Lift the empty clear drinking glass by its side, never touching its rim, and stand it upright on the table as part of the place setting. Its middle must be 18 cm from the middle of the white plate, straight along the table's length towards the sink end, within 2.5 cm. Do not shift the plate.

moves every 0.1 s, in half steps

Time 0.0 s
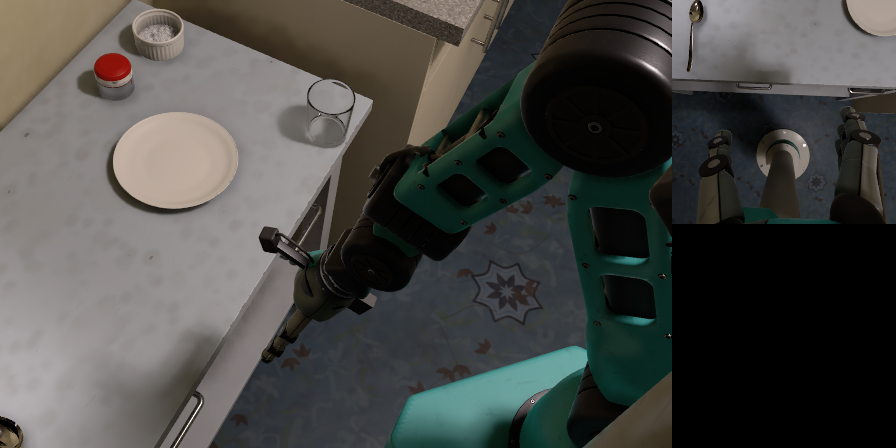C556 R506708358463592514534499594106t500436622i519562623m500562623r481562623

hold
R500502509501502502500
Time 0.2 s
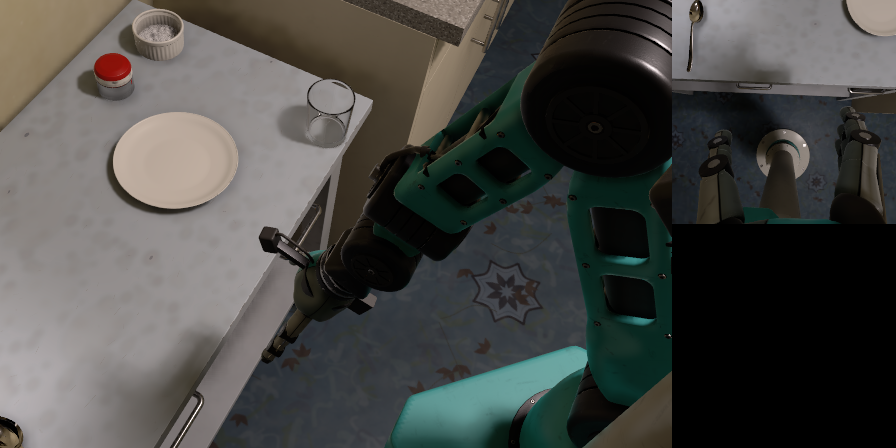C556 R506708358463592514534499594106t500436622i519562623m500562623r481562623

R500506522503506505500
R501510544505514511500
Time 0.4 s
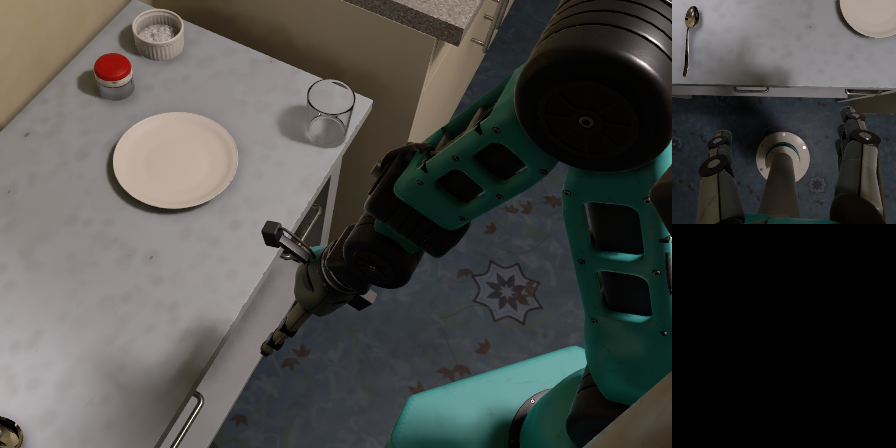C556 R506708361461591516537499593106t500436622i519562623m500562623r481562623

R501516566509520518500
R503520583512524521500
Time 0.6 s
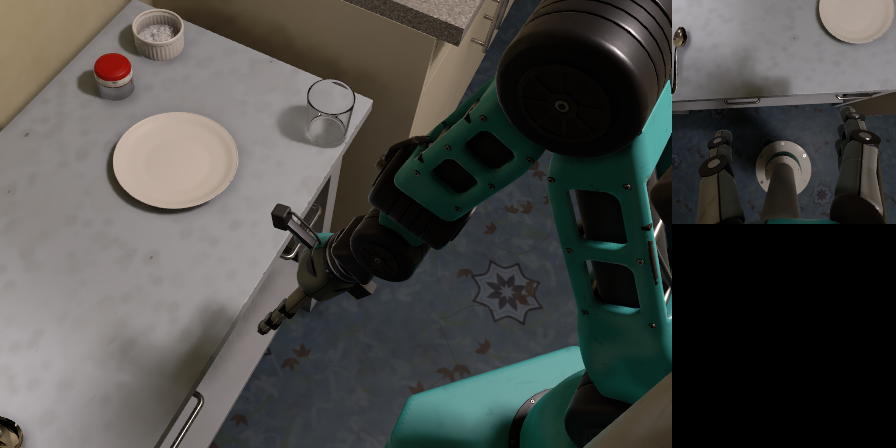C556 R506710369456587523545499590106t500436622i519562623m500562623r481562623

R504522591515526522500
R508524594516528523500
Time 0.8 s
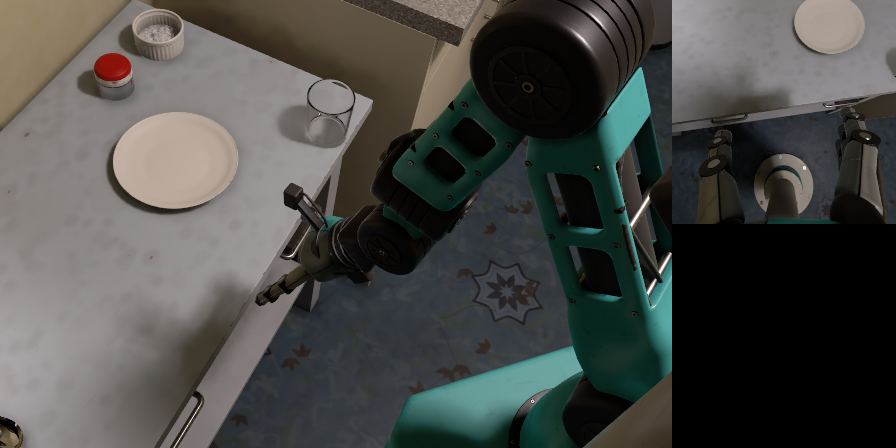C556 R506713380452582532553498585106t500436622i519562623m500562623r481562623

R511526597516528523500
R514528598518526523500
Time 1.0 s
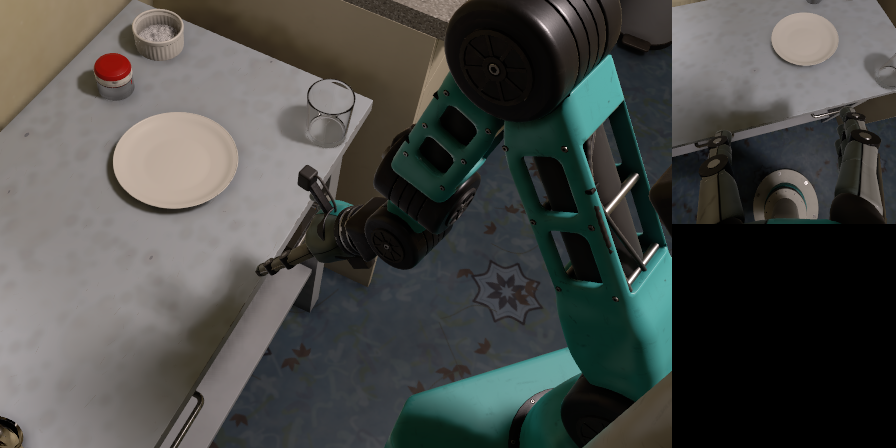C556 R507716390449576542562498578106t500436622i519562623m500562623r481562623

R517528599519524522500
R521530599519524522500
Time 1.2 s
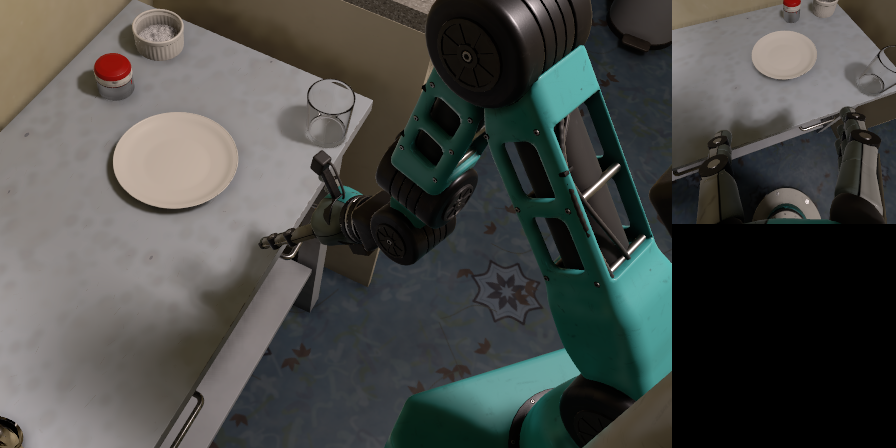C556 R509719401448568551569498572106t500436622i519562623m500562623r481562623

R526530599521524521500
R531532596521524521500
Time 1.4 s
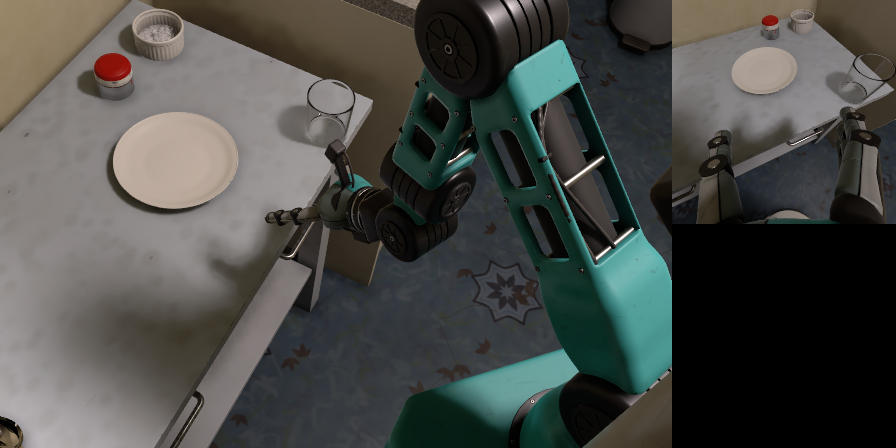C556 R512722412448560561575499566106t500436622i519562623m500562623r481562623

R537532593523524520500
R543534593523524520500
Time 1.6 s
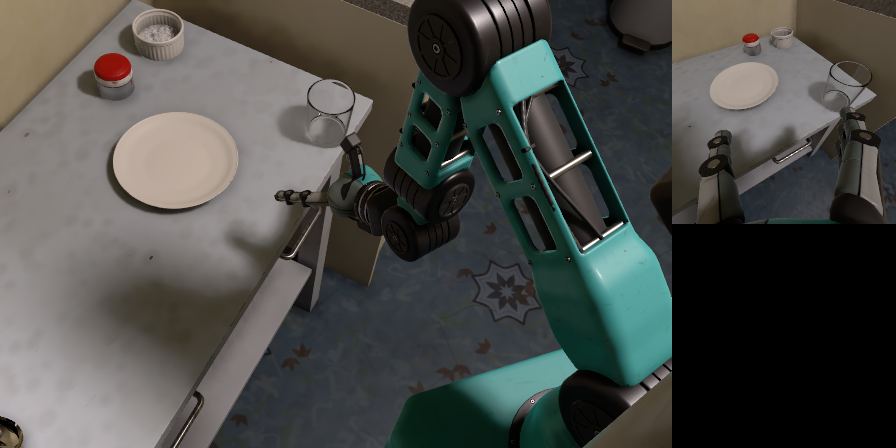C556 R516725422450550570581499559106t500436622i519562623m500562623r481562623

R547536588525522519500
R554536583524522517500
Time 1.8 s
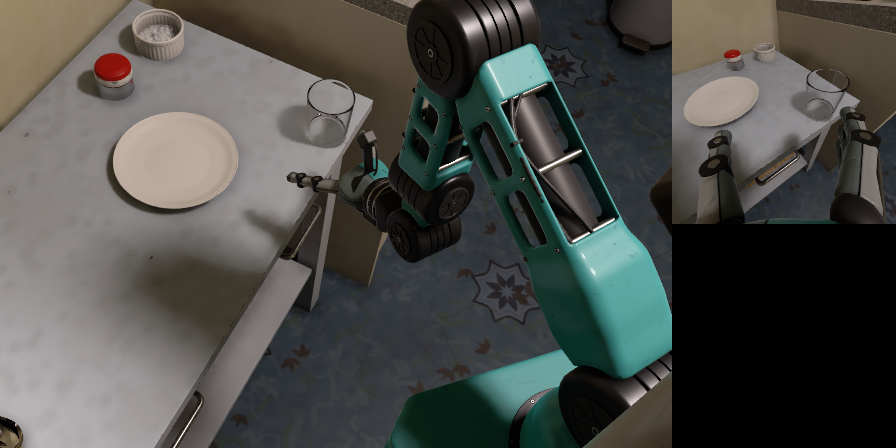C556 R522729432453541578586500552106t500436622i519562623m500562623r481562623

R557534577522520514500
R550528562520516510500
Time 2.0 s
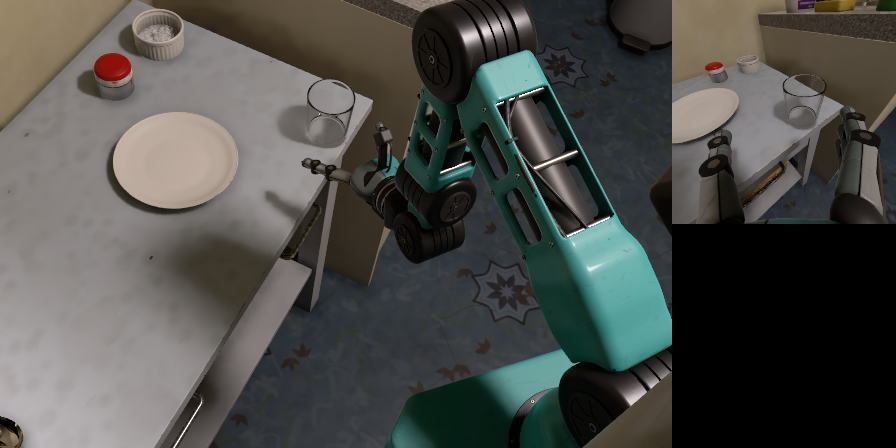C556 R528733440457532584589500545106t500436622i519562623m500562623r481562623

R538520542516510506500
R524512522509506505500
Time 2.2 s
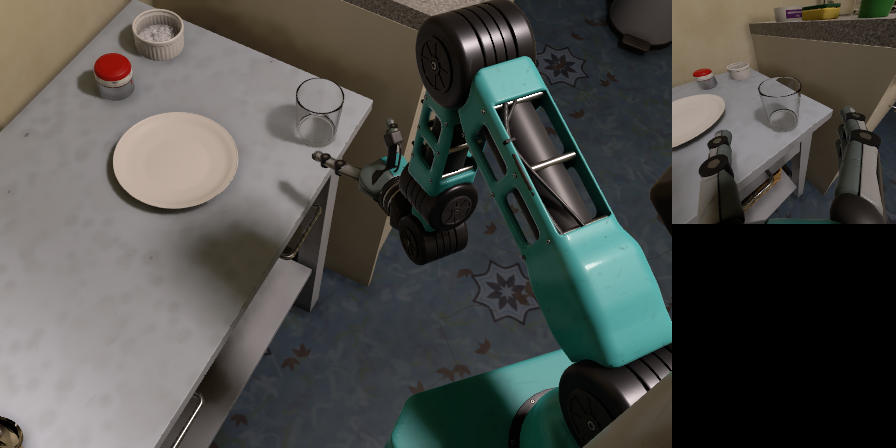C556 R531734444459527587590500543106t500436622i519562623m500562623r481562623

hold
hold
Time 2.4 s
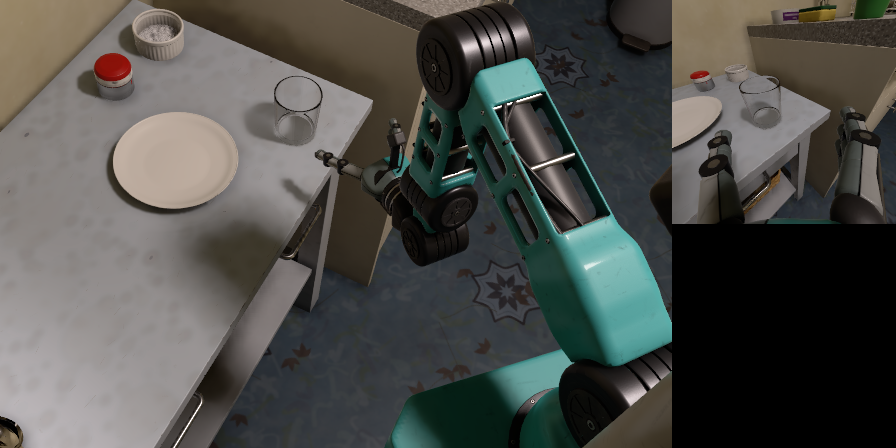C556 R532735444459526588591500542106t500436622i519562623m500562623r481562623

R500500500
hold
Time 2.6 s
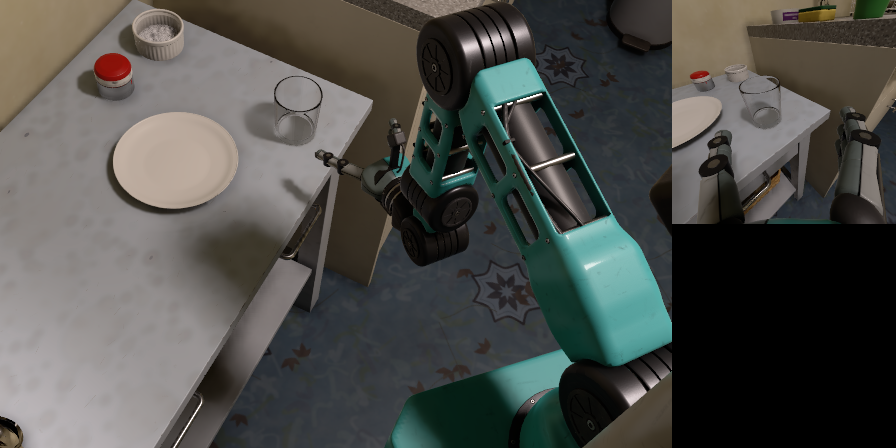C556 R532735444459526588591500542106t500436622i519562623m500562623r481562623

R494504505
R486512511
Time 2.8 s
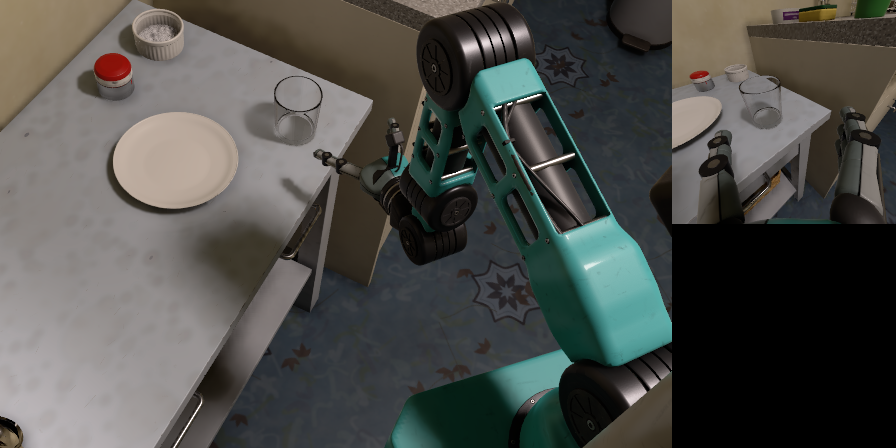C556 R531735445459526588591500542106t500436622i519562623m500562623r481562623

R473524522500498500500
R462532532500494500500
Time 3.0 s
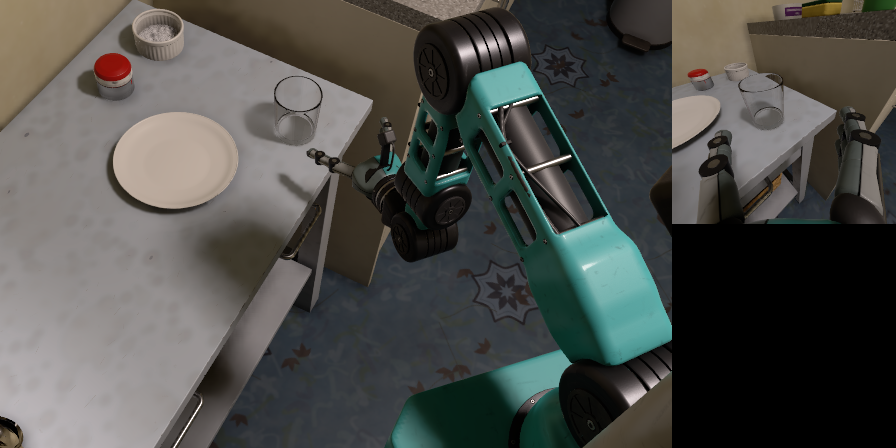C556 R528738448458526587590500543106t500436622i519562623m500562623r481562623

R454536538500494500500
R452536543500496500500
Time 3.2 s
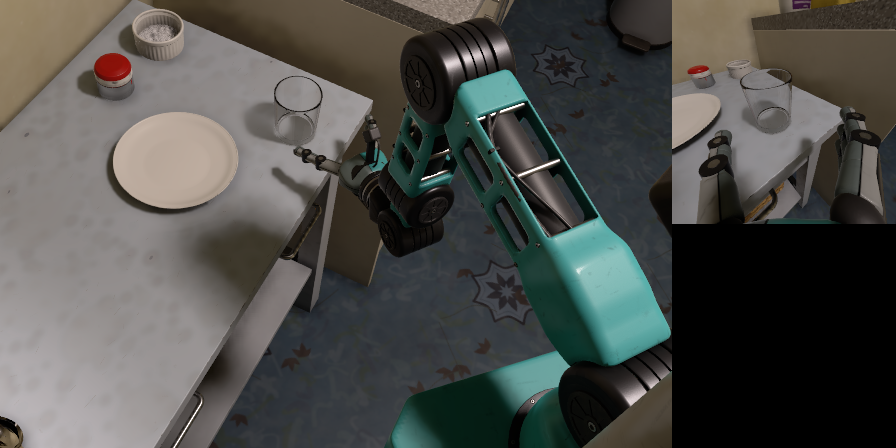C556 R523742452456526586589500545106t500436622i519562623m500562623r481562623

R457532548500496500500
R457526552
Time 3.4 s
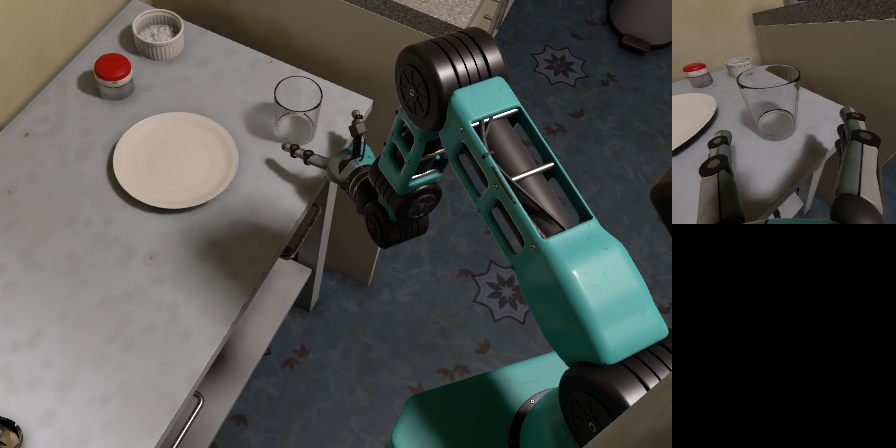C556 R518746458455526586589500546106t500436622i519562623m500562623r481562623

R464520553
R469512551
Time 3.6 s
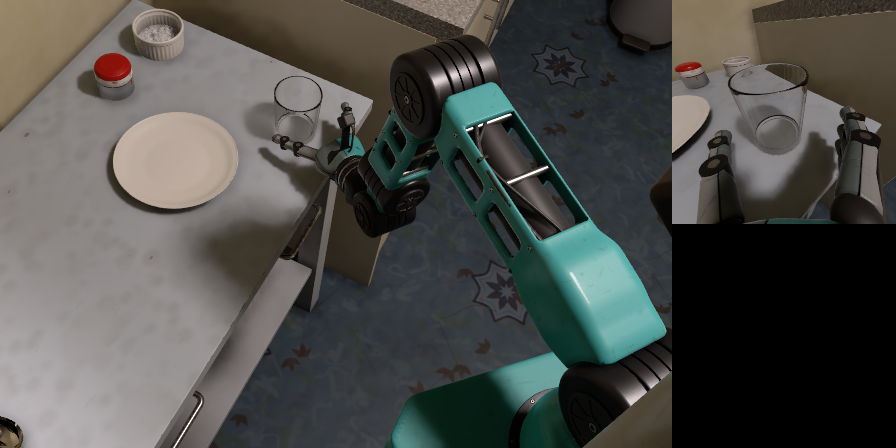C556 R514748463455526586589500547106t500436622i519562623m500562623r481562623

R476508543t500504500i500496500m500496500r500496500
R483506533t500507500i500493500m500493500r500493500
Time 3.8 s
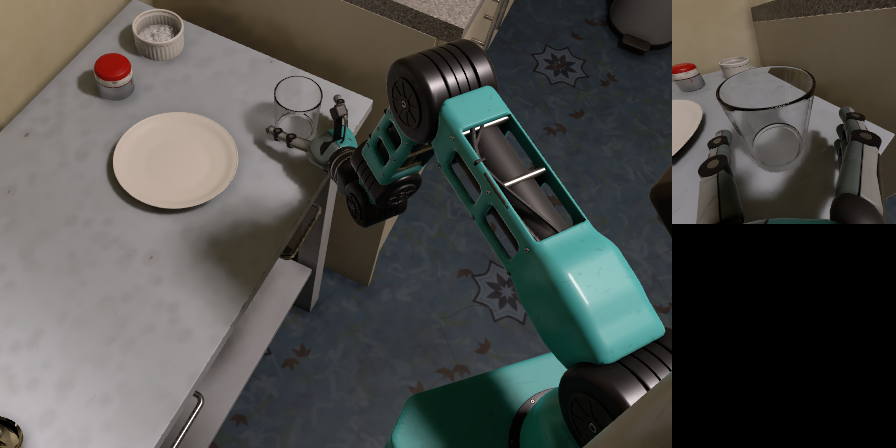C556 R512748468455526586589500547106t500438622i519560624m500560624r481560624

R489504519t500510500i500490500m500490500r500490500
Rt500503501i500499500m500499500r500499500
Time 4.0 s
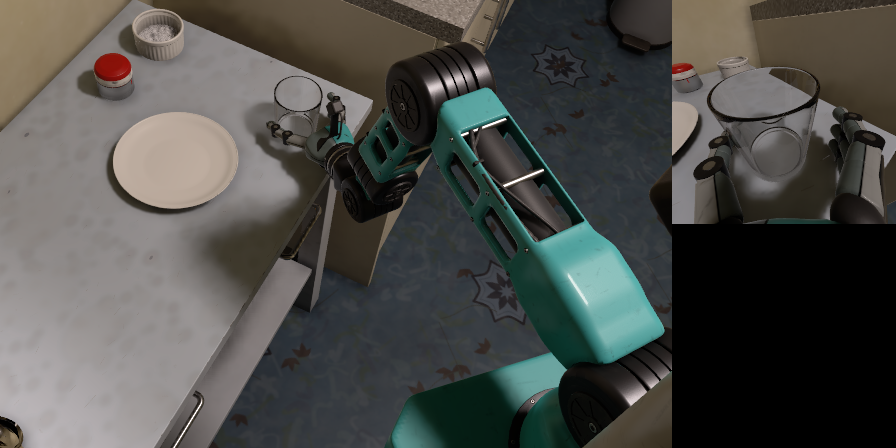C556 R511749469455526586589500547095t500444622i519554624m500554624r481554624

Rt500510502i500496501m500496501r500496501
Rt500499499i500499499m500499499r500499499
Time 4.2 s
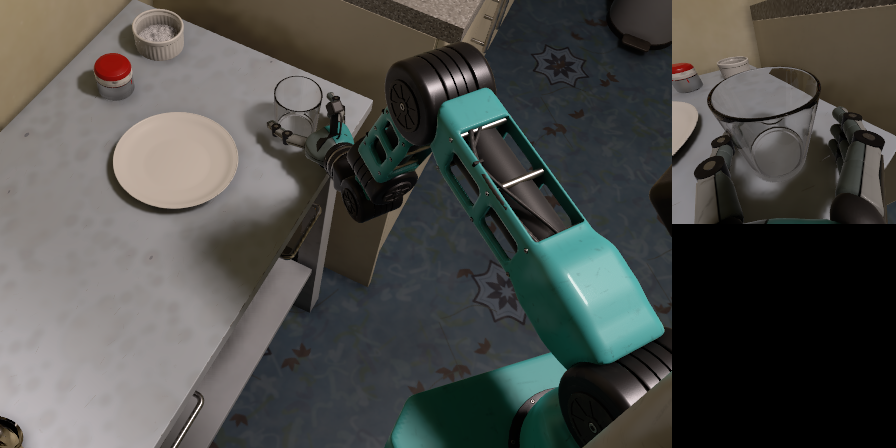C556 R511749469455526586589500547094t500446623i519554624m500554624r481554624

Rt500501498i500497499m500497499r500497499
R501500502t500500499i500501500m500501500r500501500
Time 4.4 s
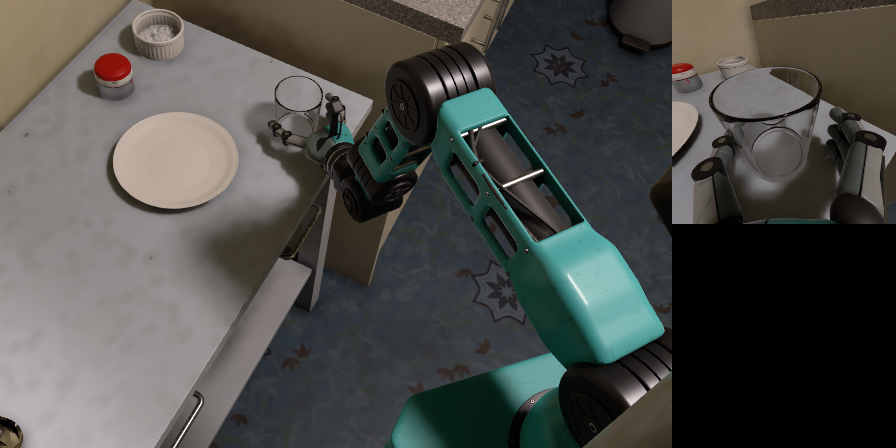C556 R511749469455526586589500547092t500446622i519552623m500552623r481552623

Rt500513501i500494501m500494501r500494501
R495498498t500500499i500499500m500499500r500499500
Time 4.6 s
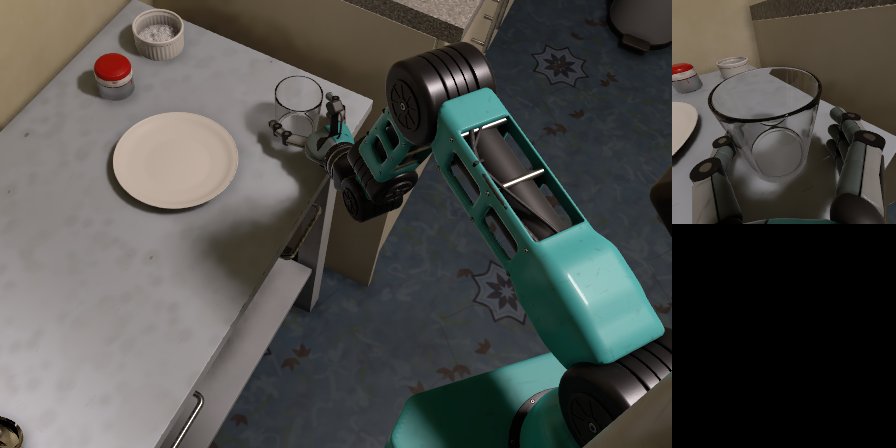C556 R511749469455526586589500546087t500449623i519551624m500551624r481551624

R485496496500496500500t500503501
R483496497t500508500i500496500m500496500r500496500
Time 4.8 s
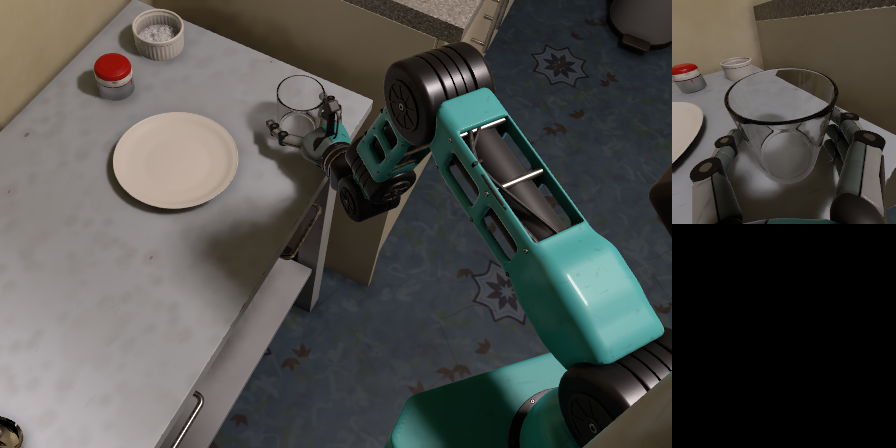C556 R509748469454526585588500548087t500449623i519551624m500551624r481551624

Rt500497499i500501499m500501499r500501499
R497500499
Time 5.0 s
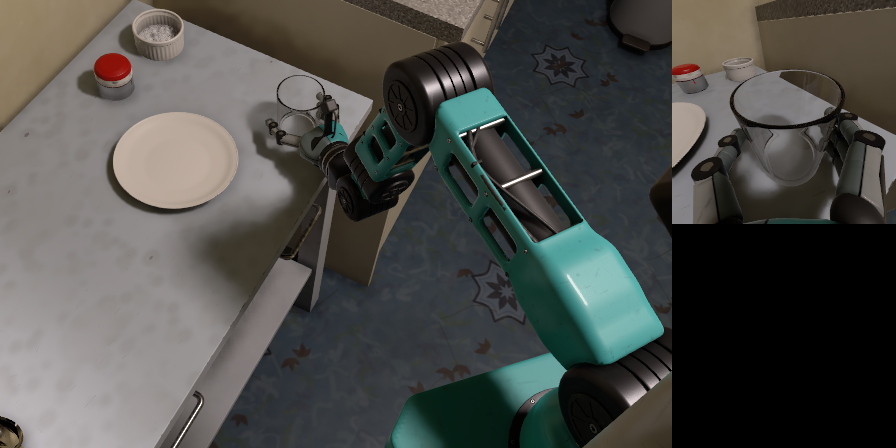C556 R508748469454526585588500548083t500452623i519549623m500549623r481549623

Rt500494499
Rt500498499i500499500m500499500r500499500
Rt500504500i500495500m500495500r500495500
Rt500506500i500494500m500494500r500494500
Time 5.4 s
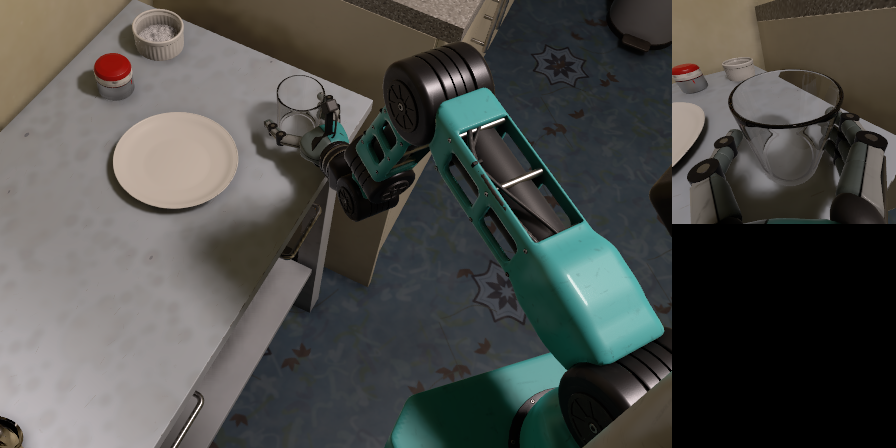C556 R508748469454526585588500548084t500449622i519548623m500548623r481548623

Ri500494500m500494500r500494500
Ri500494500m500494500r500494500
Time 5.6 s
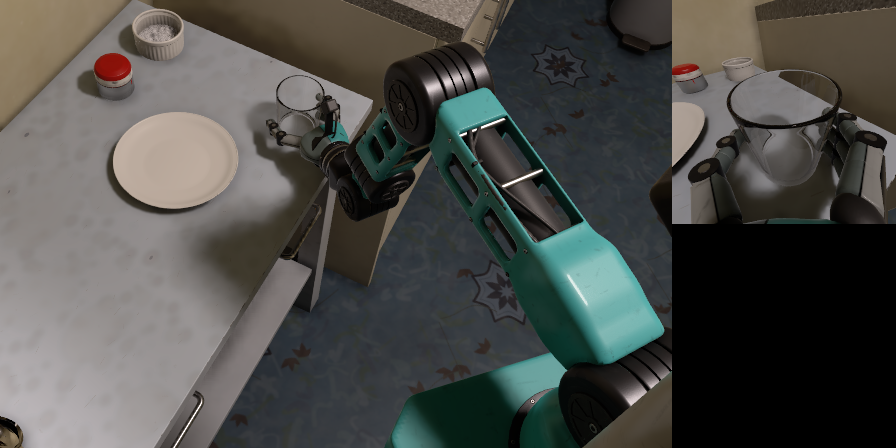C556 R508748469454526585588500548079t500452622i519545623m500546623r481545623

Rt500502500i500494500m500500501r500494500
Rt500502500i500494500m500501500r500494500
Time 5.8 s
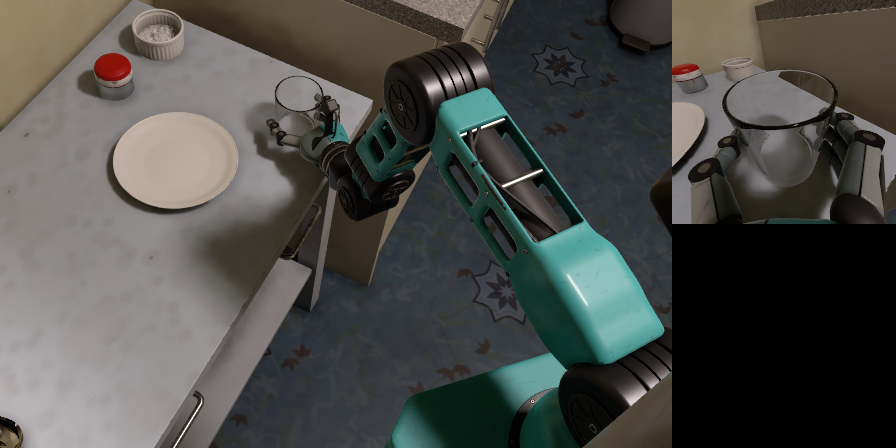C556 R508748469454526585588500548077t500453622i519542623m500545623r481542623

Rt500503500i500499500m500502500r500494500
Rt500504500r500494500
Rt500505500r500499500
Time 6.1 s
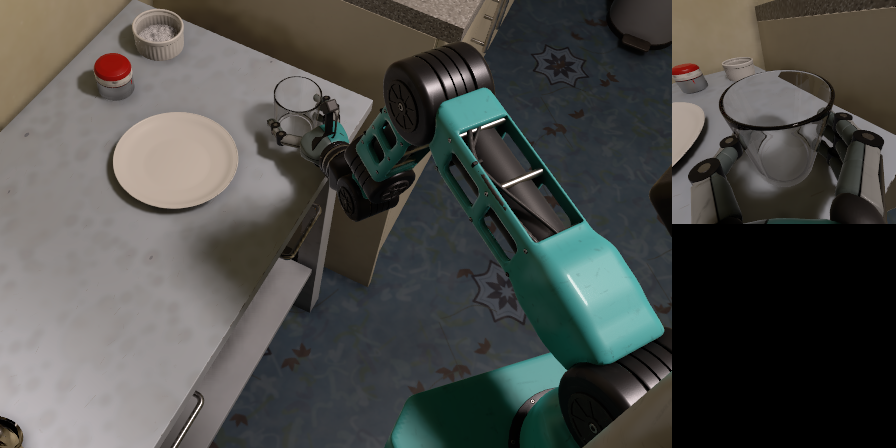C556 R508748469454526585588500548076t500455622i519542623m500546623r481540623

Ri500496500m500497500r500497500
Rt500513500i500492500m500492500r500492500
Rt500521499i500488500m500488501r500487500
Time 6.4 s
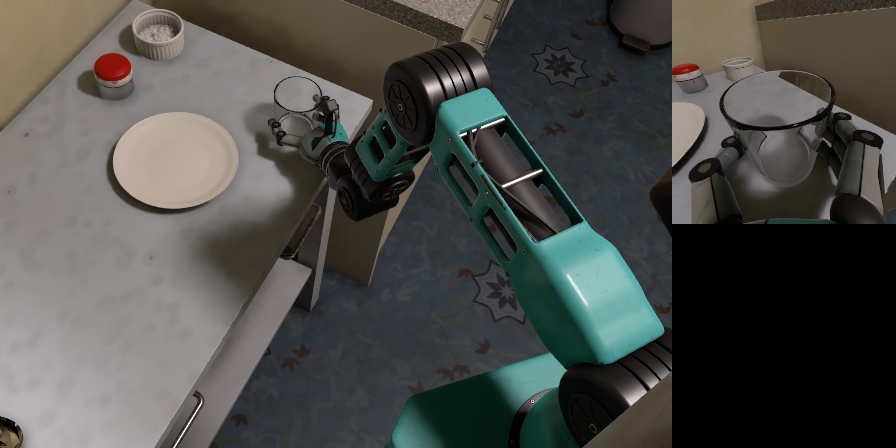C556 R508748469454526585588500548071t500456622i519540623m500542623r481539623

R500494500t500522499i500488500r500486500
R500482500t500523498i500486500m500490500r500484499
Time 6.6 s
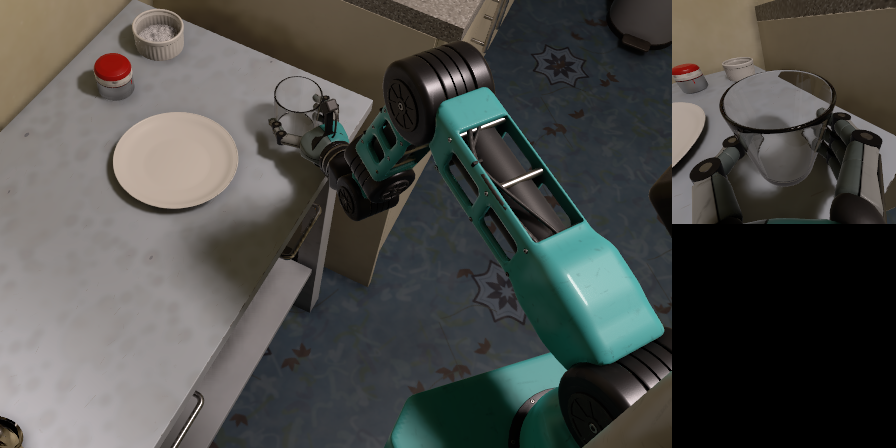C556 R508747469454526585588500548069t500457622i519540623m500540624r481539623

R498464501
R495450503i500486499
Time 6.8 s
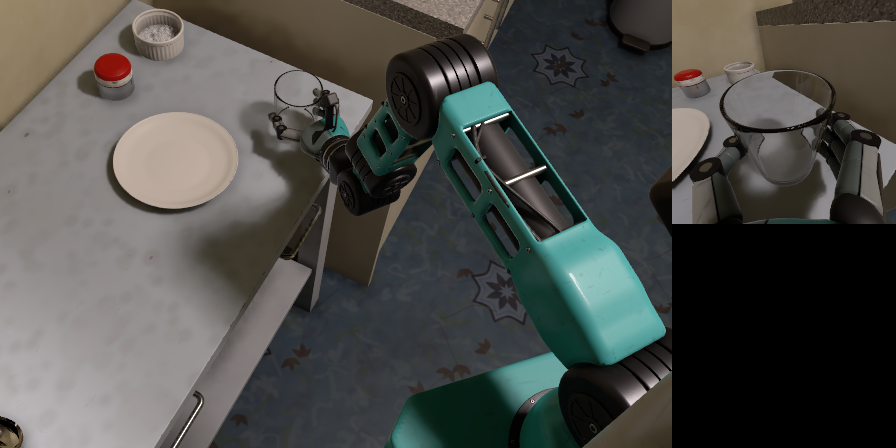C556 R508743469454526585588500548069t500457622i519539623m500540624r481539623

R483446511
R468454520502498499500
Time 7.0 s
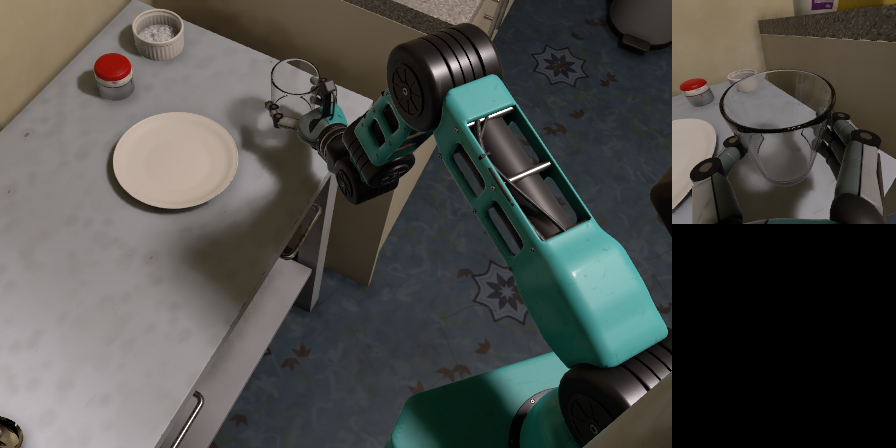C556 R506738470453526585588500548069t500457622i519539623m500540624r481539623

R462470523500496500500
R467484518500496500500
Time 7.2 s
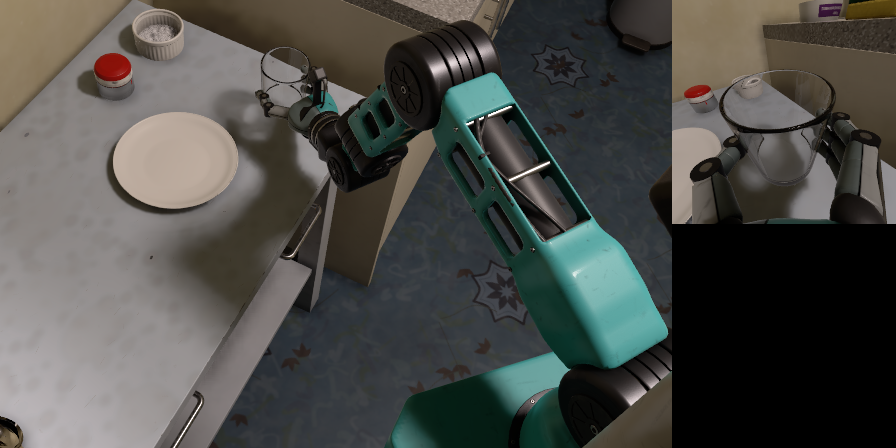C556 R502735473452526584587500550069t500457622i519539623m500540624r481539623

R478492511
hold
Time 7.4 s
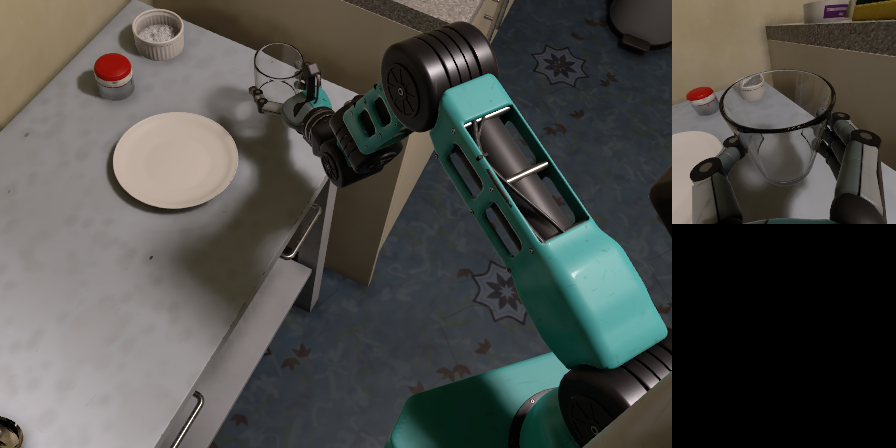C556 R499734474452526584587500550069t500457622i519539623m500540624r481538623

hold
R499500503
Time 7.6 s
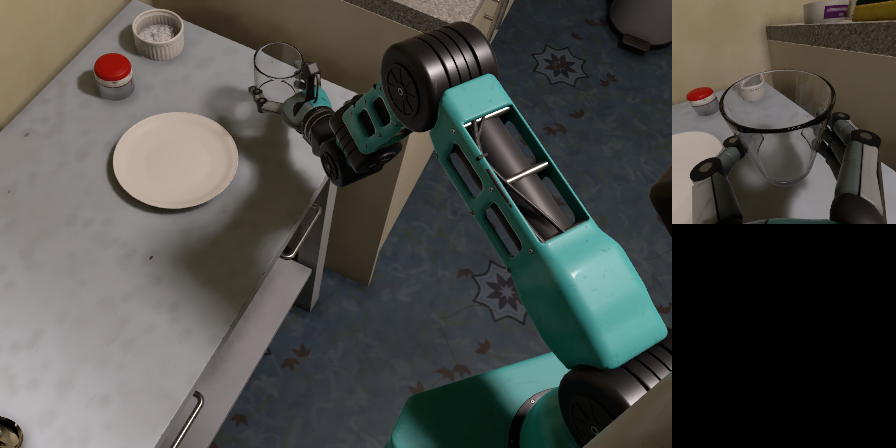C556 R499734474452526584587500550069t500457622i519539623m500540624r481538623

R490500507500498500500
R479500512
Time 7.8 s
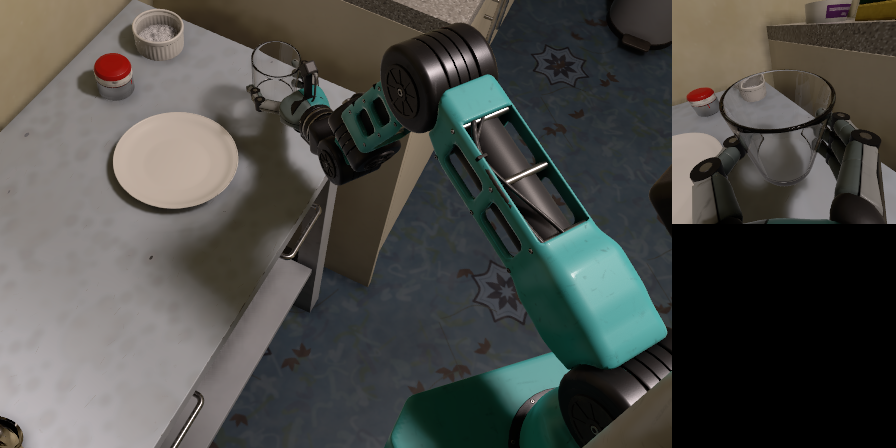C556 R498734475451526583586500551069t500457622i519539623m500540624r481538623

R462498523500496500500
R446500531500496500500
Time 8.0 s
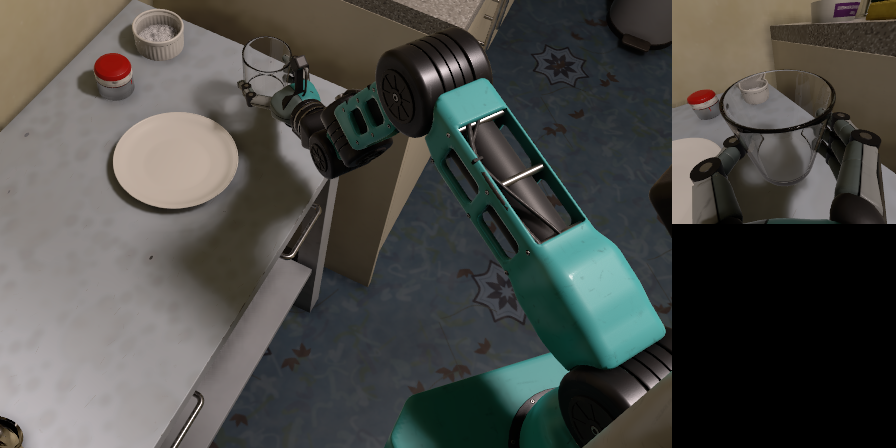C556 R493734478450526583585500552069t500457622i519539623m500540624r481539623

R440510536500496500500
R438522537500494500500
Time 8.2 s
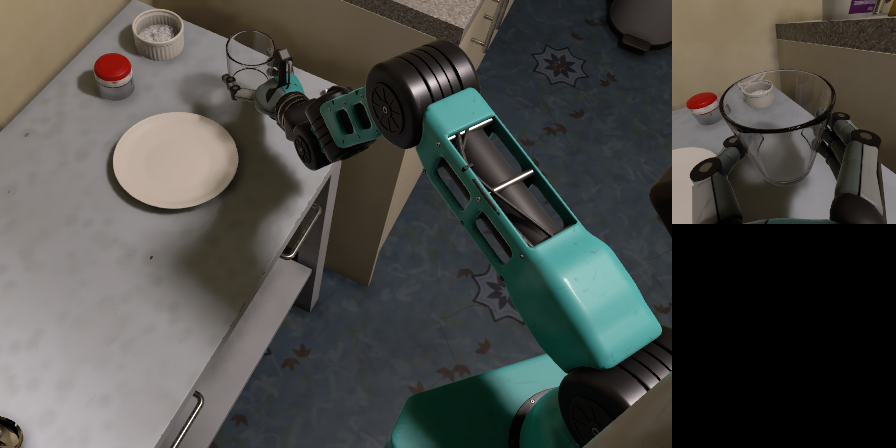C556 R487736482448526582585500553069t500457622i519539623m500540624r481538623

R452538530
R470548517500498500500
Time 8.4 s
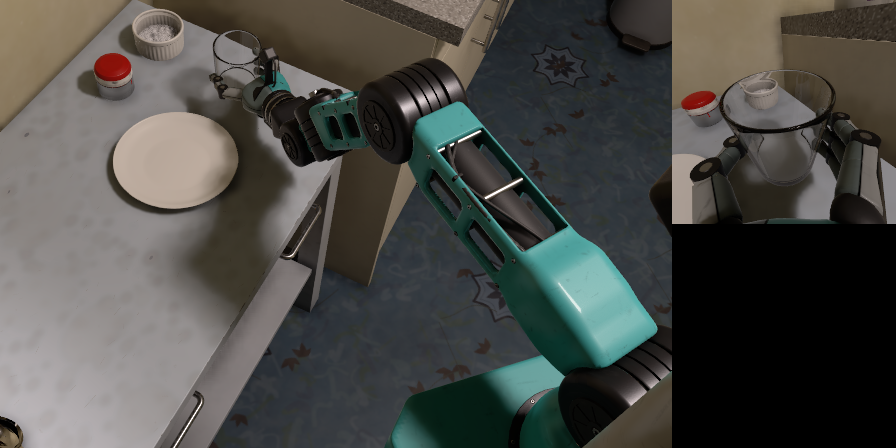C556 R482741485447526581584500555069t500456622i519539623m500540624r481538623

R486546507
R495532503
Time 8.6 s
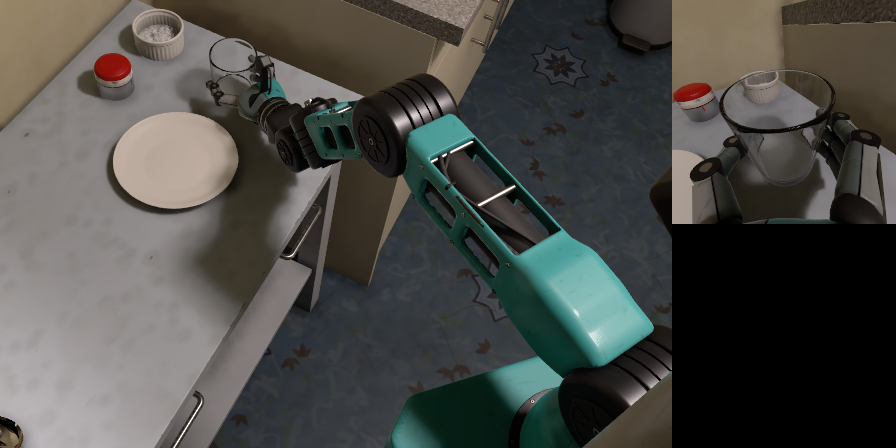C556 R481745485447526581584500555069t500456622i519539623m500540624r481538623

R498524501
R500520500
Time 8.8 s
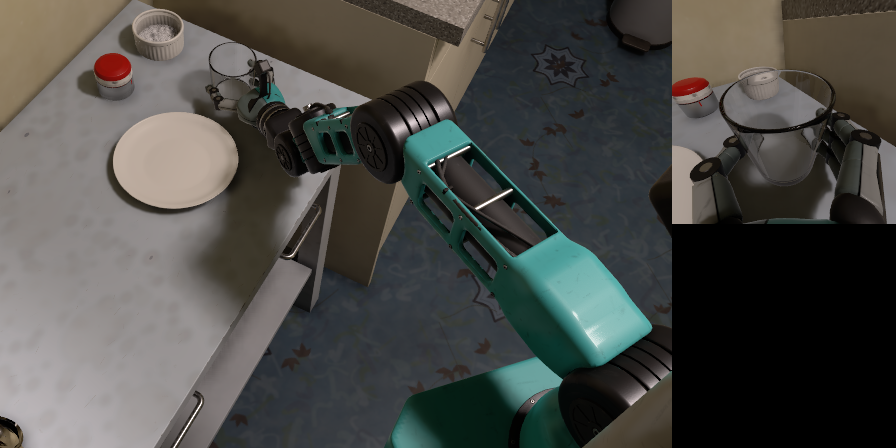C556 R481748485447526581584500555069t500456622i519539623m500540624r481538623

hold
hold
R502504499t500518499i500490500m500494500r500489499
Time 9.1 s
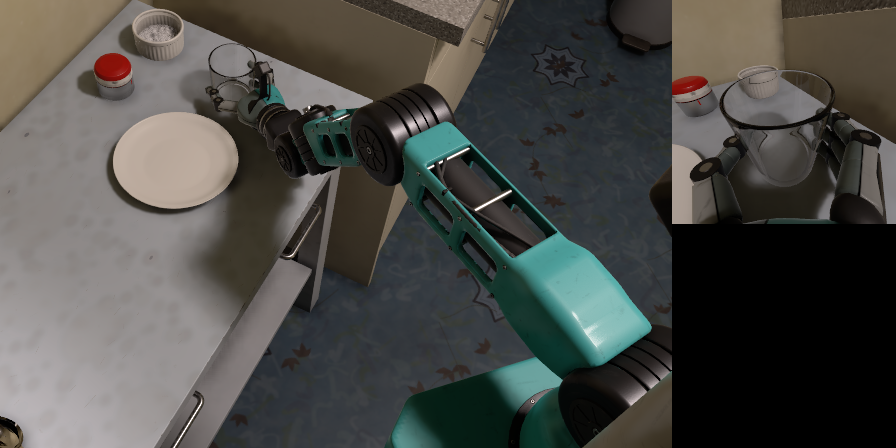C556 R481748485447526581584500555070t500456622i519540623m500540624r481539623

Rt500506500i500497500m500498500r500496500
Rt500499500i500501500m500501500r500501500
hold
Ri500501500m500501500r500501500
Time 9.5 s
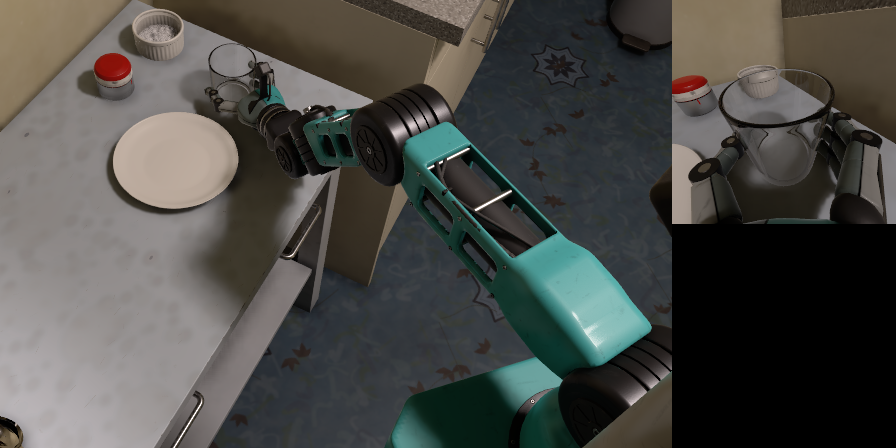C556 R481748485447526581584500555072t500454622i519541623m500541624r481540623

Rt500499500i500501500m500501500r500501500
Rt500498500i500503500m500503500r500503500
Rt500494500i500507500m500507500r500508500
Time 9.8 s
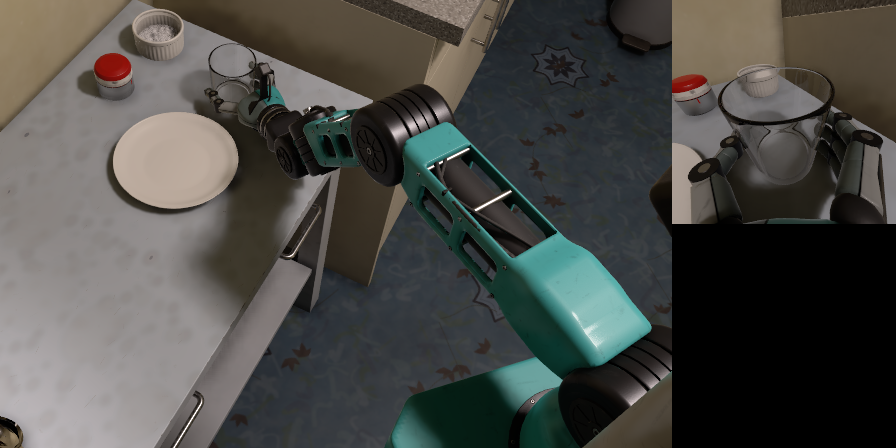C556 R481749485447526581584500555075t500453622i519542623m500543624r481541623

Rt500494500i500507500r500508500
Rt500497500
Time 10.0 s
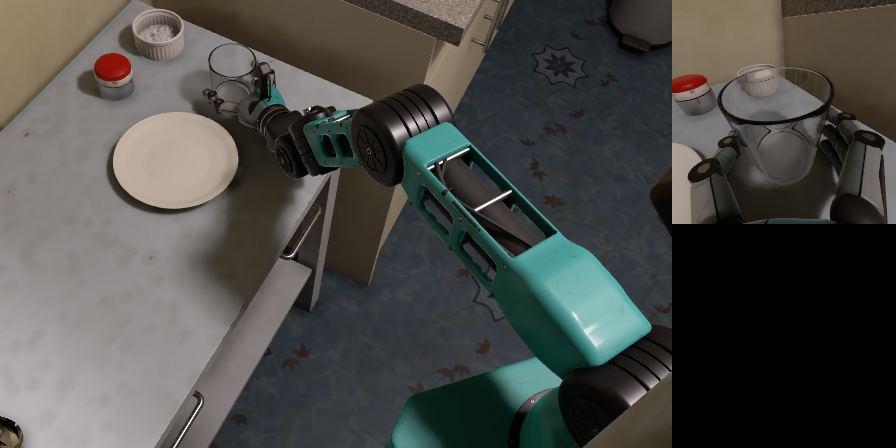C556 R481749485447526581584500555084t500449622i519548623m500548624r481547623

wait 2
R499500498
R505498491t500497500i500504500m500504500r500504500
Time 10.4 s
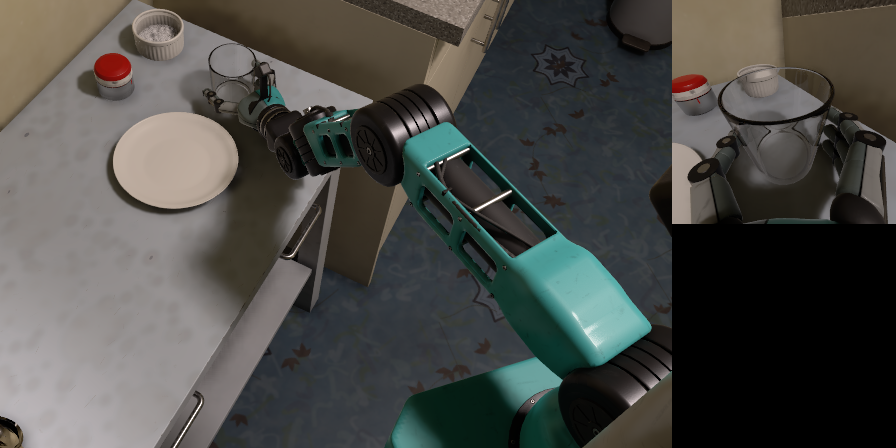C556 R481749485447526581584500555083t500450622i519548623m500548624r481548623

R511494481t500493500i500507500m500507500r500507500
R521490470t500491500i500510500m500510500r500510500
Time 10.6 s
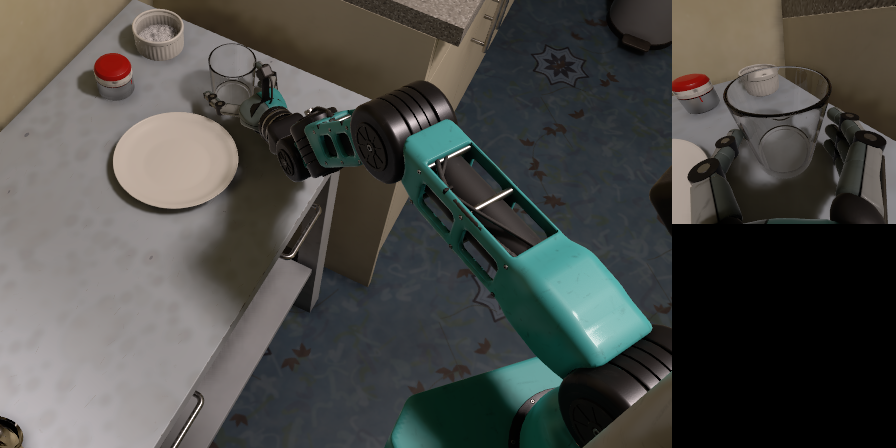C556 R482748483447526581584500555089t500448622i519551623m500551624r481551623

R527488460499500498500t500490500i500511500m500508500r500511500
R534482450493498495500t500493501m500508500r500508500
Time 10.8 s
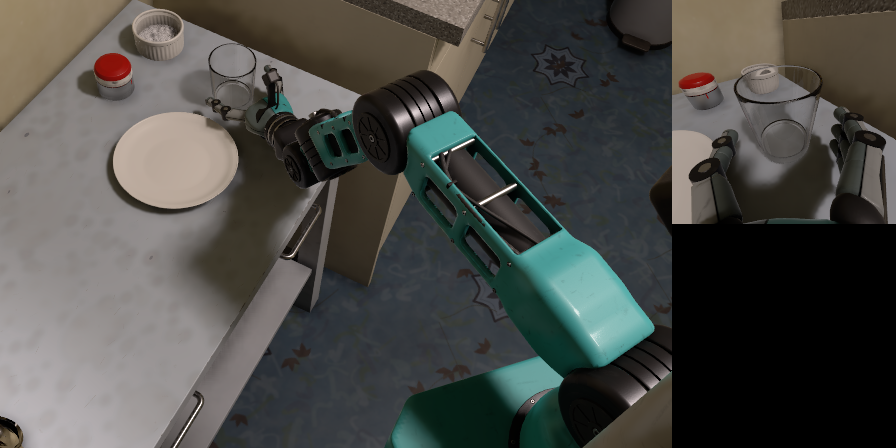C556 R485747479447526581584500555101t500442622i519558623m500558624r481558623

R535472445488498493500t500494500
R536460447484500490500i500501500
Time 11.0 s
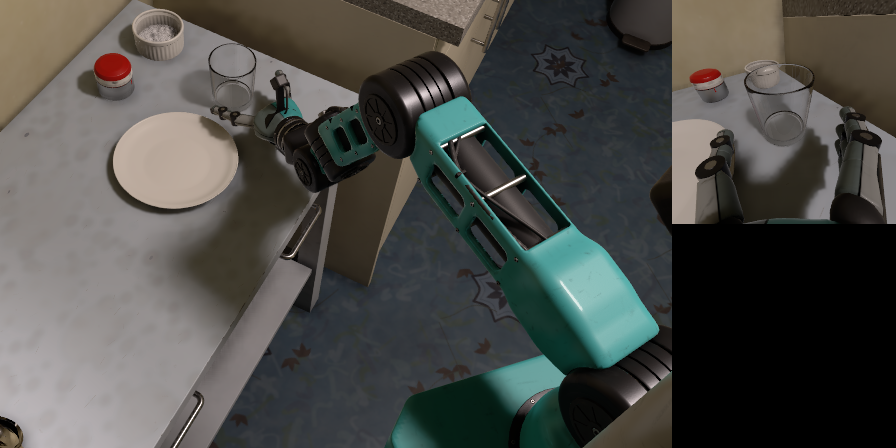C556 R489744473447531579583500555106t500438622i519562623m500562623r481562623

R532452451483500488500m500501500
R525450461484500490500
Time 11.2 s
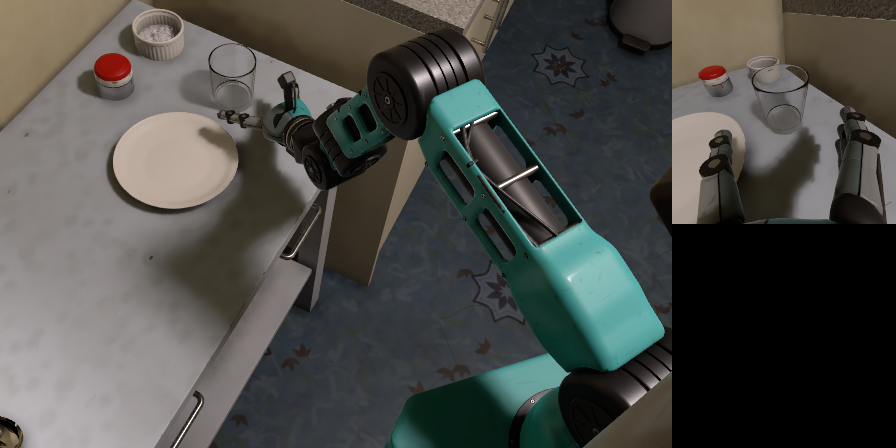C556 R492739468449538577583500555106t500436622i519562623m500563624r481563623

R519454471485500492500
R513464480489500492500
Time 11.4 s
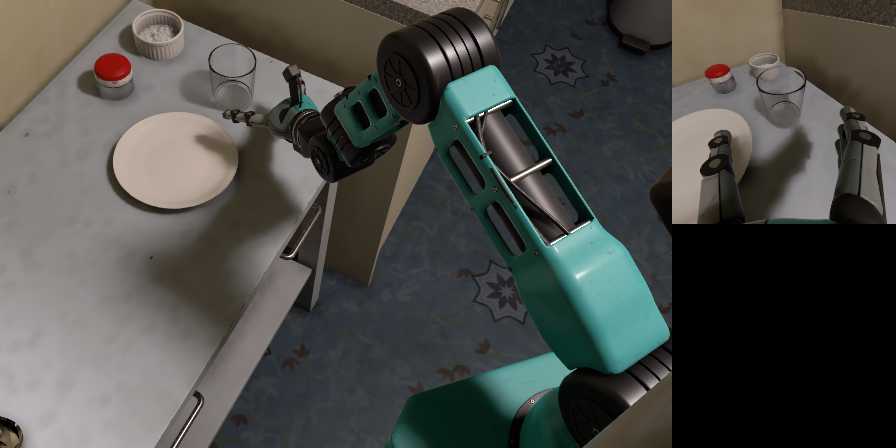C556 R495734464450544575583500555106t500436622i519562623m500563623r481563623

R509476487493500495500
R505488491
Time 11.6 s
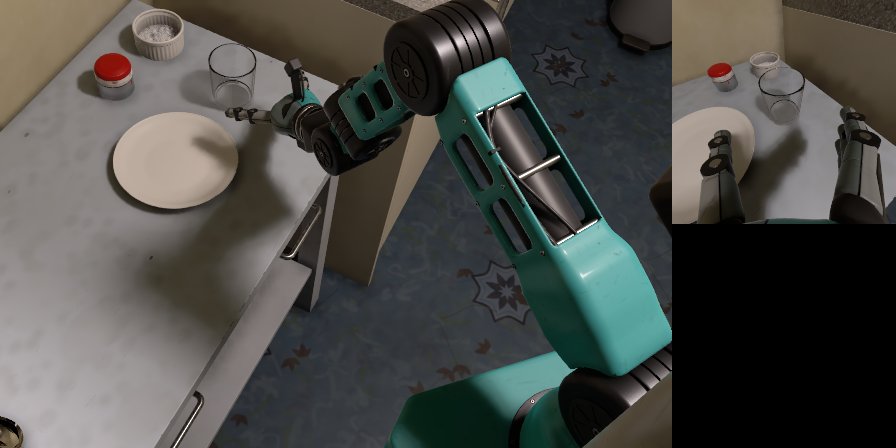C556 R496731463451547574583500555106t500436622i519562623m500563623r481563623

hold
hold
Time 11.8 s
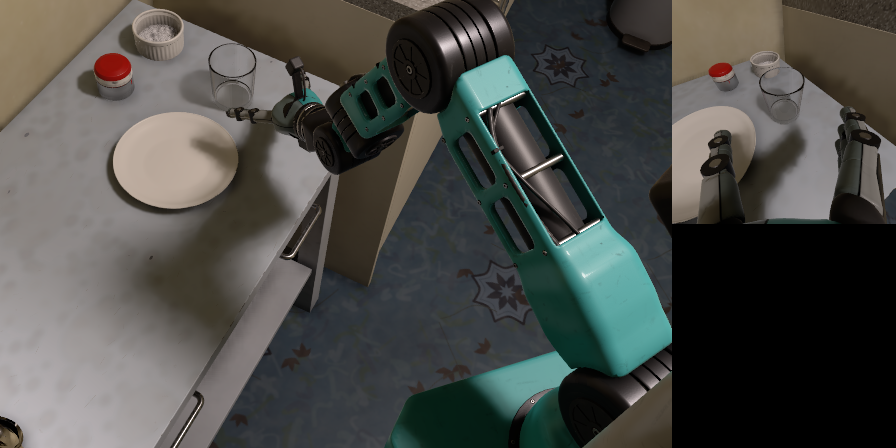C556 R496731462451547573583500555106t500436622i519562623m500563623r481563623

hold
hold
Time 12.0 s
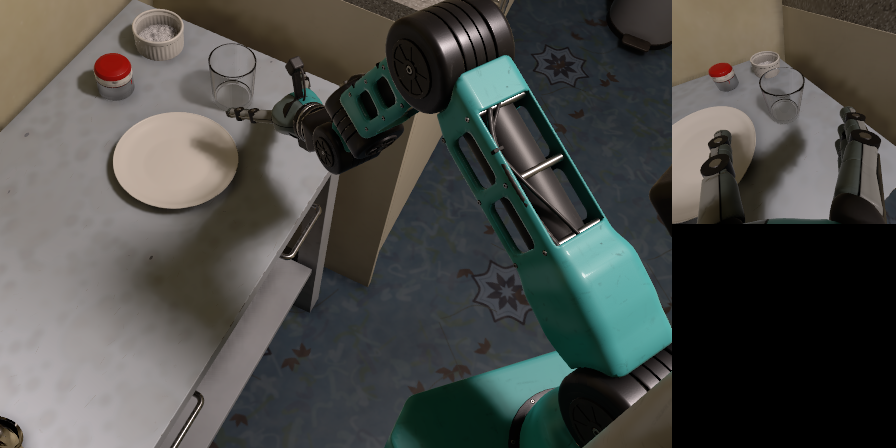C556 R496731462451547573583500555106t500436622i519562623m500563623r481563623

hold
hold
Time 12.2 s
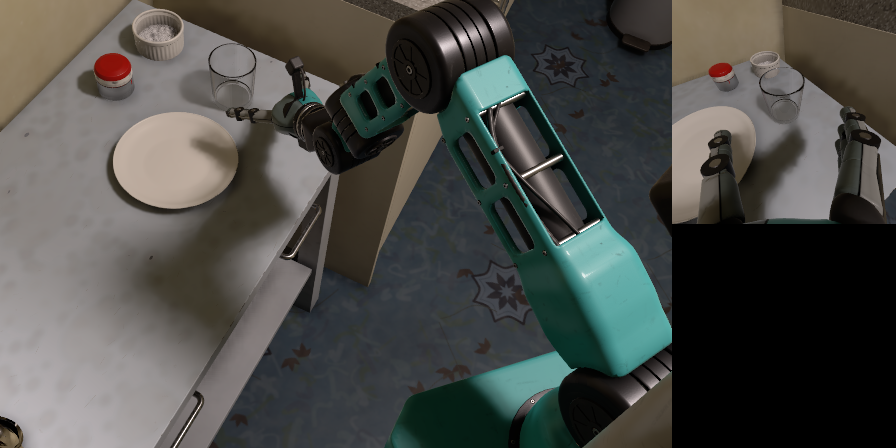C556 R496731462451547573583500555106t500436622i519562623m500563623r481563623

hold
hold
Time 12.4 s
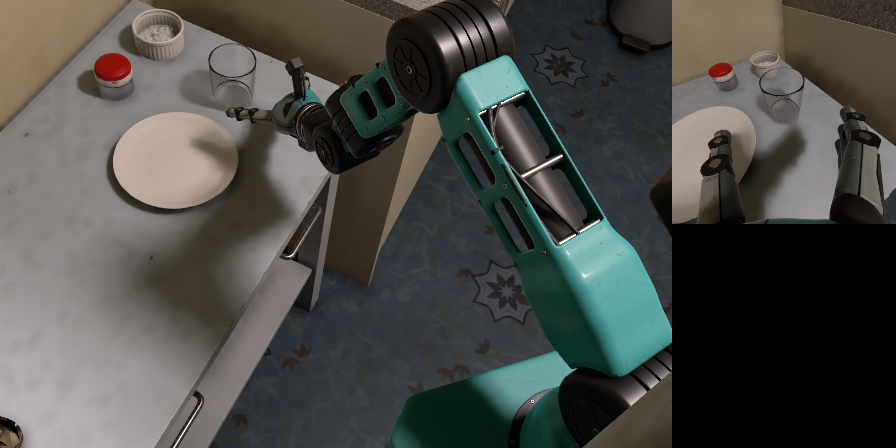C556 R496731462451547573583500555106t500436622i519562623m500563623r481563623

done
